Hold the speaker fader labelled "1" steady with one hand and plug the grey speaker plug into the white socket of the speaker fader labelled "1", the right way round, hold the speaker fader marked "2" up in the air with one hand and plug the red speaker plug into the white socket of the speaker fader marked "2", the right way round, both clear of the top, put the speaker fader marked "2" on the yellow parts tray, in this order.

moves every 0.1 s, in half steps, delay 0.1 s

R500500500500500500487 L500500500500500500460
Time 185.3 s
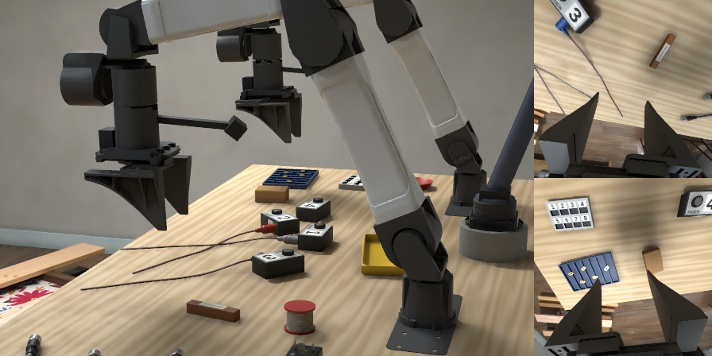C513 R511578675502600498470499405075 L467579535502600500470501405075

R501500490500494502500 L505500505502500498460
R502500472497486506500 L514502514505500497460
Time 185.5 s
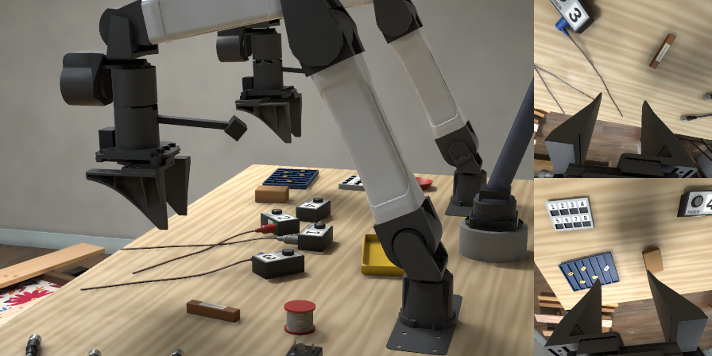C513 R511578675502600498470499404062 L467579535502600501470501405044

R506498454494476511500 L525502524509500495480
R507494438492468517500 L535502535513500496500
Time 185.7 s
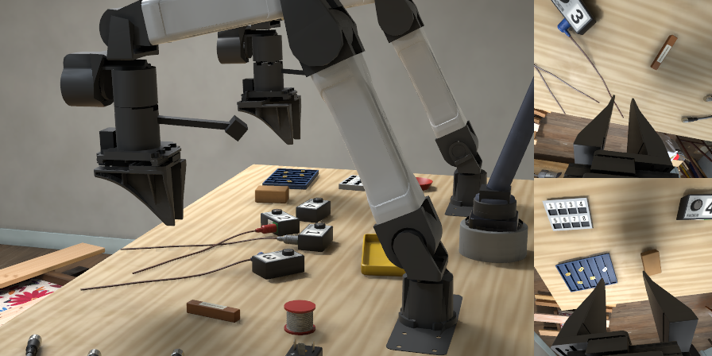C513 R512579672501600497476497403062 L469580537504600502470504405024

R504492430491464521500 L541498542515502496500
R504494426491462521500 L540496546517502496500
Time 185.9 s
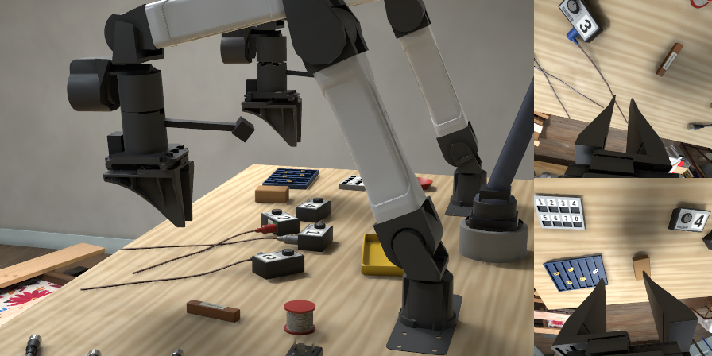C513 R512578665496600494487493401062 L473581540506600506470508405024

R506498426491460519500 L540496546517500496500
R508498426491460519500 L540498544517500496500
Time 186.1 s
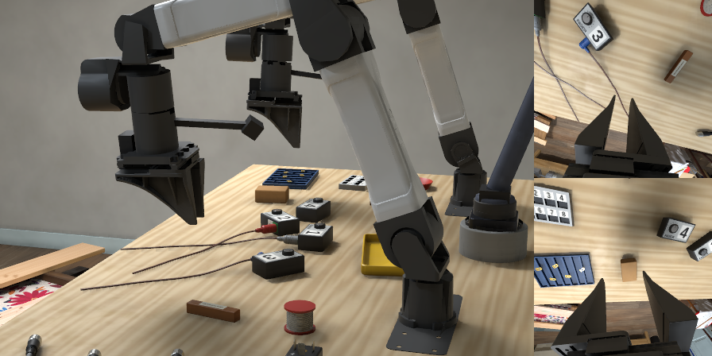C513 R513578659491599490500490400062 L476581544508599511469513406024

R508498426491462519500 L541498542517500496500
R509498424491462519500 L542500544517500496500
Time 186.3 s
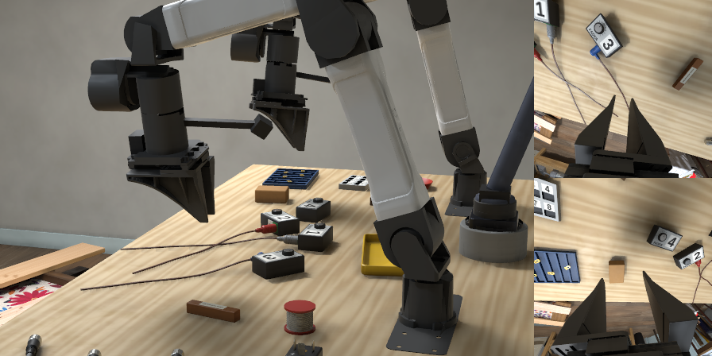C513 R513578652487598487512488401062 L480581547510598516469518407024

R509498422491462519500 L542498544517500494500
R509498422491460519500 L542498542517502494500
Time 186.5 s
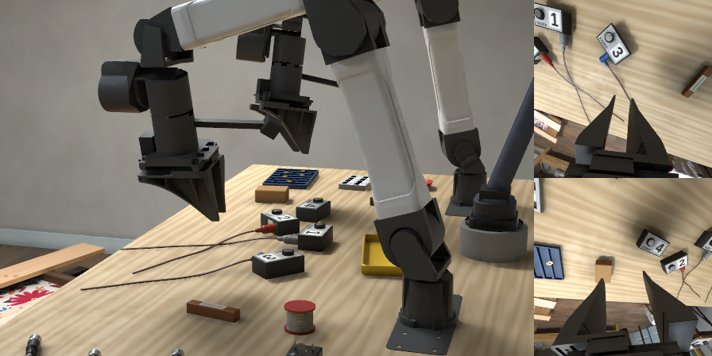C513 R514579645484597482524487404062 L483581551512597520470523407024

R509498422489460519500 L541496542517502496500
R511500425489460519500 L540498544515500496500
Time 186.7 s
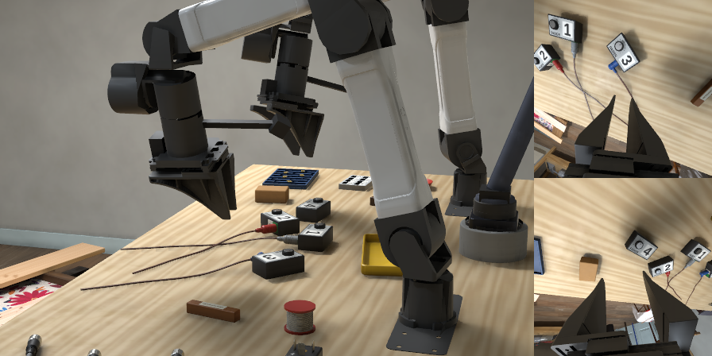C513 R515579638481596477537486408062 L487582555514596524469528409024

R511500425489462519500 L540498544517500494500
R511500425491462519500 L540500544517500494500
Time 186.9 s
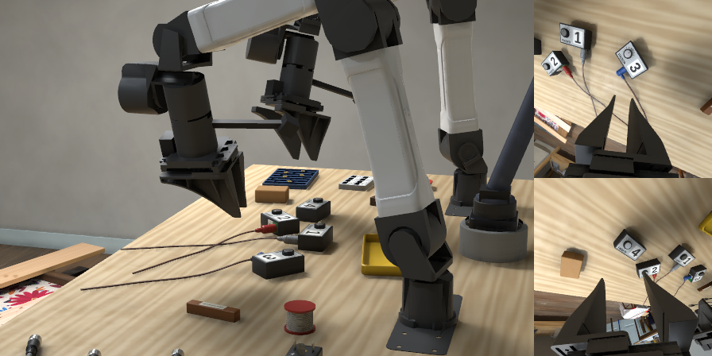C513 R515579632479594472548485414062 L490582559516595528470532410024

R507498424491460521500 L542500542517500494500
R507498424489460521500 L542498544517502494500
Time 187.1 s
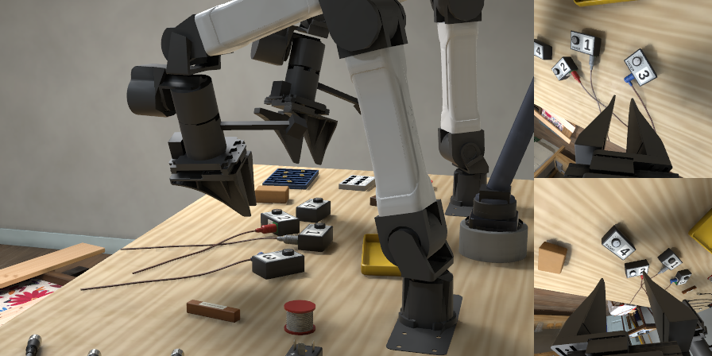C513 R516579625477592467559487420062 L494582562518593533470537412024

R509498424489460519500 L542498544517502494500
R513498425489460519500 L542498544517500494500
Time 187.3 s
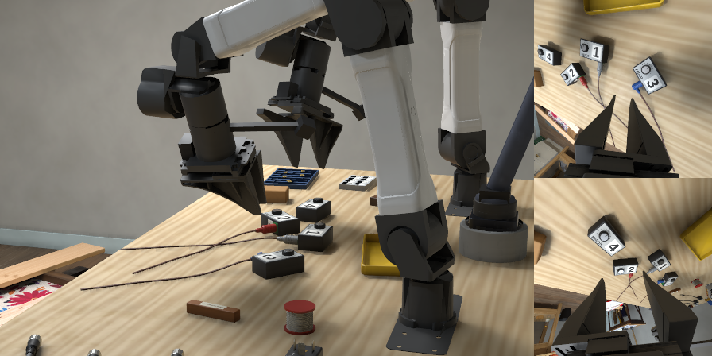C513 R516579616476589460571488431062 L499583567521590538471543414024

R513498425491460519500 L542498542515500494500
R515500425491460519500 L542498542515500494500
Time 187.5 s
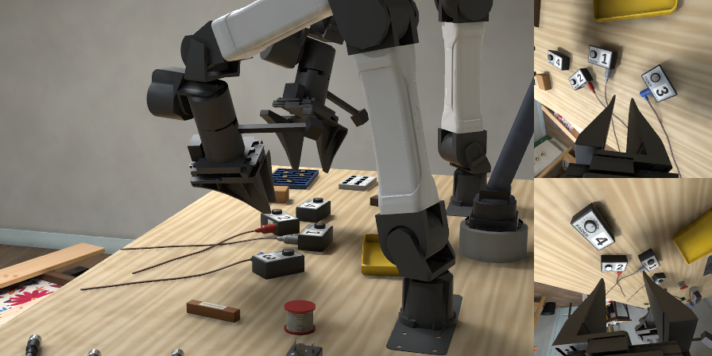C513 R517579611476587457578490438062 L501583570522589541471546416024

R513500425489460519500 L541502542515502494500
R513500425489460519500 L541510540515502494500
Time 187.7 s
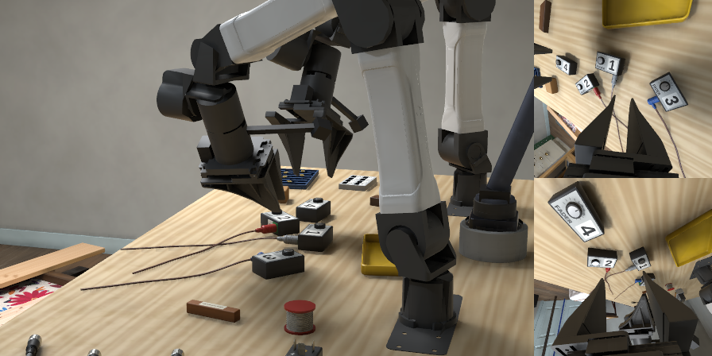C513 R518580605477584452585493448062 L505583573524587544472550418024

R512506427490464517500 L534518533511500495500
R511520433492466513500 L523526523
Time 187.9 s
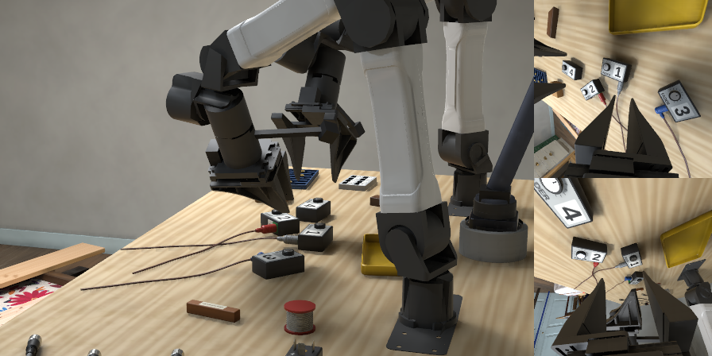C513 R519580596478581445592498460062 L508586577526585547473553419024

R509536453497476508500 L514526516
R505548477 L509524511502500498500
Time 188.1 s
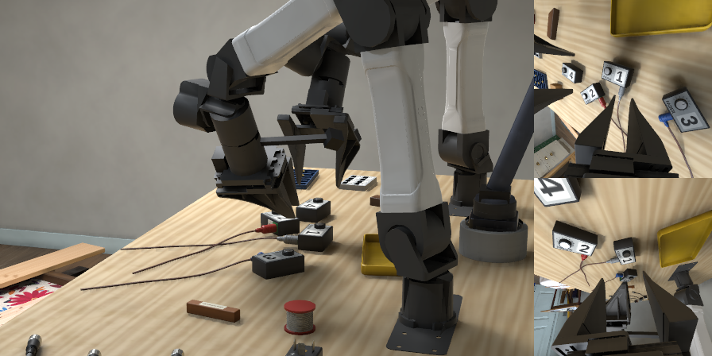C513 R519582593479580443594500465062 L509588578525584547473553420024

R507542493 L505520507
R506528499 L506514503499500496500
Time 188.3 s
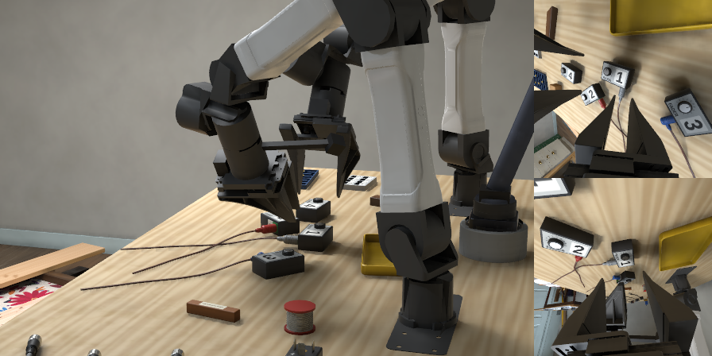C513 R519585593480580443594500466062 L509589578525584548472553420024

hold
hold
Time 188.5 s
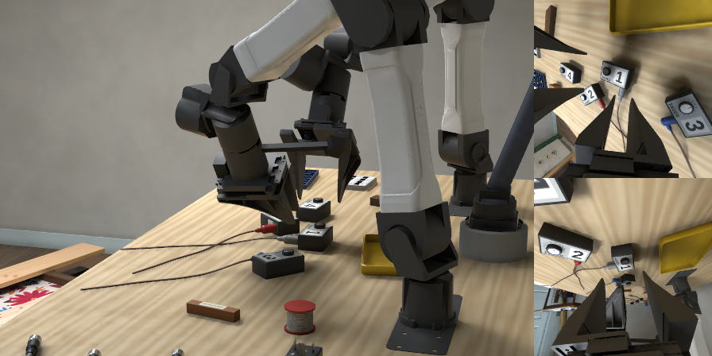C513 R519586593480580443594500466062 L509589578525584548472553420024

R505512497 L506510501
R505524495501498496500 L507516505
R507536491499498496500 L507522509501502496500
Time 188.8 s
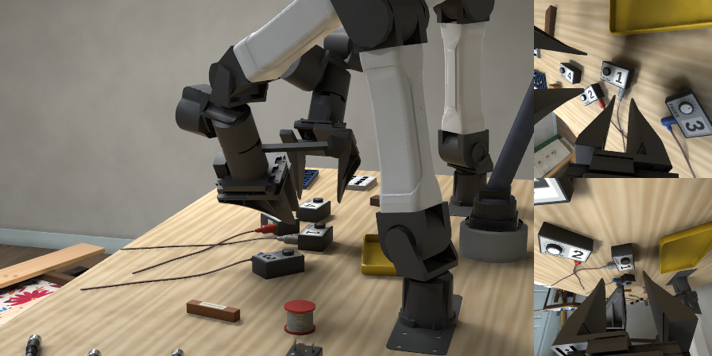C513 R519586593480580443594500467062 L509590578525584547473553420024

R510548487497500495500 L506528515503502496500
R512556488497502495500 L503530519503502494500
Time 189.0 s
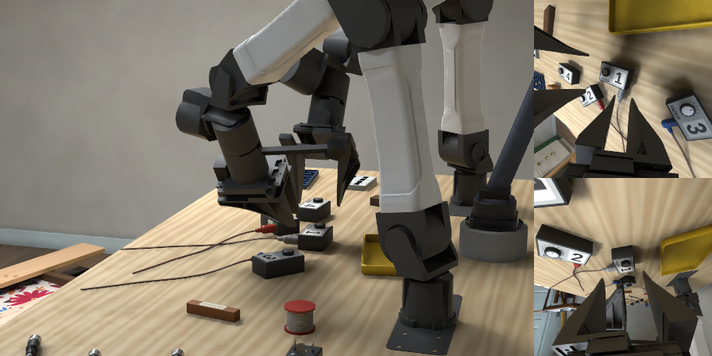C513 R519589592480580443594499467062 L509592579526584547472553420024

R511562491 L503532521503502494500
R508562497498502498500 L505532521503502494500
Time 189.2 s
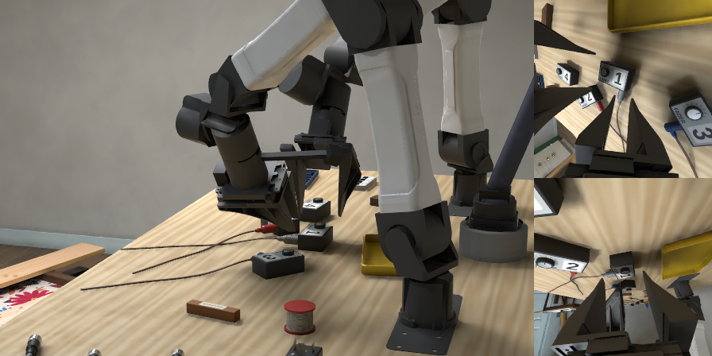C513 R520594591480579442594499466062 L509594581526584548472554421024

R506552501 L505526519503502494500
R506540501 L506522515503502494500
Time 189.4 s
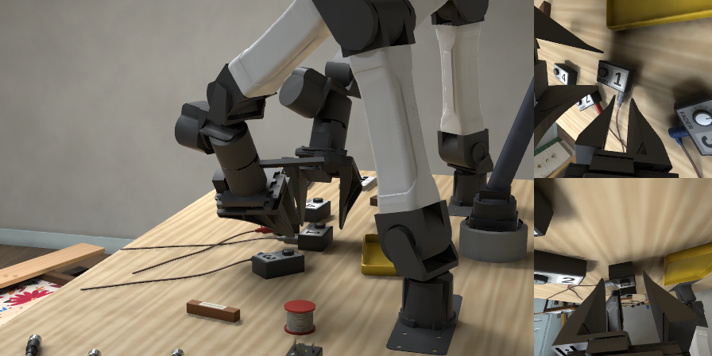C513 R520599591479579442594499465062 L509596583527583549472555421024

R506526501
hold
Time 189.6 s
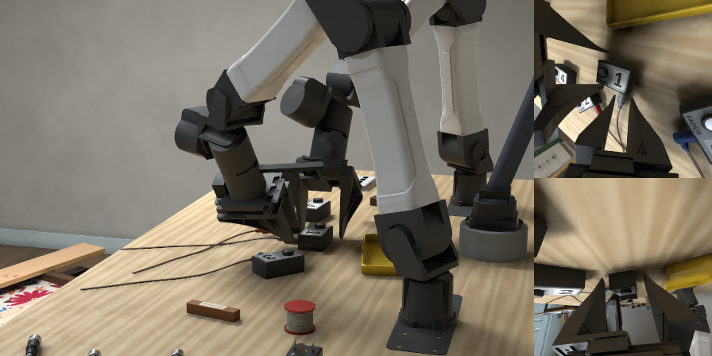C513 R520601591479579442594499465062 L509598583528583549472556422024

hold
R506514501501500496460 L505508507
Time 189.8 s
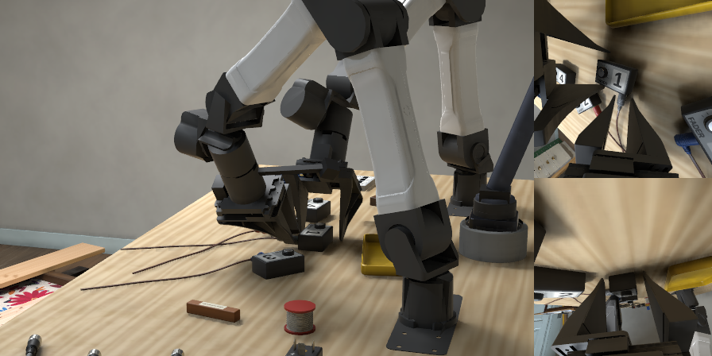C513 R520601591479579442594499465062 L509598584528583549472556422024

R506514501501500496460 L507512509
R506514501500500498460 L509514509
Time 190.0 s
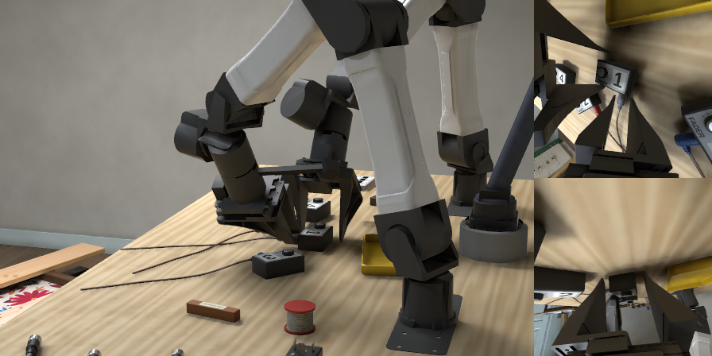C513 R520601591480579442594498465047 L509599584528583549472556422024

R504514503502500498460 L509516511502500498500
L509518509
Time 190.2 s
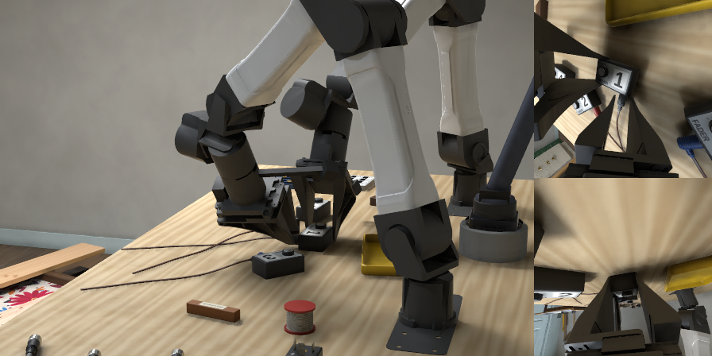C513 R520601591479578442594499465039 L509599585528582549472556422024

L509518509
L509516507
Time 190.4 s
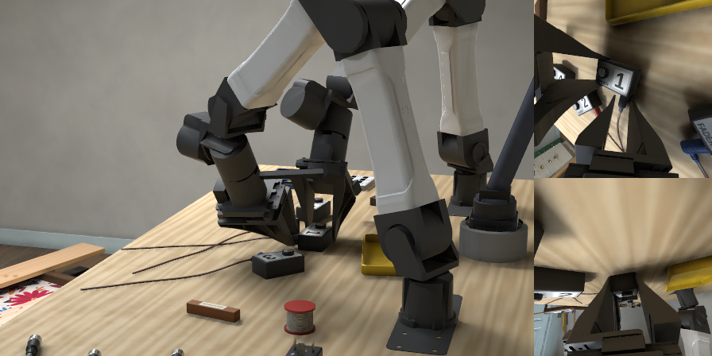C513 R520601591479579442594499465039 L509601586528582550472556423024

L509514507
hold
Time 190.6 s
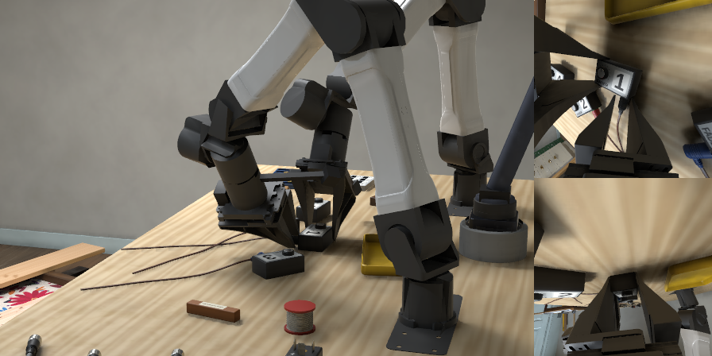C513 R520601591479578442594499465039 L509601586528582550472557423024

hold
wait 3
R514520512505500493500 L508512503501502496475
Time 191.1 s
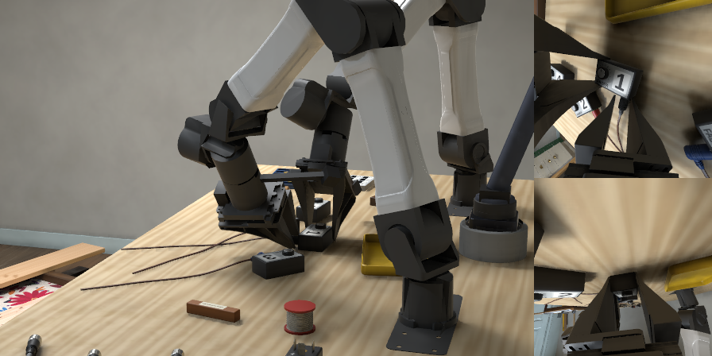C513 R520601591479578442594499465039 L509601586528582550472557423024

R525530520510502489500
R540544532517502482500
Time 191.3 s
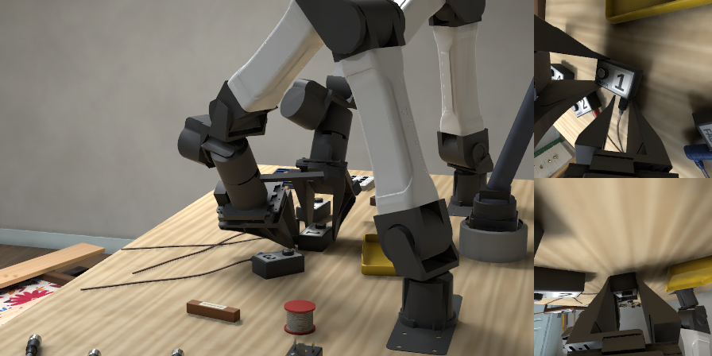C513 R520601591479579442594499465039 L509602586528582550472556422013

R554562548524504475500
R570574560531504468500
R584588575538504461500
R599600589543506454500
R611608601549506450500
R615610599550506448500
R613610603
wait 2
R627610601548504444500 L482502516505498509500
R637610600549504438500 L456494524511496520500
R648608600548502434500 L430490537516494531500
R662610600549502428500 L406484551522492542500
R672608599547500424500 L380474564529490551500
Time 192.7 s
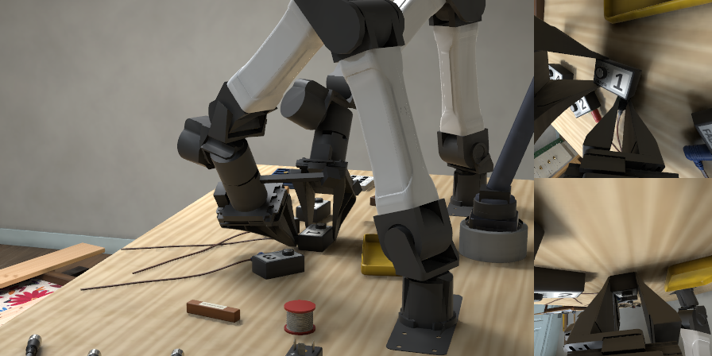C513 R522602591482580442594497466039 L508602586527582550472556422012

R680606598548500420500 L358466575534488559500
R684606599548498418500 L352462576534488561500
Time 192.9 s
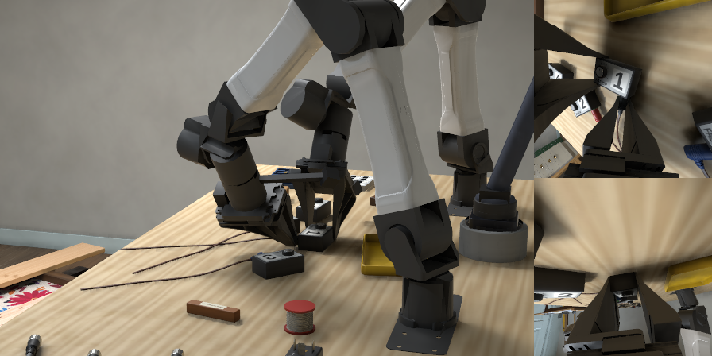C513 R522602591482580442594496466039 L506602587523583551471556423012

R686606599 L389466557526492544500
R678608600547500422500 L457490520508498515500
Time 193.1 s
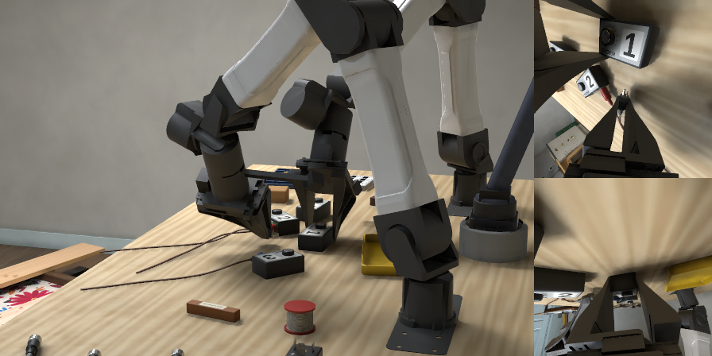C513 R522602591482580442594496466039 L492598594506579561462559428012

R668608598549500426500 L500512498495502495500
R658608599548502430500 L518522486490502486500
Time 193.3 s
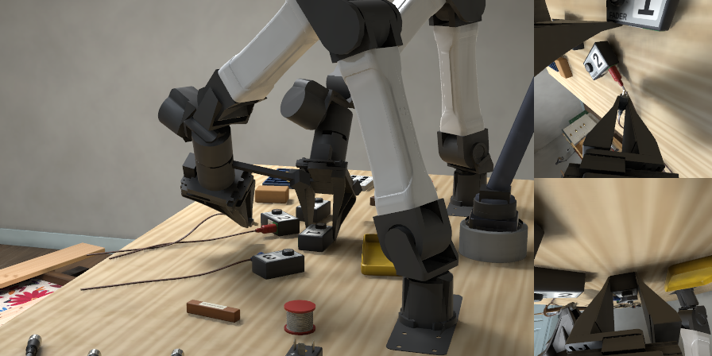C513 R522602591482580442594497466039 L490597595504578563461559429012

R646606597548502434500 L522522485488504482500
R630602593547504442500 L529514492489506480500
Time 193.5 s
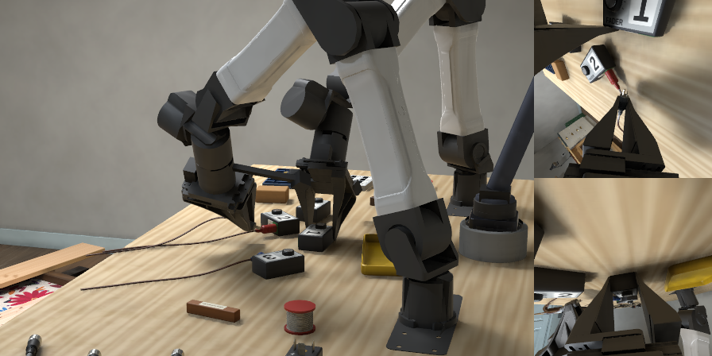C513 R522602591481580442594497466039 L492599594508580560463558427012

R615598587543504450500 L531510496489506480500
R596592580539504455500 L535508499491506480500
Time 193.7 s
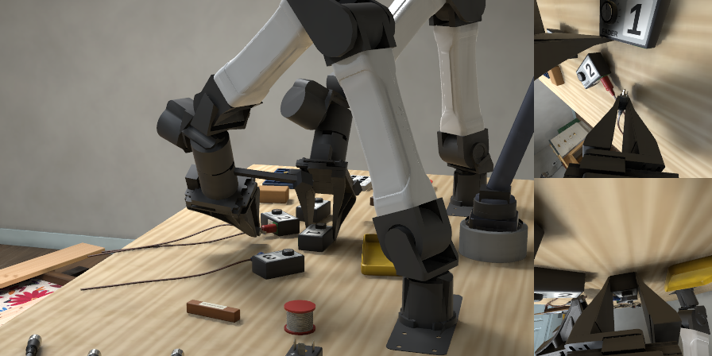C513 R521602591481579442594498465039 L495600593514581556466557425012

R579584572536504463500 L540506502491506480500
R560570559529504470500 L548504501493506481500
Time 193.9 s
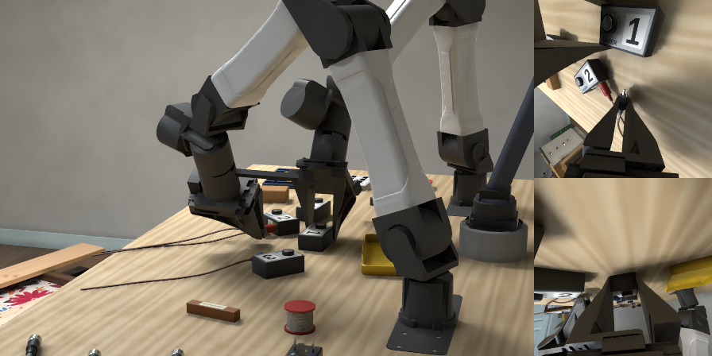C513 R521602591480579442594498465039 L498601592520583553468556424012

R548558545523502477500 L553500499494504485500
R549556541521502477500 L541500498
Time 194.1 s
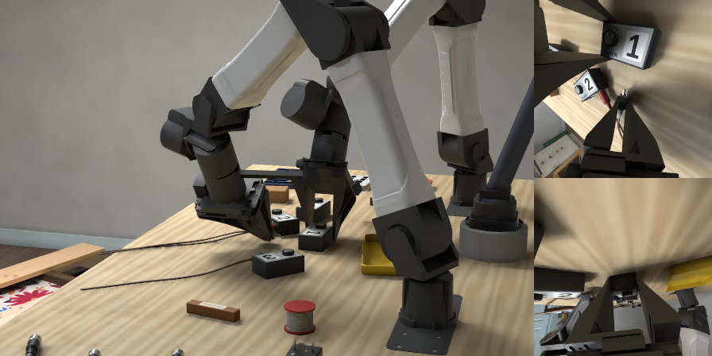C513 R520602591480579442594498465039 L501601592523583551469556423012

L531500494
hold
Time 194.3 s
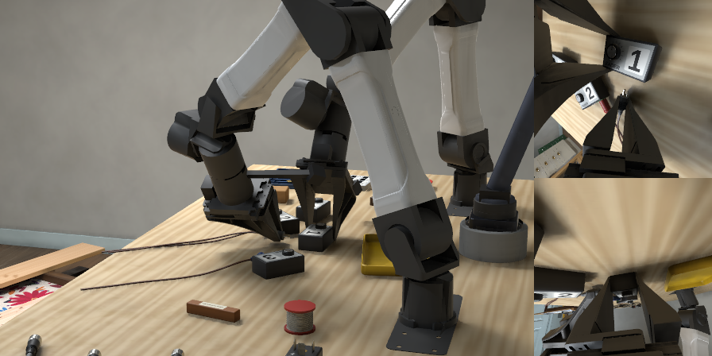C513 R520601591480579442594498465039 L505602592526583549470555422012

hold
R548556543
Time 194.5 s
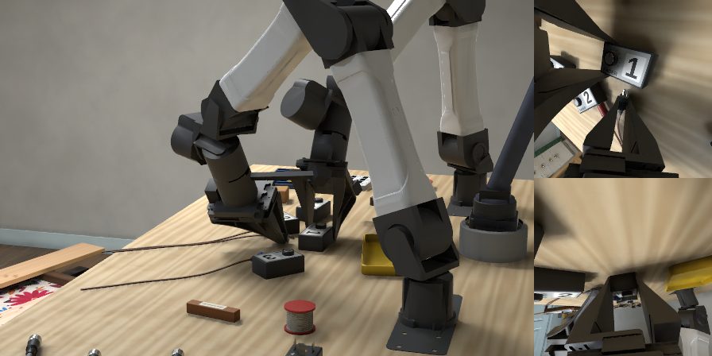C513 R520601591480579442594498465039 L505602591526583549471555422012

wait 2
L514490504503502496500
L522488503505502495500
hold
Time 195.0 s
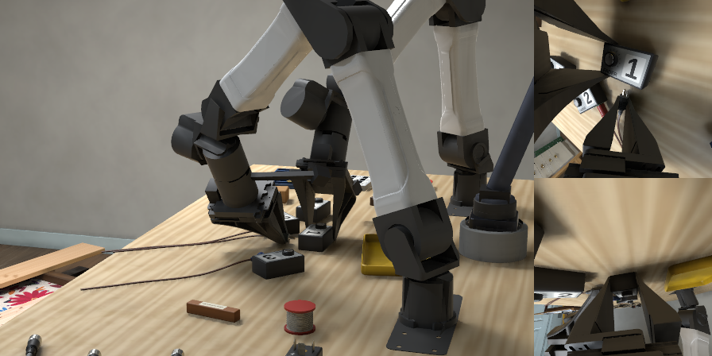C513 R520601591480579442594498465039 L506602592527583549470556423012

hold
hold
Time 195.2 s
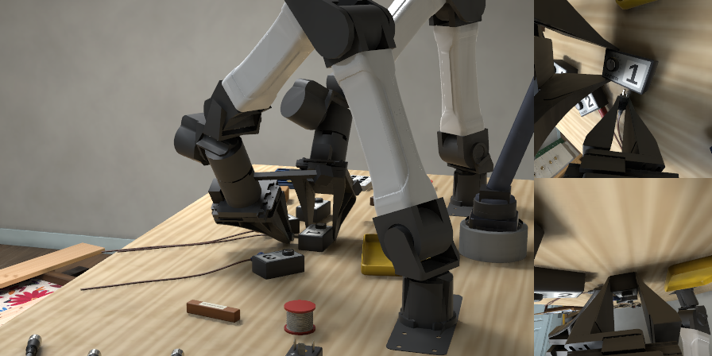C513 R520601591480579442594498465039 L507602591528582550471557423012

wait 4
L508492501502498500500
L510492499
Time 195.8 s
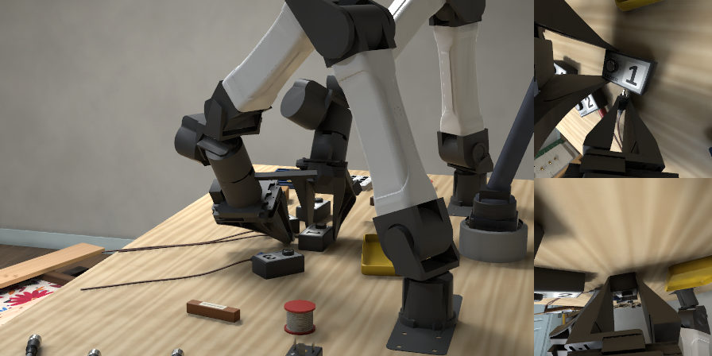C513 R520601591480579442594498465039 L507602591528582550471556423012

L515494496500500500500
L519496495500500500500
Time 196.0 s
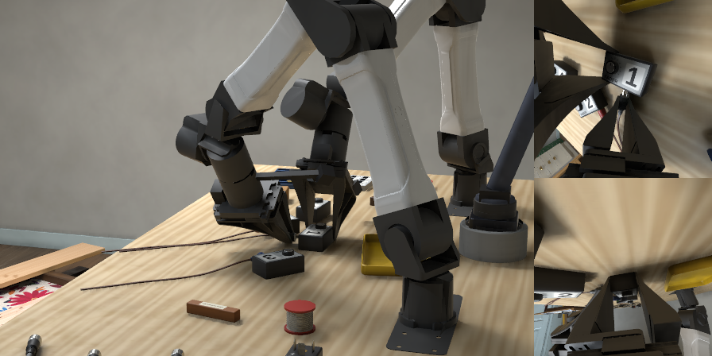C513 R520601591480579442594498465039 L508601591528582550472556422012

hold
L515496496498500498500
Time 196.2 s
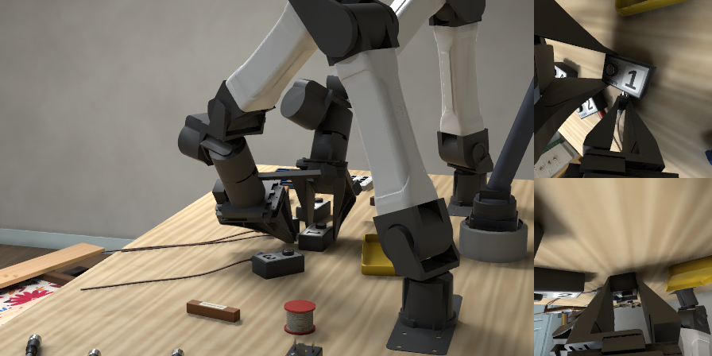C513 R520601591480579442594498465039 L509601591527582550471557423012

hold
hold
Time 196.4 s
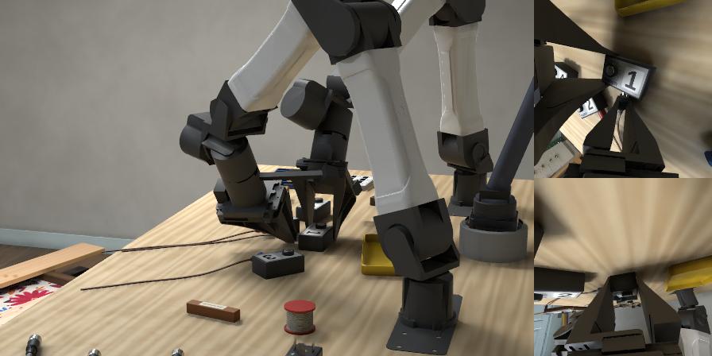C513 R520601591479579442594499465039 L509601591527582550471557423012

hold
R527552550524508485500 L530500488493502489500
R502546555527512494500 L547502478489504480500
R475538561527518506500 L574500464482506469500
R444530567530524518500 L598498449476508458500
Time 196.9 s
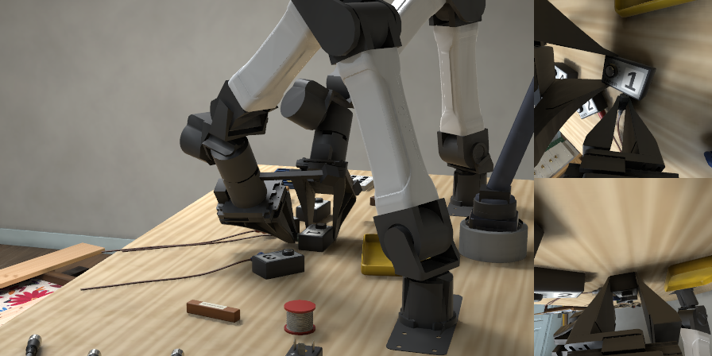C513 R520601592479579443593499464039 L510601590528582549472556422012

R415518575532530531500 L623492432469508445500
R387506583533538541500 L647486418463510434500
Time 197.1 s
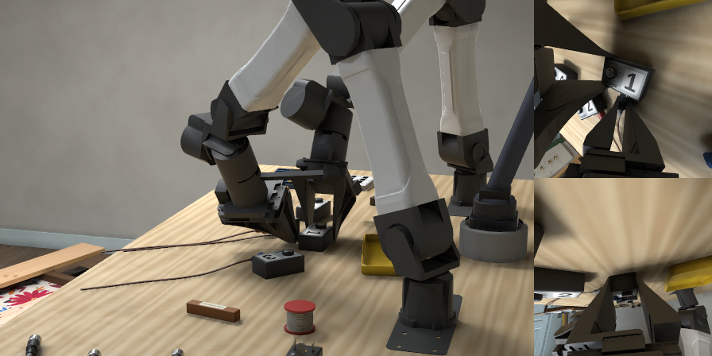C513 R519601592478579443593500464039 L510601590529582549472556422012

R364494594535544551500 L667480404456510425500
R346482602536550560500 L683474394449510416500
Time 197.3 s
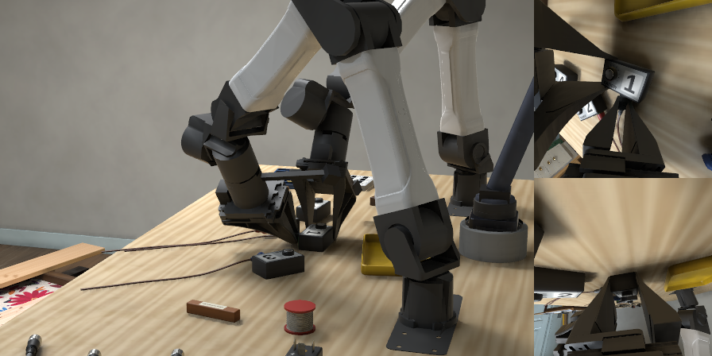C513 R519601592478579443593500464039 L512601590531582549472557422012

R342480603536550562500 L683472394449510416500
R342480601536550562500 L678468396449510416500
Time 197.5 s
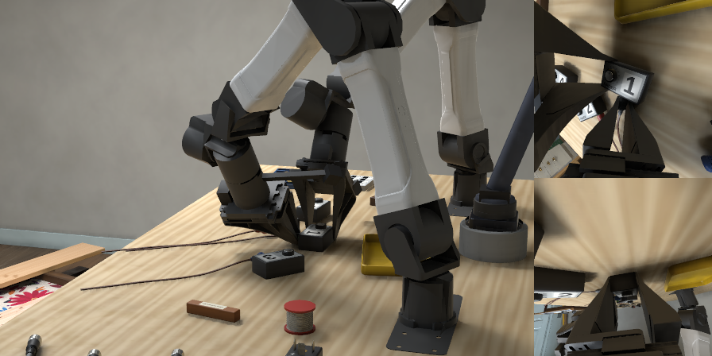C513 R519601592477579444593501463039 L512602589531582548473556422012

hold
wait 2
R349482600536548560500 L674470399451510418500
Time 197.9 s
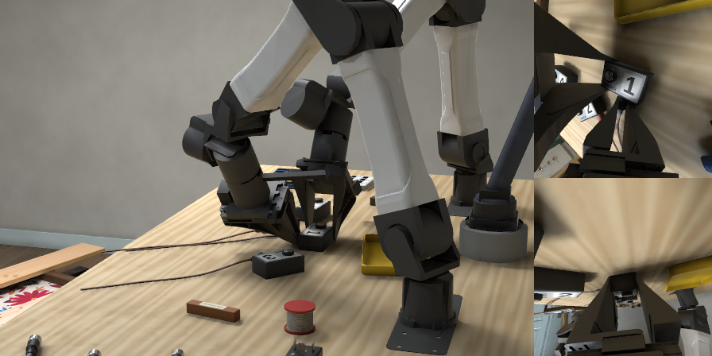C513 R519602592477579444593500463039 L513602589531582548473556422012

R374494589533542549500 L652478412457510429500
R404508579531534537500 L625486429466508443500
R436520570529526524500 L603494442472506456500
R467534560527520510500 L577500458478506469500
R499542552525512497500 L548502474487504480500
R532550547522506485500 L521502491495502493500
R559556541522502473500 L495500503499498504500
R582560538519498462500 L474498512504496513500
R584556534519496462500 L469496516506496515500
R572550532517498468500
R547538527513500478500 L487498508503500508500
R523524521510502489500 L502500500500500502500
R512514514505502495500 L502500498498500502500
R506504503502500498500 L502500498
R504502501500500498500
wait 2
R502496500500498500523 L500496498500500502512
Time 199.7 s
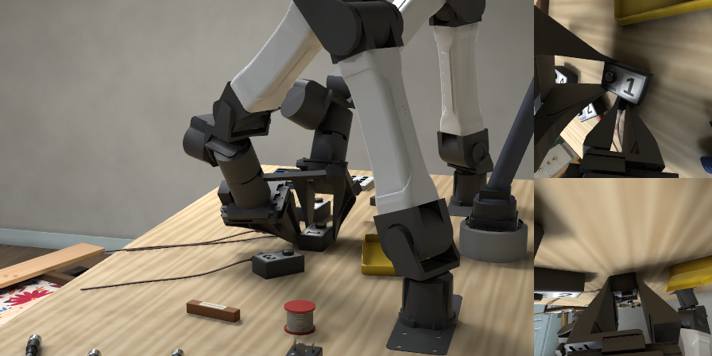C513 R520601591479578442594499465039 L511601590529582550472557423012

R500492500498498502500 L498492500502500500500
R500490498 L498492500
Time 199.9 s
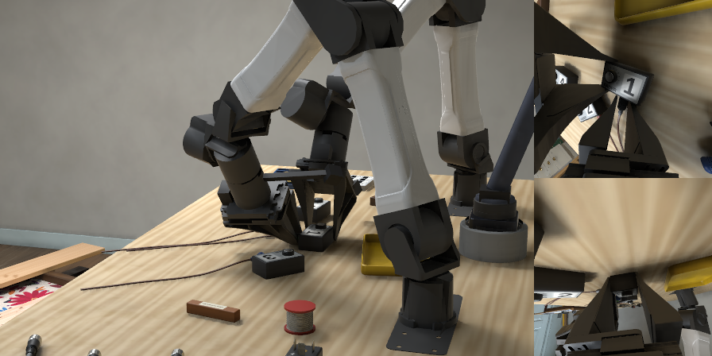C513 R520601591479578442594499465062 L510601590529581551473558423024

R502486498 L498490498
R502464500 L497468493
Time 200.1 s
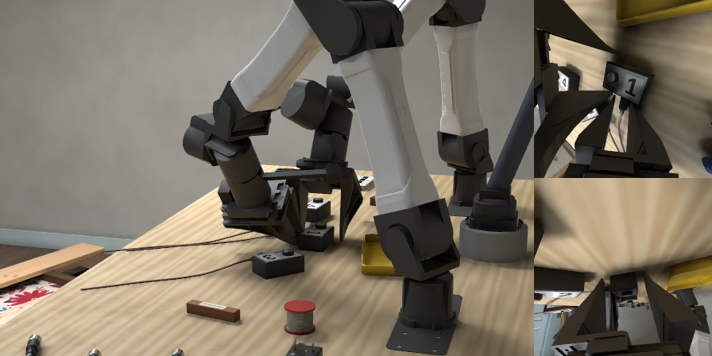C513 R520601591479578442594499465062 L511601590529581550473558423024

R499436504 L491442489502500502500
R495404503497496504500 L484416486503494505500
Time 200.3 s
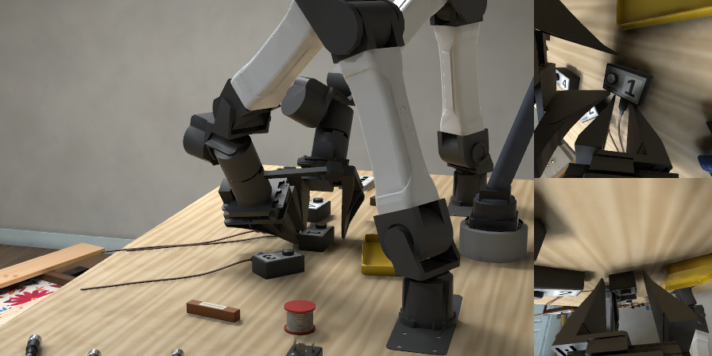C513 R521597592480579442594498465062 L511598589530582550473557422024

R491390507497492506500 L478408487505488505500
R482414516497480506500 L482428496503478505500
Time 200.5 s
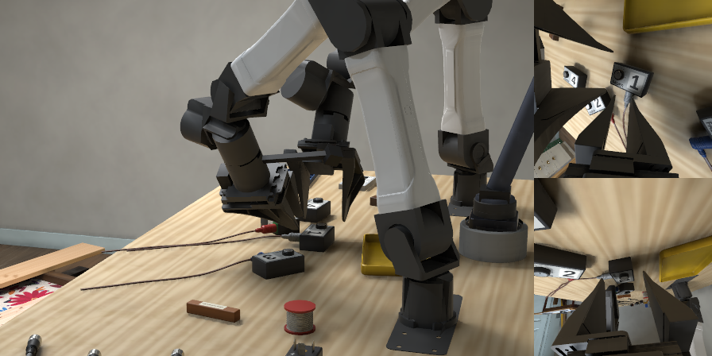C513 R520588592480579442594499467062 L509590587527581551475558422024

R474450529497468506500 L487458506502466502500
R467478536497460506500 L492480513500460500500
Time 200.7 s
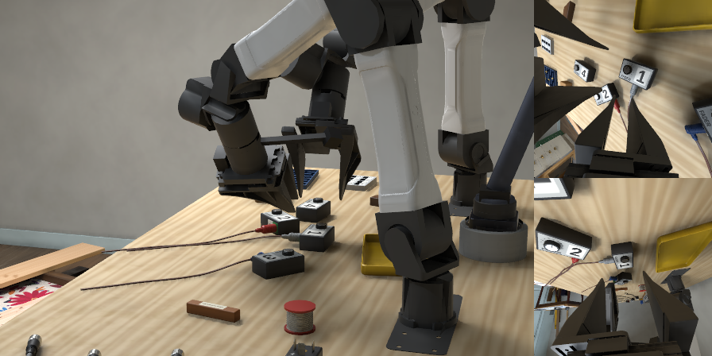C513 R518583595484578440597501476062 L508585588522581554482558421024

R463492535499458504500 L494490513498458500500
R463498533500460502500 L496494516498458502500
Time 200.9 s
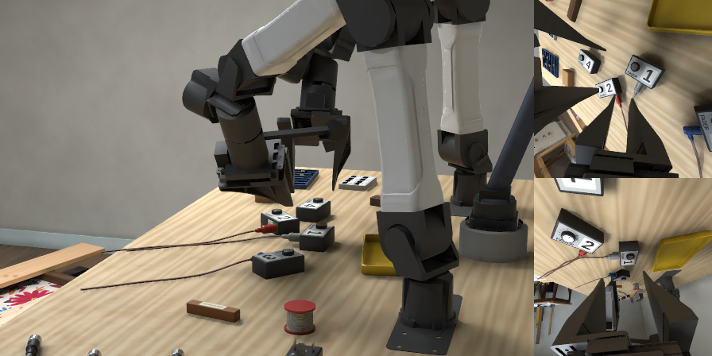C513 R514582599493578438600503493062 L507584590513581557496557418024

R465498533498460502500 L497496518498458502500
R465500533498460502500 L497496518500460502500
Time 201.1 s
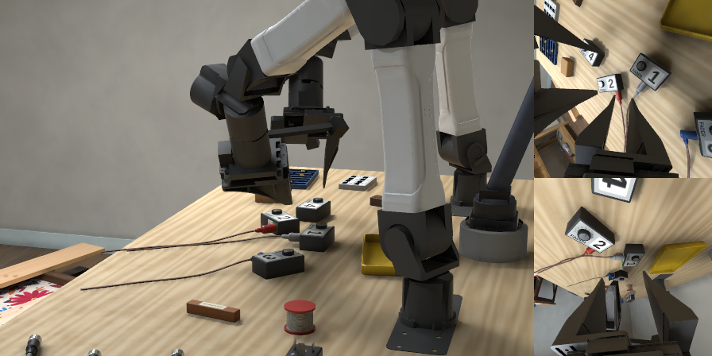C513 R512582602499578437600504502062 L507584591508582557504557418024

R463502533498458502500 L495496520500458502500
R463502533500458502500 L495496520500458502500
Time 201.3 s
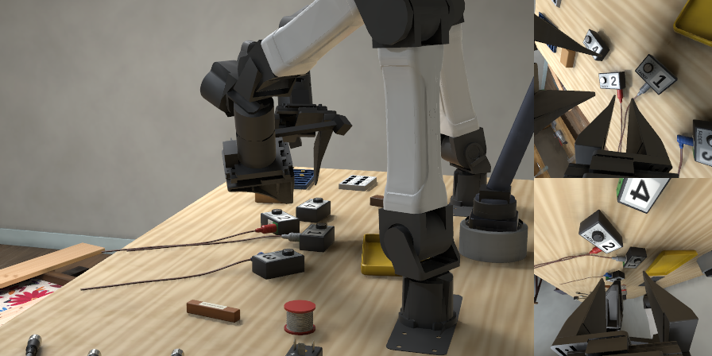C513 R508582606508578438598505519062 L506584593498582557518556419024

R465502533498460502500 L495498520500460502500
R469510532498464500500 L497512520500464500500
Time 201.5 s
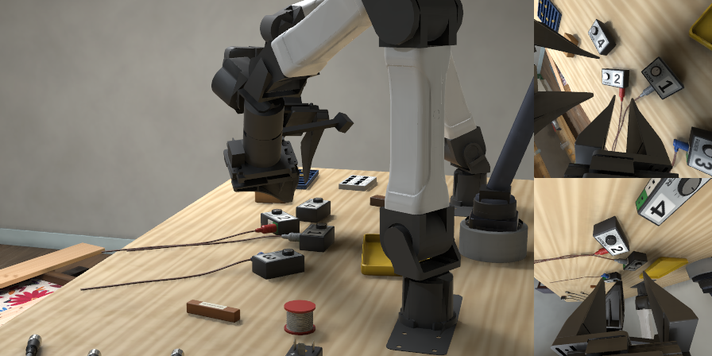C513 R506582608514579440596506529062 L506584594493582556526556421024

R474520527501470496500 L497528518498468500500
R483530518501480490500 L500538512496480499500
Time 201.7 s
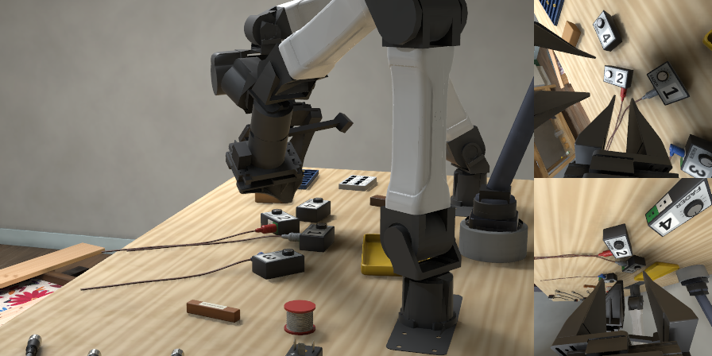C513 R503584611521578441592505539062 L506587596487583555534555424024

R490534511504490488500 L499538508
R495526507 L499532504
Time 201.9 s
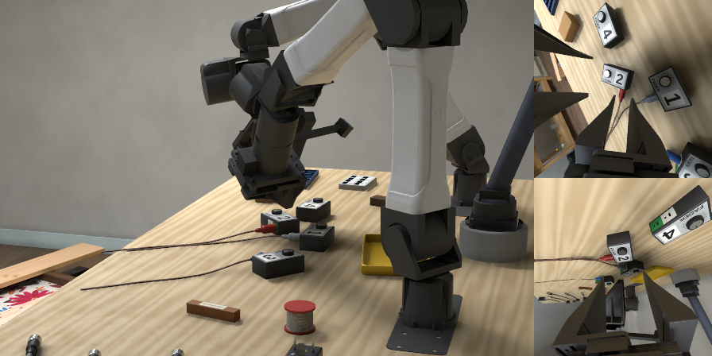C513 R503586612526578443590501543062 L506589597485583554536555425024

L502524498496498497500
L502514498
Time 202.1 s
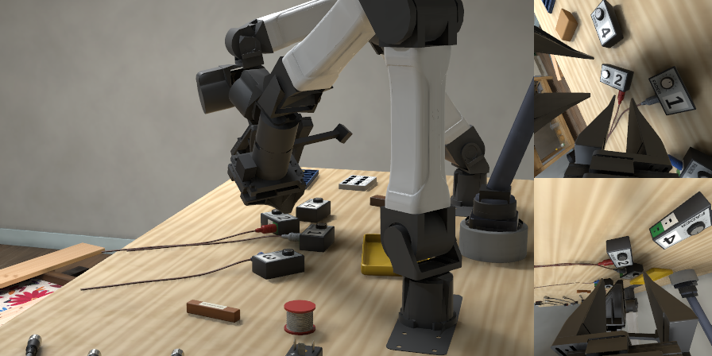C513 R503588612527578443590500543062 L506590597485583554537555425024

hold
hold
hold
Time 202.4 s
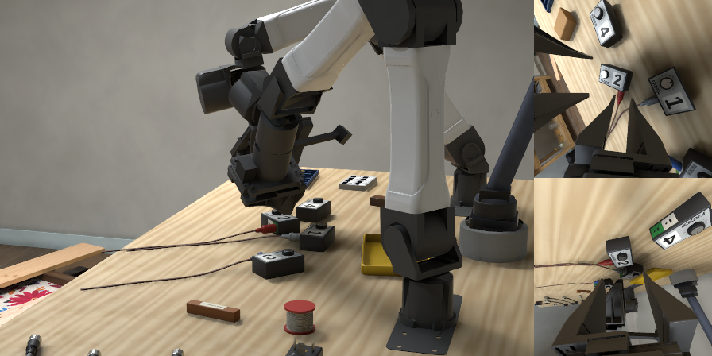C513 R503588612527578443590500543062 L506591597486583554537555425024

R495518507504500499500 L498516502498498500500
R494530513 L493520505
R496544516506500499500 L487526508500500500500
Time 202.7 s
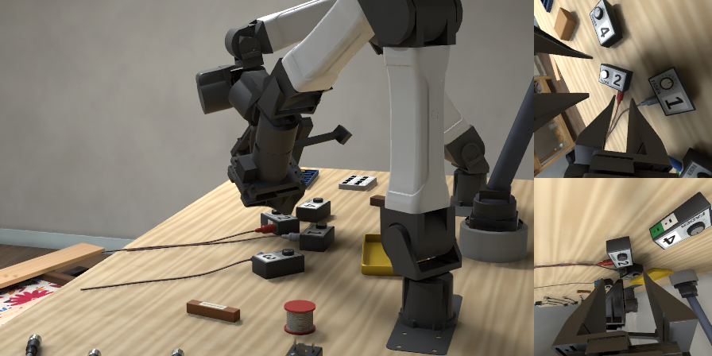C513 R502589612527578444590500543062 L505591598485583554537555425024

R500554516506500499500 L484528510
R502562514506500499500 L482528512
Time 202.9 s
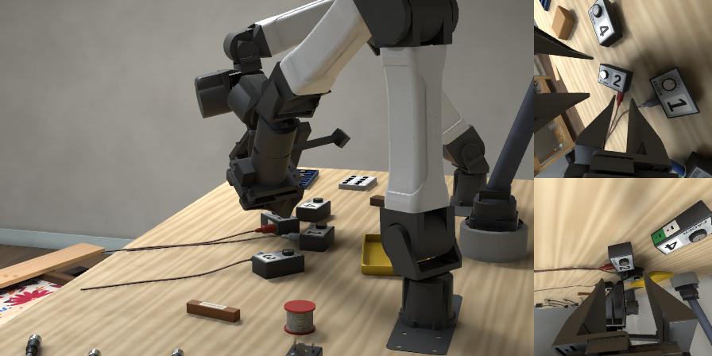C513 R502591613526579445590500543062 L504593598485583553537555425024

R503562510 L478524513502500500500
R503554507 L478516513
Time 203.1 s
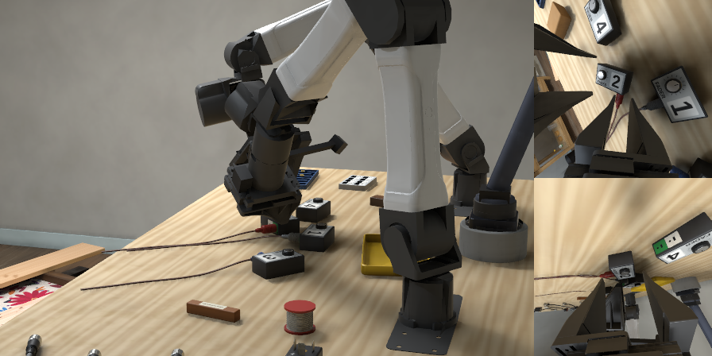C513 R502596613526580445590500543062 L503596599486584553537554425024

R503542505 L482508512504502503500
L488502510
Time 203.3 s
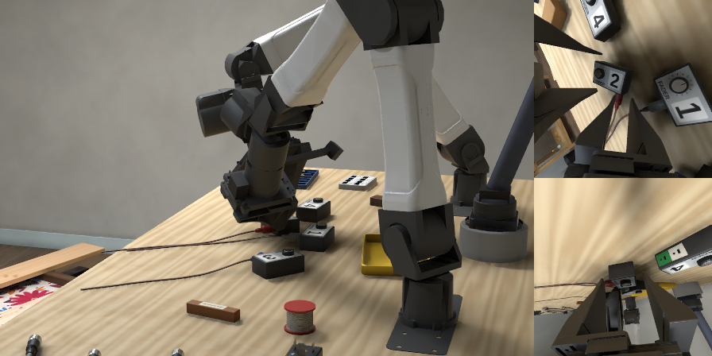C513 R502600613526580446590500543062 L502598599486584553538554425024

R503518507
hold
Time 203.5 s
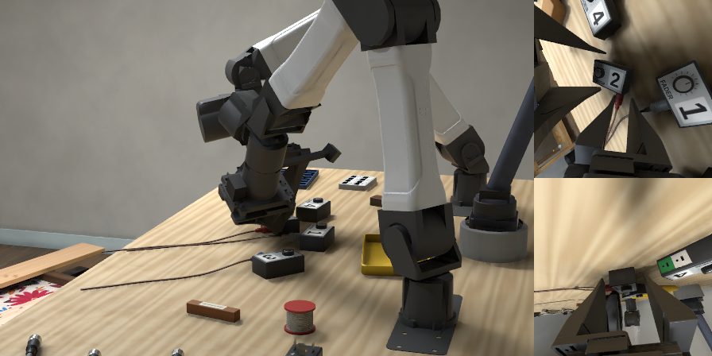C513 R502601613526580445590500543062 L501598599485584553537554425024

hold
R503514505503500496460 L490500511
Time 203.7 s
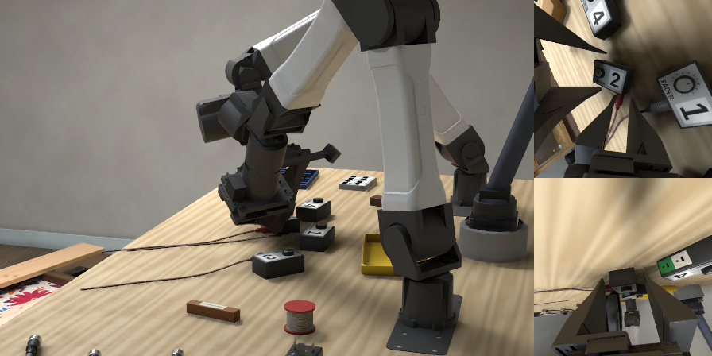C513 R502601613526580446590500543061 L501599600485583553537554425024

R503514505503500496460 L488506514504500503500
R501514506502500498460 L487510518
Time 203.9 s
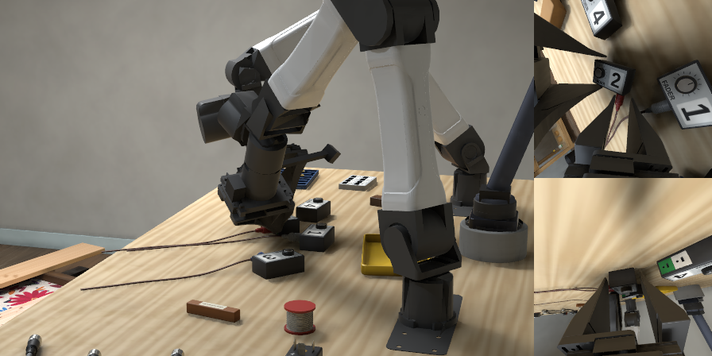C513 R502601613526580446590500543039 L501599600485583553537555425024

R501512504502500498490 L485510520503500505500
R503512505502500498490 L486510516
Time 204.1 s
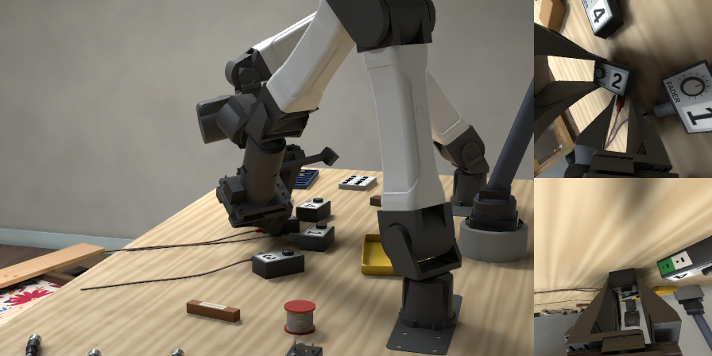C513 R502601613526580446590500543039 L500600601485583554536555425024

R503512507502500498490 L488508514
L490504511502498502500
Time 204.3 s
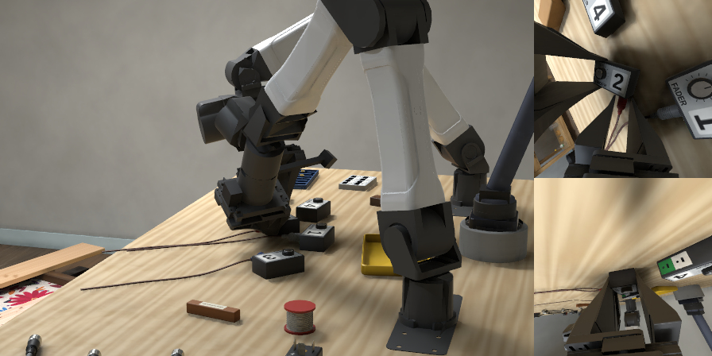C513 R502601613526580445590500543039 L500601602484583554536556425024

hold
hold
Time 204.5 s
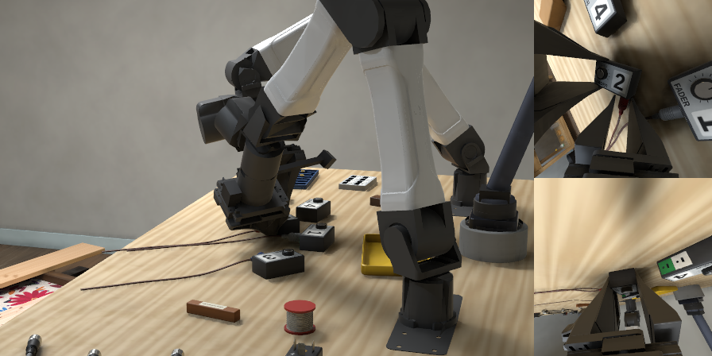C513 R502601613526580445590500543039 L499601602484582554536556426024

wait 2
R503516507504500499500 L495504507500498502475
R505522509507500497500
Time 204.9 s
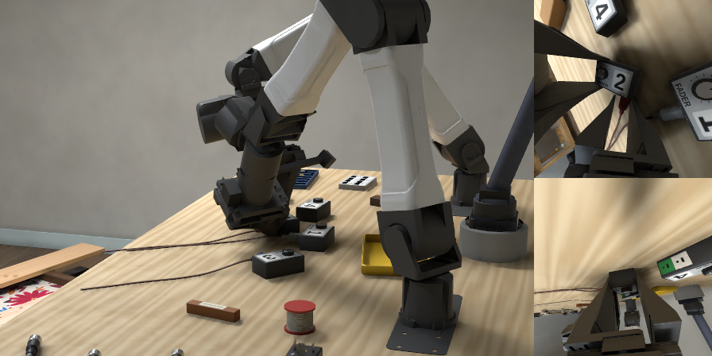C513 R502601613526580446590500543039 L499601602484582554536556426022

R506534517509498495500
R509546523513498494500
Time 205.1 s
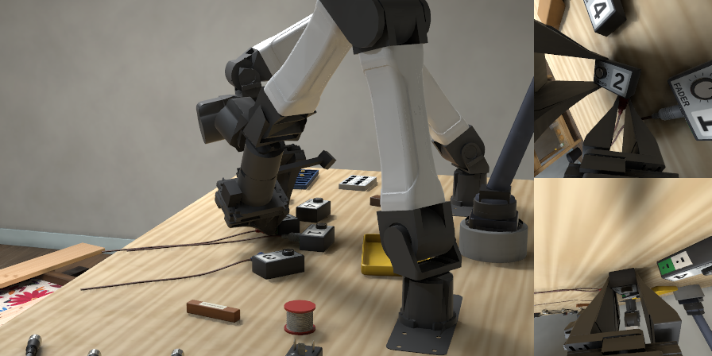C513 R502602614527580446590499543039 L498601602483583553537555425012

R512558526517496492500
R515570534521496491500
R518582543524496489500
R522592547528494488500
R522592547
R522592547
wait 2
R535592551531494482500 L472502500499492508500
R548590557534496474500 L449500489496484516500
R562590563537496469500 L428498484495478523500
R575588567540496463500 L403496474492470531500
R587586573540496457500 L378492465491462537500
R598586576543496452500 L357488456488456543500
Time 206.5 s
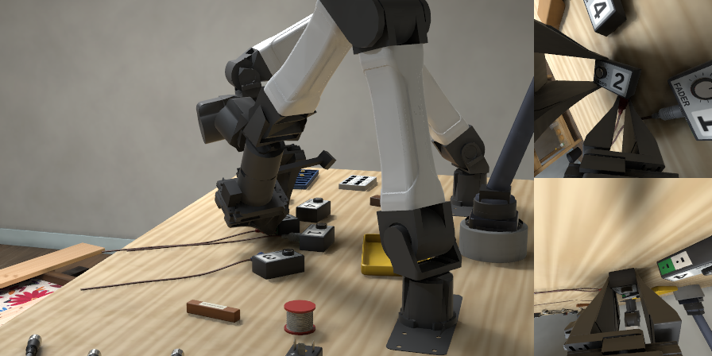C513 R503602614527580447590498543039 L497601601481583552537555426012

R600582577543494452500 L349486454488454545500
L389482470
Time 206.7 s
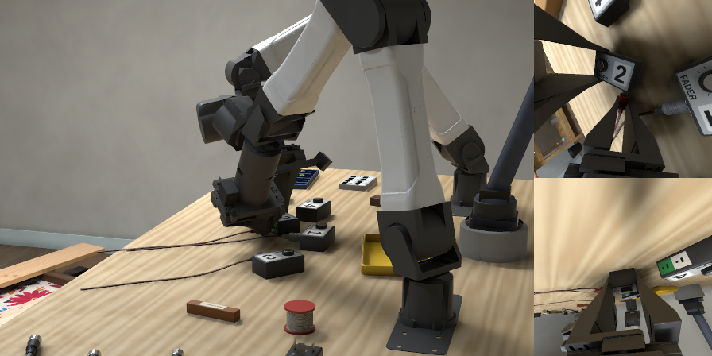C513 R503602614528580447590498543039 L487602597468583546540556427012

R579584568540494461500 L469486504503498508500
R558584559536496471500 L519494521509518493500
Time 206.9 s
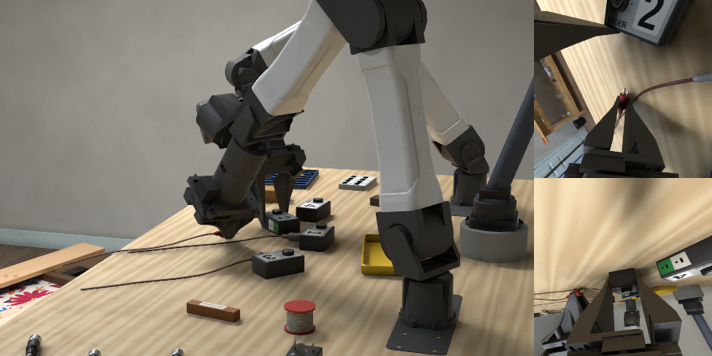C513 R503602614527580447590498543039 L480601594459581542542557429012

R545578551532496476500 L533498521510522487500
R533568541525498481500 L530500514506518485500
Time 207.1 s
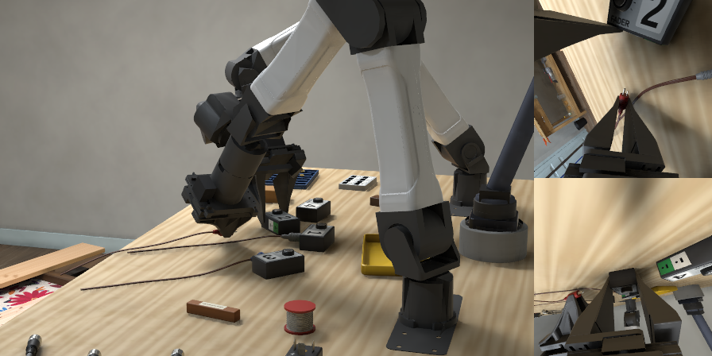C513 R502602614527580446590499544039 L484600597467581548539558428012

R520556531520498489500 L531504510504516484500
R507540519513498494500 L531502508502516484500
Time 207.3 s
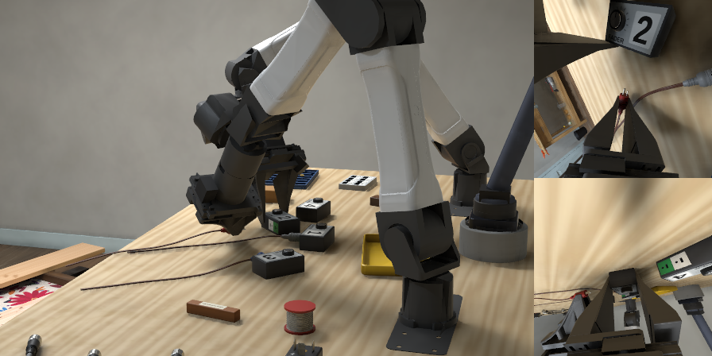C513 R502602614527580446590499543039 L486600597471582550538558428012

R501504508504500499500 L527490510504514486500
R499466494497500504500 L520472515505514491500
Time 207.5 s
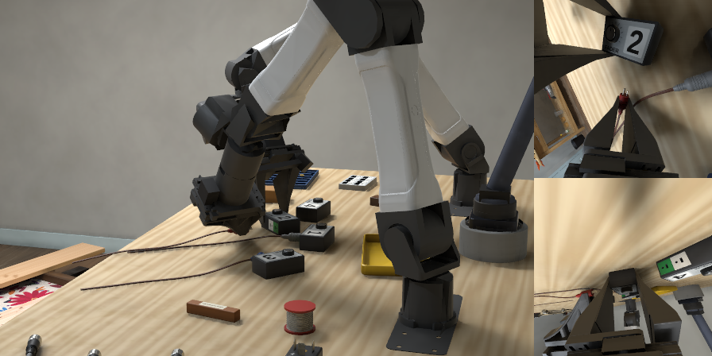C513 R502601614526580446590500543039 L489600598478582552537557426012

R499446492497504504500 L508462513505512493500
R500434488495508503500 L501456508505512495500
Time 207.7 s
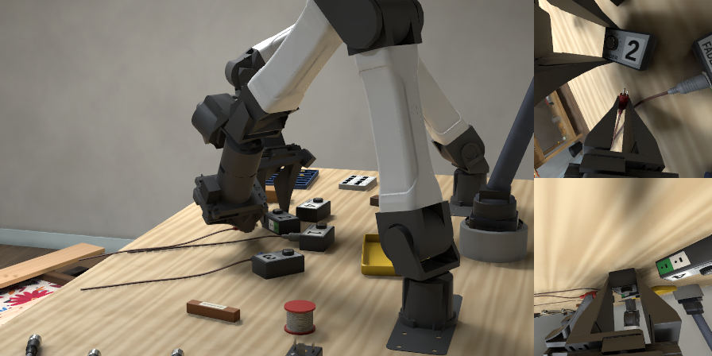C513 R503600613528579445590498543039 L491598599482582554536557426012

R506424483496514501500 L501458504501516492500
R517422478496520497500 L502462500500522488500
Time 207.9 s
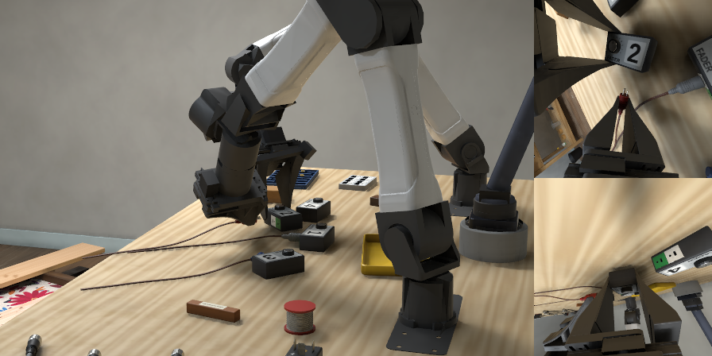C513 R504597613527579445591497540039 L491595600486582555535556425012

R524424471497528493500 L504458501500530486500
R527430465497534490500 L508460499502534484500
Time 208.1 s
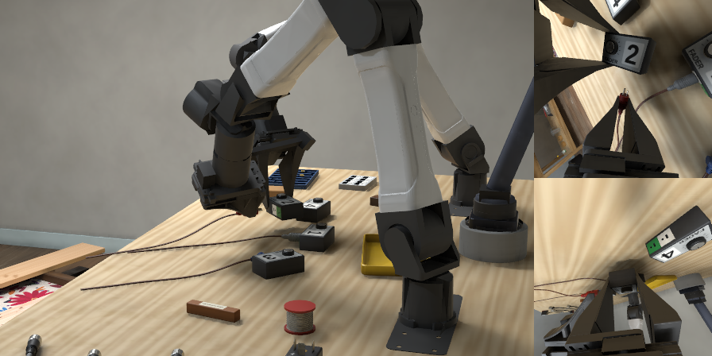C513 R505591612524579443594496534039 L491591599493583555531555422012

R536440463498538486500 L516466498503538482500
R542452463498540484500 L522472499503542482500
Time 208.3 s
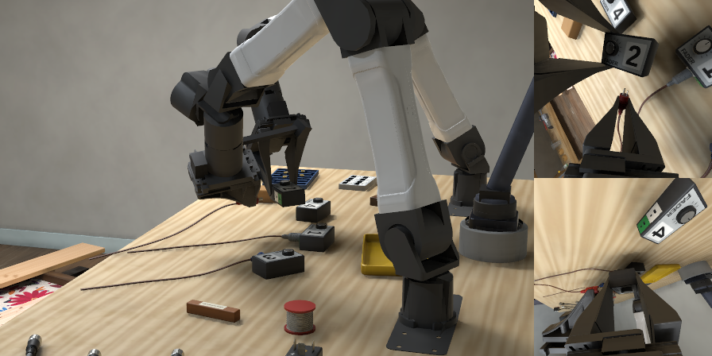C513 R507585609520578441597492523039 L492587599503583556524554420012

R541462467500540484500 L526478500503542482500
R536466471500540486500 L528484500503540482500
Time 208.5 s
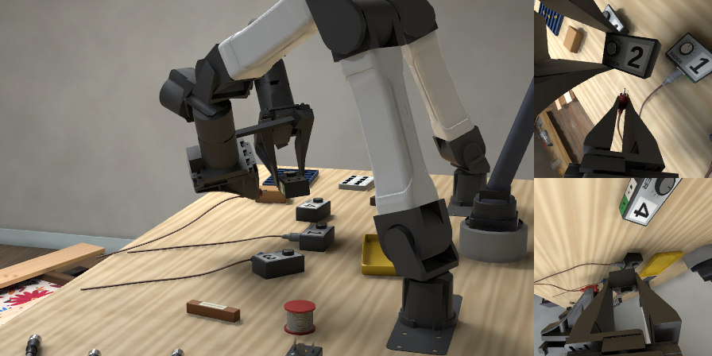C513 R511582606516578439599486509039 L495585599515582555516553417012

R530472472499536490500 L528490500502536484500
R526478475499530492500 L526494502504532486500
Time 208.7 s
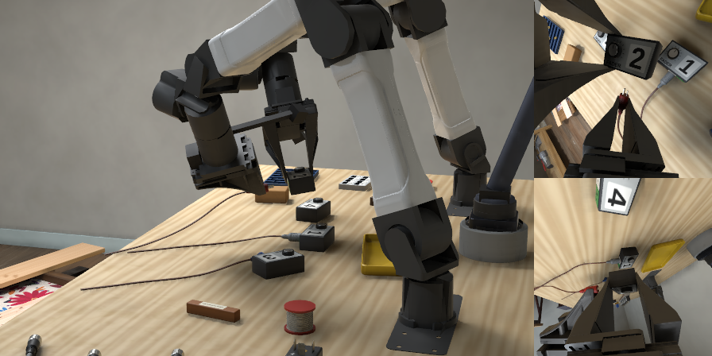C513 R514580604513577438598481496039 L498584599526581553508553416012

R521486481501522494500 L522496501504524488500
R514490486501516496500 L522496501503518492500
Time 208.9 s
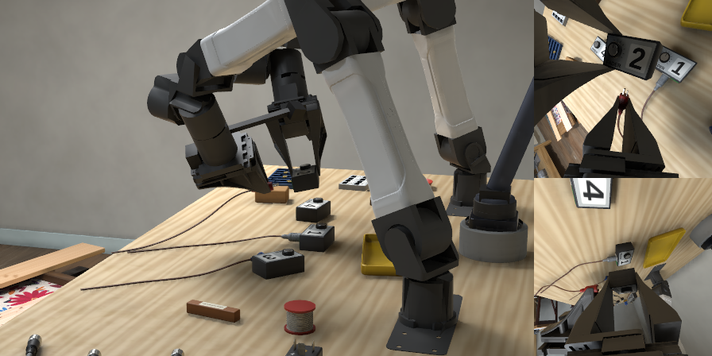C513 R516579602509577437597478488039 L500583599533579551502553416012

L520492501
L518486501502504500500
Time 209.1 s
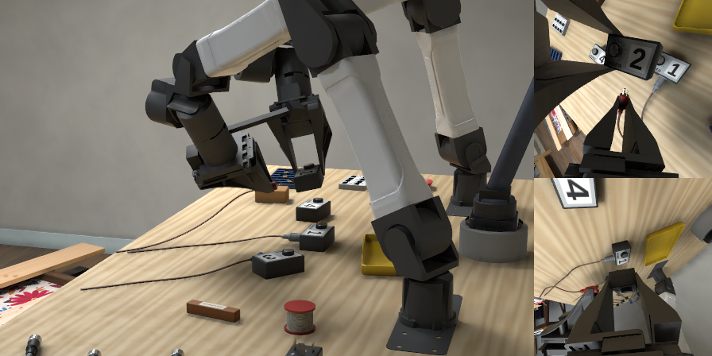C513 R517578601508577437596476483039 L501583598537579550499554416012

L512486502504500503500
hold
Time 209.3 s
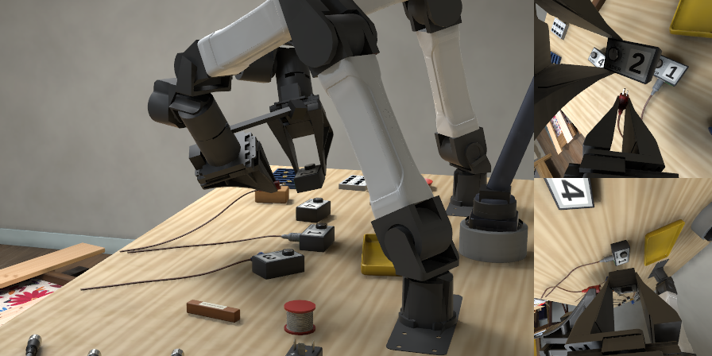C513 R517578600508577437595476483039 L502582599537579549499554416012

hold
hold
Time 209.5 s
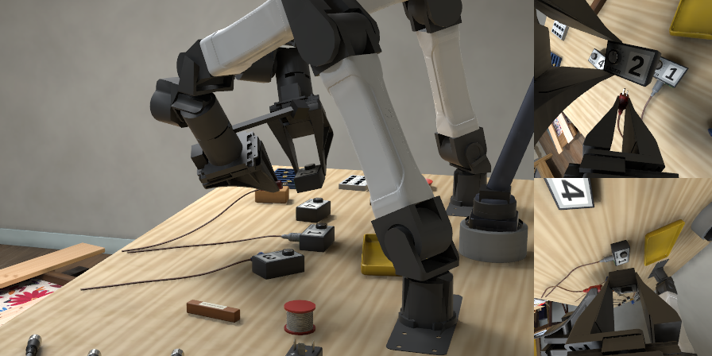C513 R517578600508577437595476483039 L502582598537579550499554416012

hold
L514486502506502501500
L524484501510502501500
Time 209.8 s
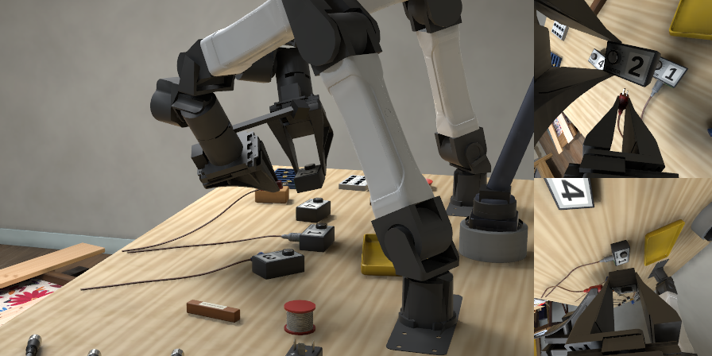C513 R517578600508577437595476483039 L503582598537579550499554416012

L522484501
hold
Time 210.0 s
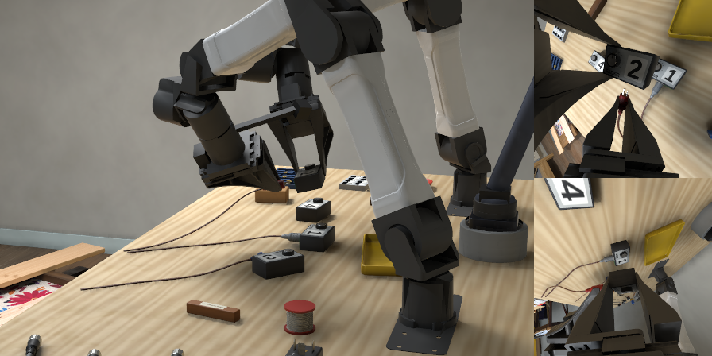C513 R517578600508577437595476483039 L505582598537578551498556417012

hold
hold
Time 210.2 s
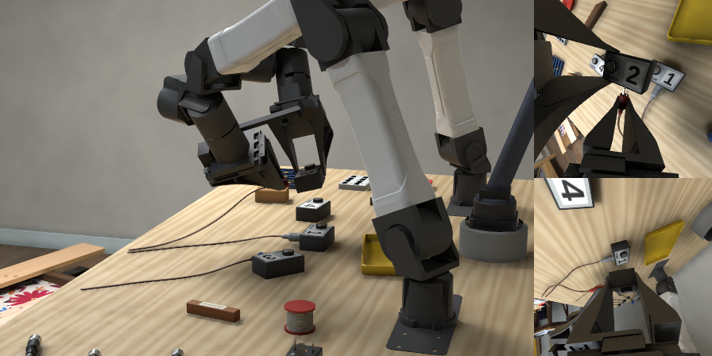C513 R517578600508577437595476483039 L505581598537578551498556417012

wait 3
L507492505506500499500
L510492503
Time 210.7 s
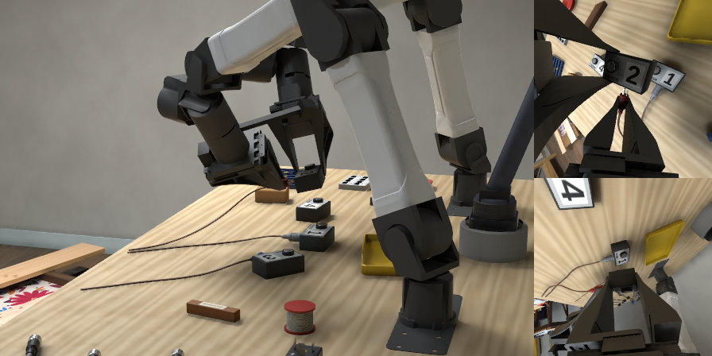C513 R517578600508577437595476483039 L505581598537577552498556417012

L518490503505500497500
L522486499
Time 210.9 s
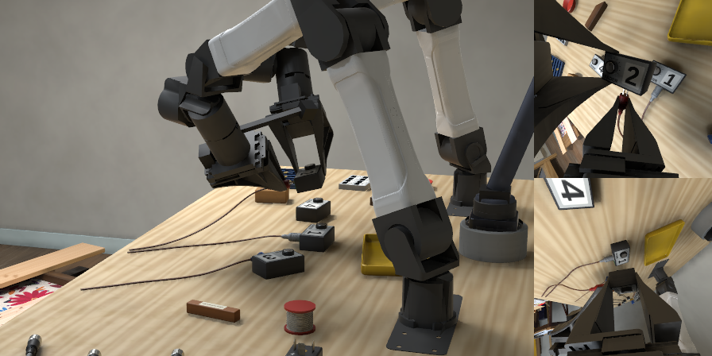C513 R517578600508577437595476483039 L506582598537577552499557418012

L520486501
hold
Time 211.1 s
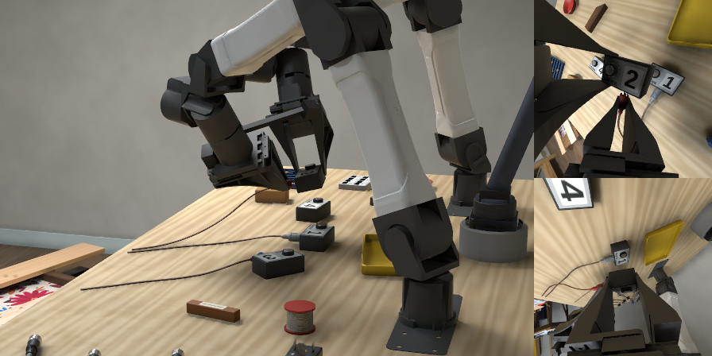C513 R517578600508577437595476483039 L507582598537577553498557418012

R500492498
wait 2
R478496501500502512500 L525486495499504490500
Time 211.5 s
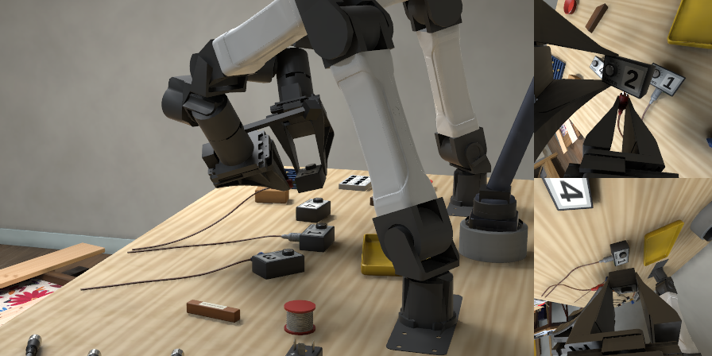C513 R517579601508577437595476482039 L507582598537577552499557418012

R455498506501504522500 L540486491496504483500
R426496512503504535500 L561478486494506473500
R397494518505508547500 L581466483493510463500
R367488524508510558500 L604456476491512452500
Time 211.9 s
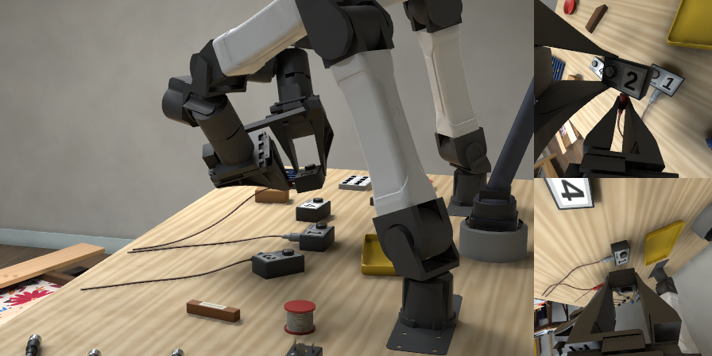C513 R516579601507578438596477482039 L508581598538576552499557418012

R338484532510514570500 L627444472486514443500
R313478538513518583500 L644434468483514433500
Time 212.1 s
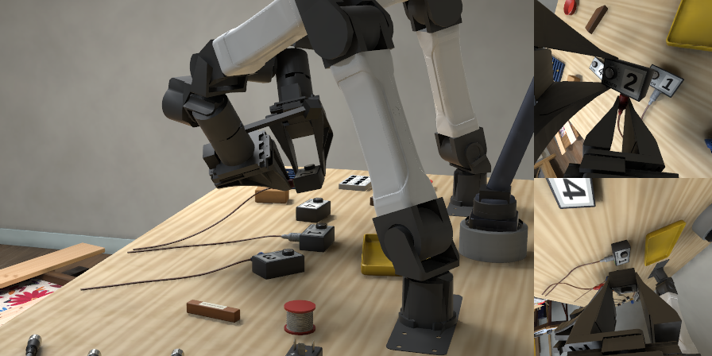C513 R516579601506578438596478482039 L508581597539576552499556417012

R290472543515520591500 L659426464482516427500
R288470545515520593500 L659426462482516427500
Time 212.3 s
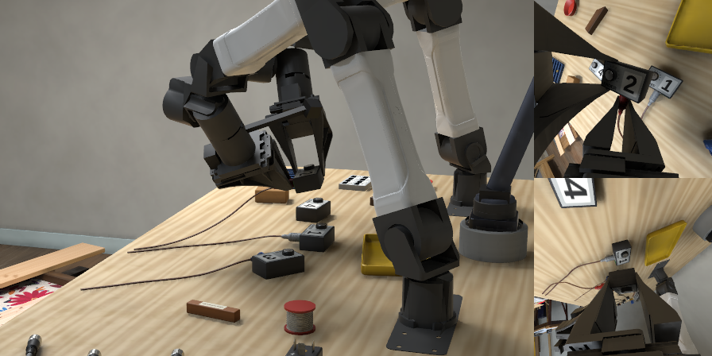C513 R515579602505578438596479482039 L509581597540576551500556417012

hold
L657426462482514427500
hold
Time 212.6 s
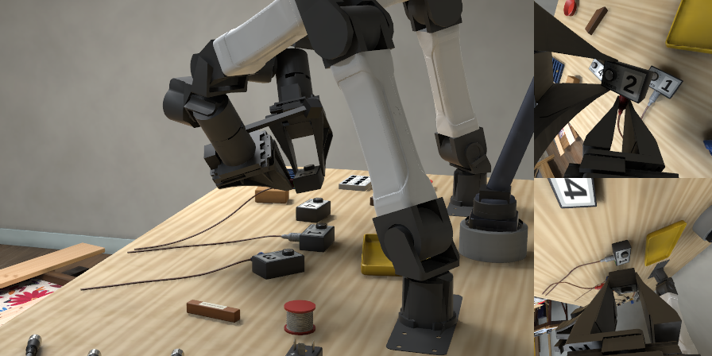C513 R515579602505578438596479482039 L509581597540576552500556417012

hold
R294470542515520591500 L653428463
R320476533511516578500 L634436468485514437500
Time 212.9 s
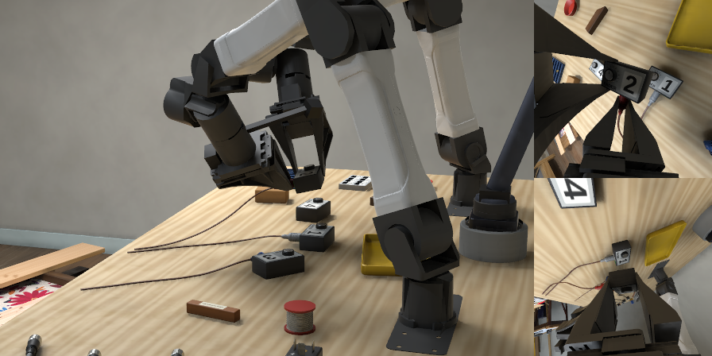C513 R515579602506578438596479482039 L509581597539576552500556417012

R353484524509512564500 L613448475487512450500
R387488516505510549500 L590460480489510460500
R420490507503506537500 L566470487494508473500
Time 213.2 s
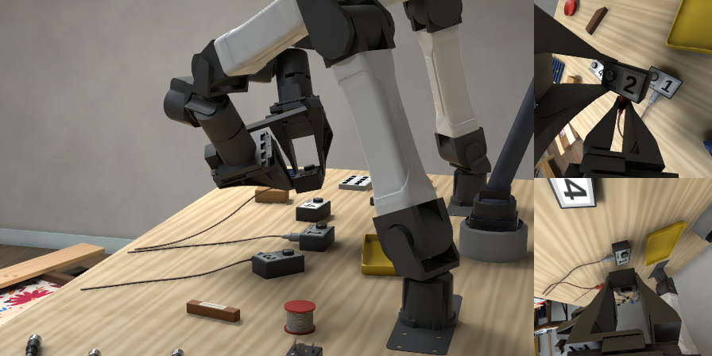C513 R516579601506578438596478482039 L509581597539576551500556417012

R454492500501504522500 L540480491496504483500
R485490494497500508500 L516490498499502496500
R513490492497498495500 L493496503501500506500
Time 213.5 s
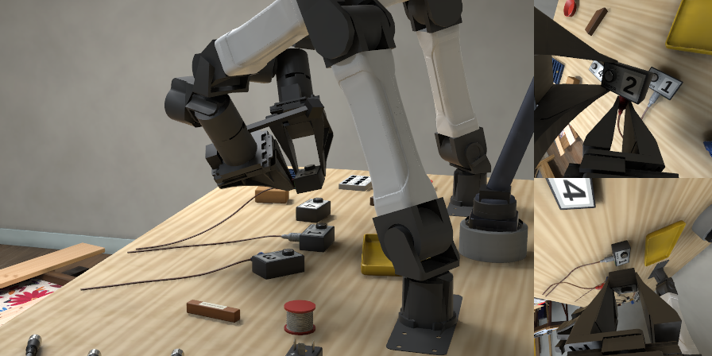C513 R516579601507578437596477482039 L509581598538576552499556417012

R536488489496498487500 L477500507502498512500
R540486489494498485500 L473502506502496514500
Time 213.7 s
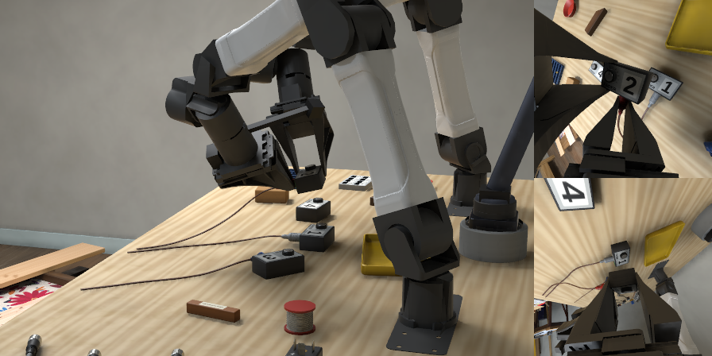C513 R518579601509577437595475483039 L508582598538577552499556417012

R536488491
R519490495495498493500 L489498505501500508500
R503494496496500499500 L502494502500502502500
R500494498498500502500 L502494500500500502500
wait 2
L500490500502500502523
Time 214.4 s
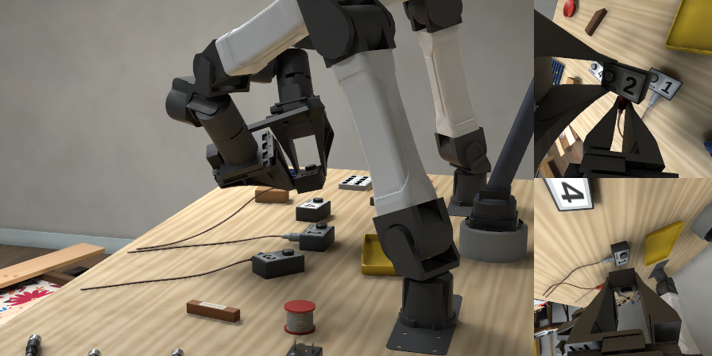C513 R517579601508578437595476482039 L509582598538577552499556417012

L496484499504500501500
L491470493
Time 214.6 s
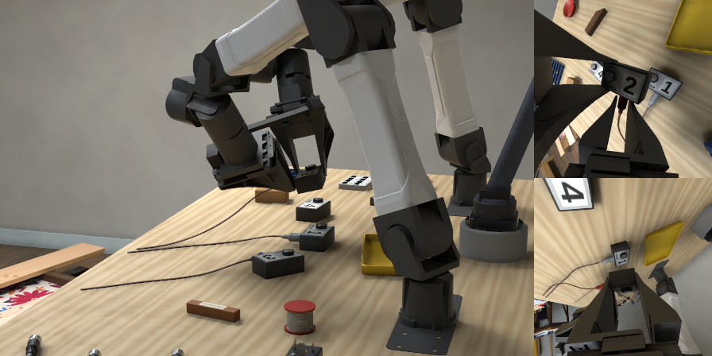C513 R517579601508578437595476482039 L508581597538577552499556417035

L485450480506500503500
L469438459
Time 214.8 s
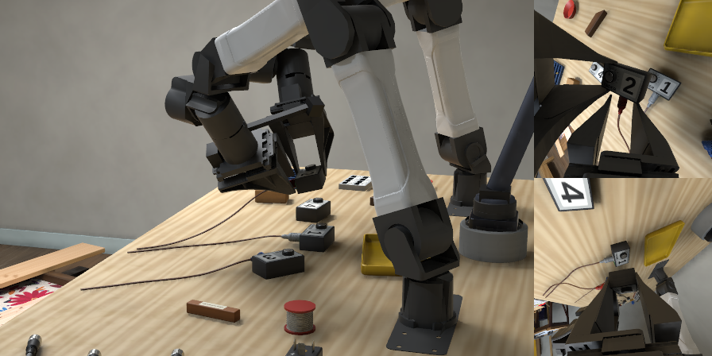C513 R517579601508578437595476482039 L507579596538577552499556417035

R505494495 L462434440507500507500
R519496480497498504500 L458448425507500509500
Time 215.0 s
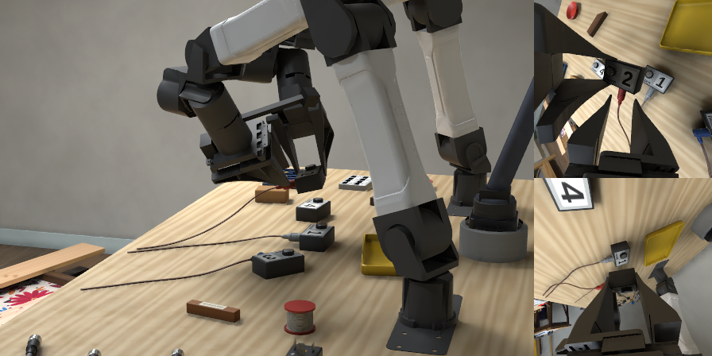C513 R517579601508578437595476482039 L504574591537577552499557418035

R537500467497500508500 L461464418507500511500
R558500450498498514500 L460478412505500511500
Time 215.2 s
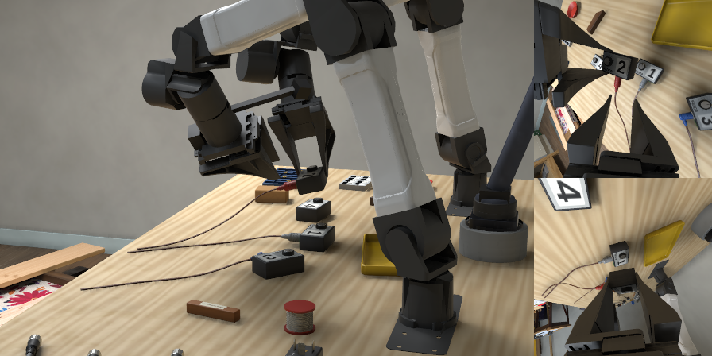C513 R520580598507577437596477483039 L500572583535577553497558418035

R567498443500500516500 L461488408502502512500
R569498437501500518500 L463494404502502512500
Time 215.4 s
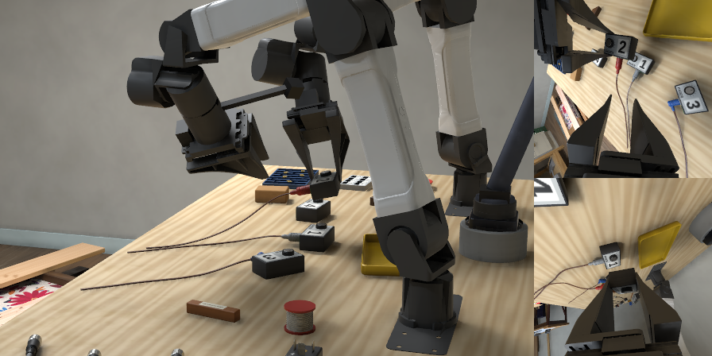C513 R526580593504578437597481483039 L496571575532578554495558419035

R571502439501500518500 L465496404500500512500
R569504439499500518500 L468496409501500510500
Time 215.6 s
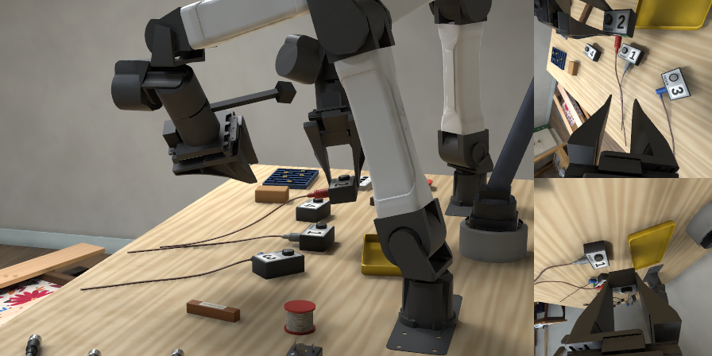C513 R533580587500579438598486483039 L492571567529578555493559420035

R569506439499500518500 L471494417499500510500
R567510441499500518500 L477494434499500508500
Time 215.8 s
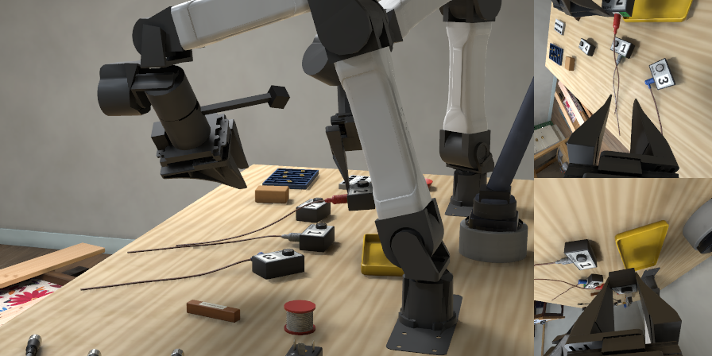C513 R539582581497579439598491483039 L489571559528579555492559419035

R567516443499500518500 L480492453501500508500
R555530453500500514500 L488492474
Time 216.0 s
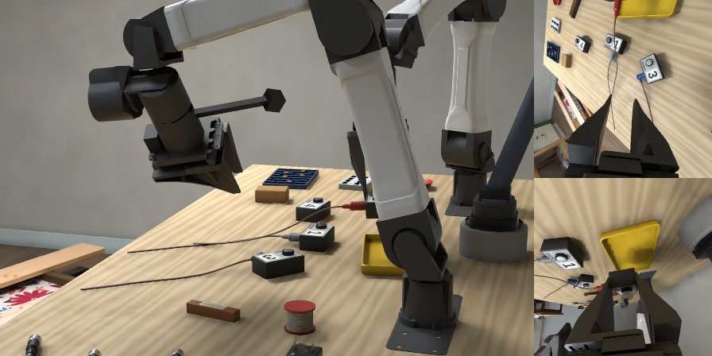C513 R547585575492579440599497483039 L487571554526579555491559420035

R539538465 L494494487
R521538479499498504500
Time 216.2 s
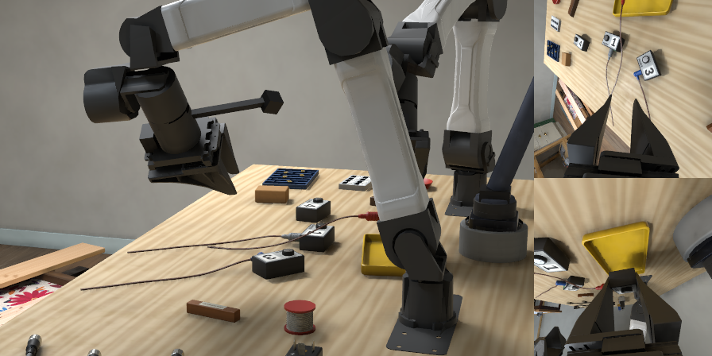C513 R550587573491579440599499483039 L487571553526579555490559420035

R508534487 L497494495
R501526494502500500500
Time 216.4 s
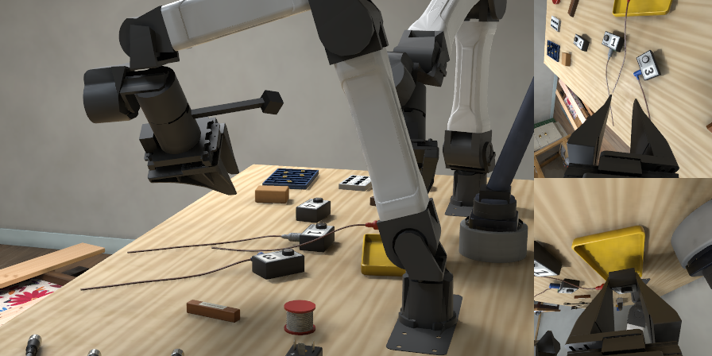C513 R551590572491579440599500484039 L487571553526579555490559420035

hold
hold
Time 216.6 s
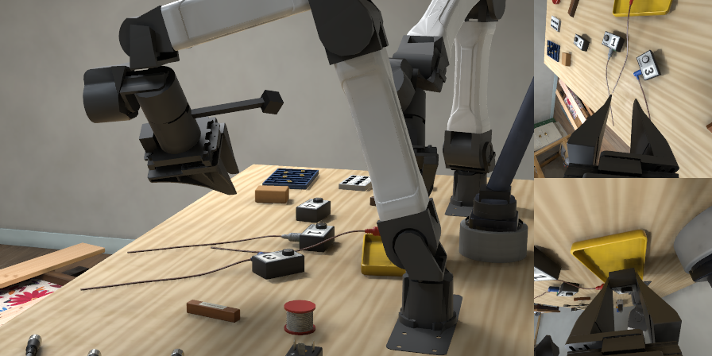C513 R551591572491580440599500484039 L487571553526579555490559420035

R501506496
R501508496498500500500
R502514488494502499500
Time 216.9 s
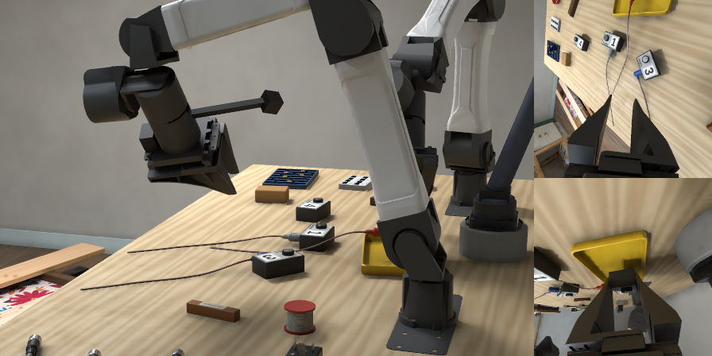C513 R551591572491580440599500484039 L487571553526579555490559420035

R504524482490502497500
R506530485490500497500
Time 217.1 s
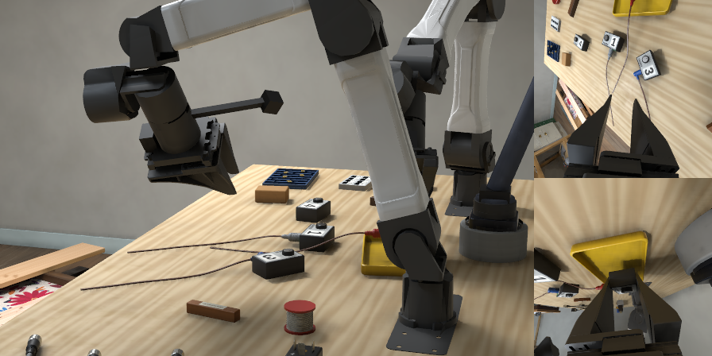C513 R551593571490579439599499483039 L487571553526579555490559420035

R506532489
R507528493496500497500
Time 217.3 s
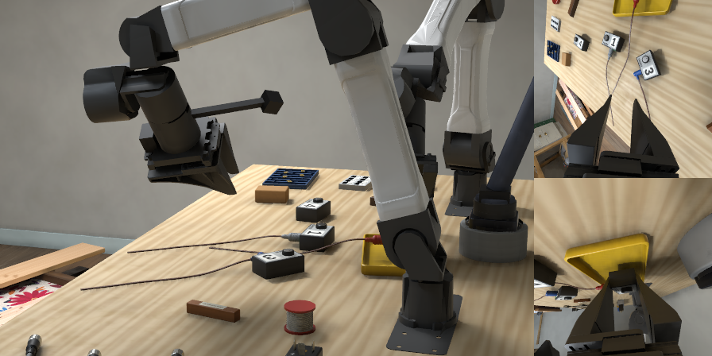C513 R551596570491577437599498484039 L487571553526579555490559420035

R505524497498500498500
R508520501501500496500
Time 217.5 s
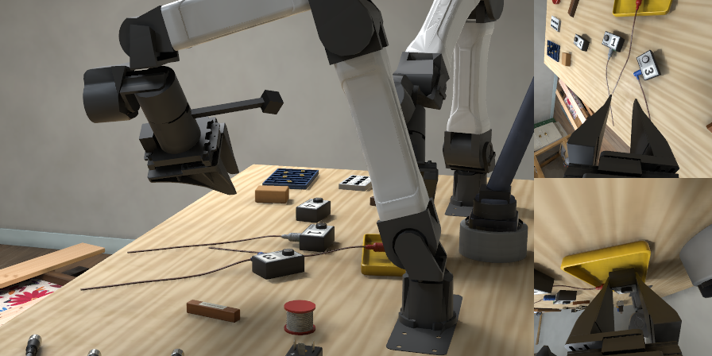C513 R551598570491577437599498483039 L487571553526579555490559420035

R509520507505500495500
R511522510
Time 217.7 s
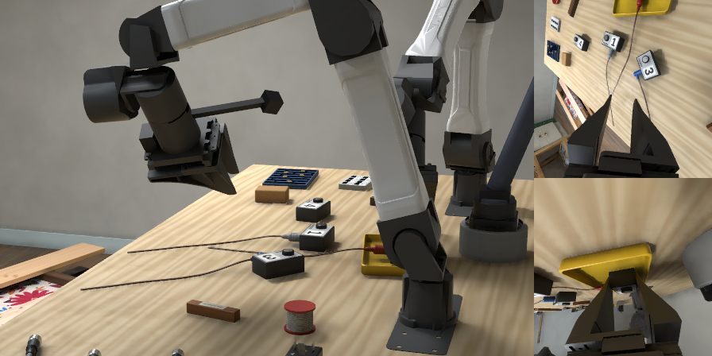C513 R551598569491577437599498483039 L487571553526579555490559420035

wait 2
R509516507505500497510
R507512505502500498509
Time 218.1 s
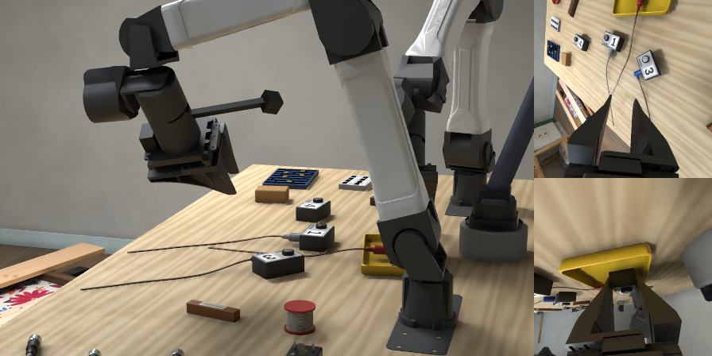C513 R551598569491577437599498483048 L487571553526579555490559420035

R506508503
R506502503
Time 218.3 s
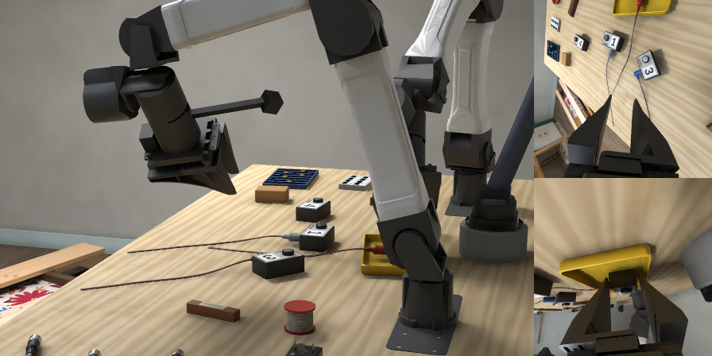C513 R551598570491577437599498483048 L487571553526579555490559420035

R505486505
R505464507
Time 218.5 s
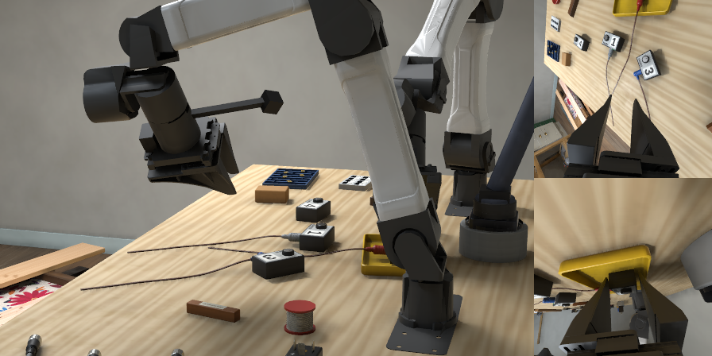C513 R552598570491578438599497483048 L487571553526579555490559420035

R503432507
R501410508
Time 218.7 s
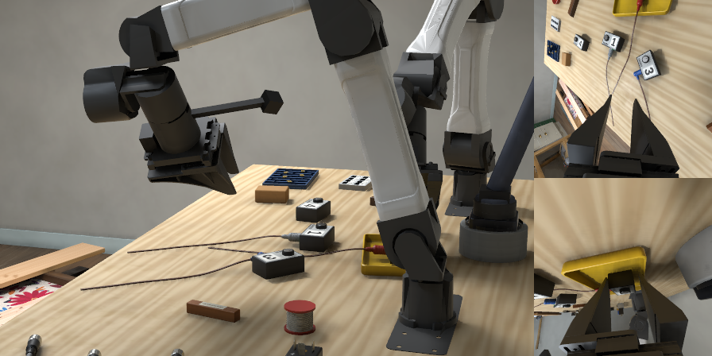C513 R552595572492579439598497483048 L487571553526579555490559420035

R501404518
R507414535
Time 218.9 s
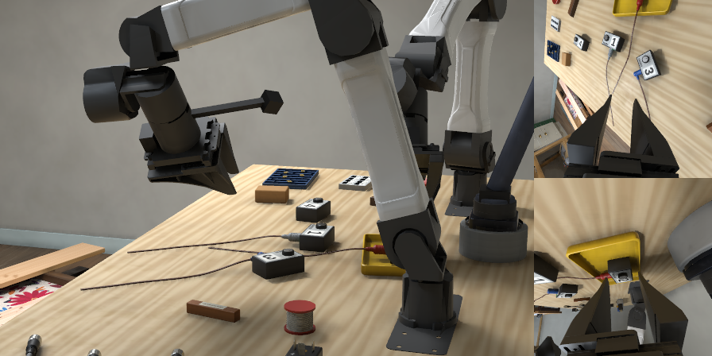C513 R552586573492578438598497483048 L487571553526579555490559420035

R508430556
R509446568
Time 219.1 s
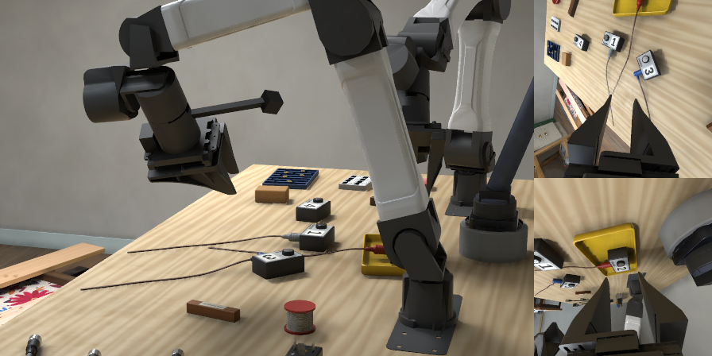C513 R553580578491578438598497483048 L487571553525579555490559420035

R508460560
R508474546
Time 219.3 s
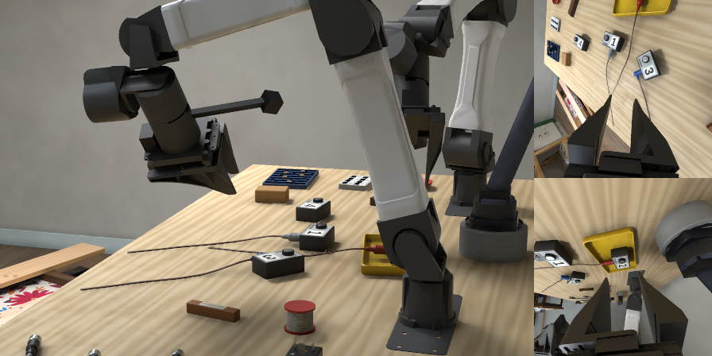C513 R553576584490577438598498482048 L487571553525579555490559420035

R508492529
hold
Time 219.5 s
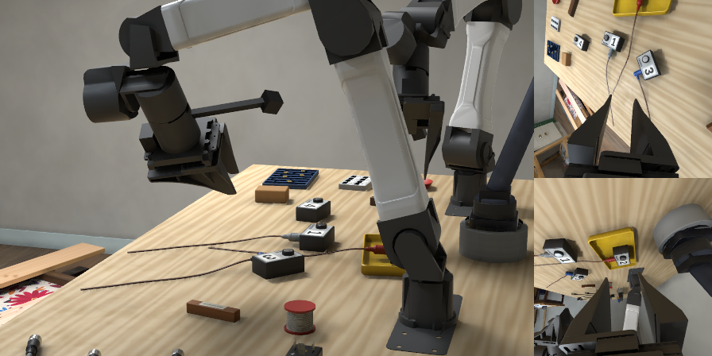C513 R554574586490577437598498482048 L487571553525579555490559420035

hold
hold
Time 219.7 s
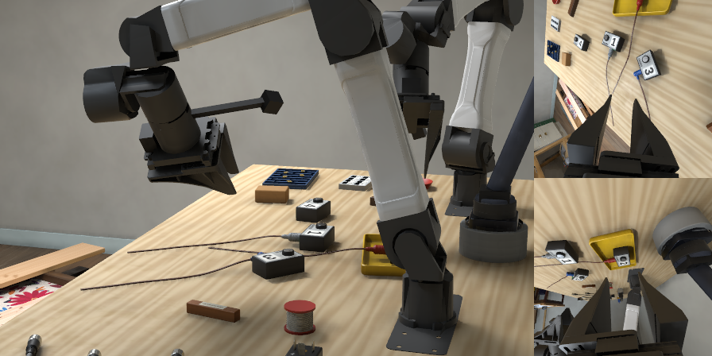C513 R554574587490577437598498482048 L487571553525579555490559420035

hold
hold
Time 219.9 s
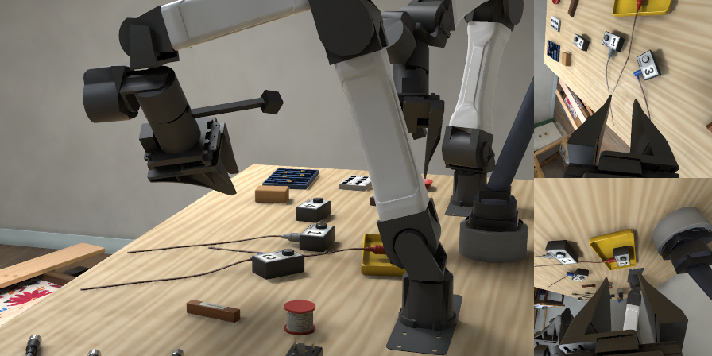C513 R554574587490577437598498482048 L487571553525579555490559420035

hold
hold
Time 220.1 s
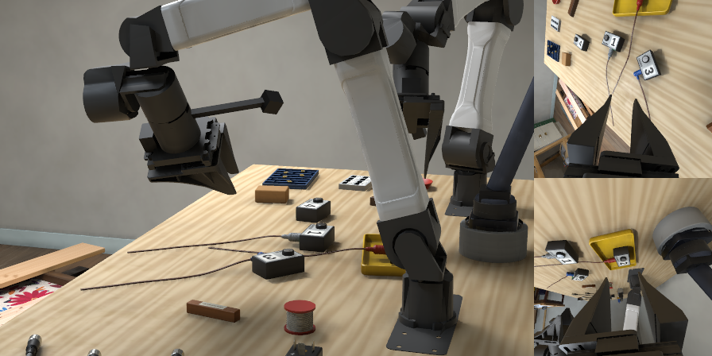C513 R554574587490577437598498482048 L487571553525579555490559420035

hold
hold
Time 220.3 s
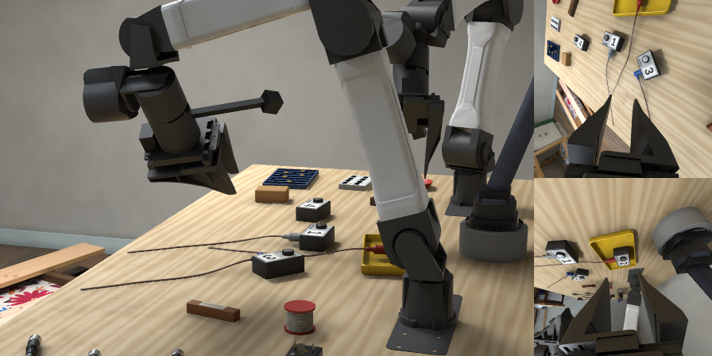C513 R554574587490577437598498482048 L487571553525579555490559420035

done
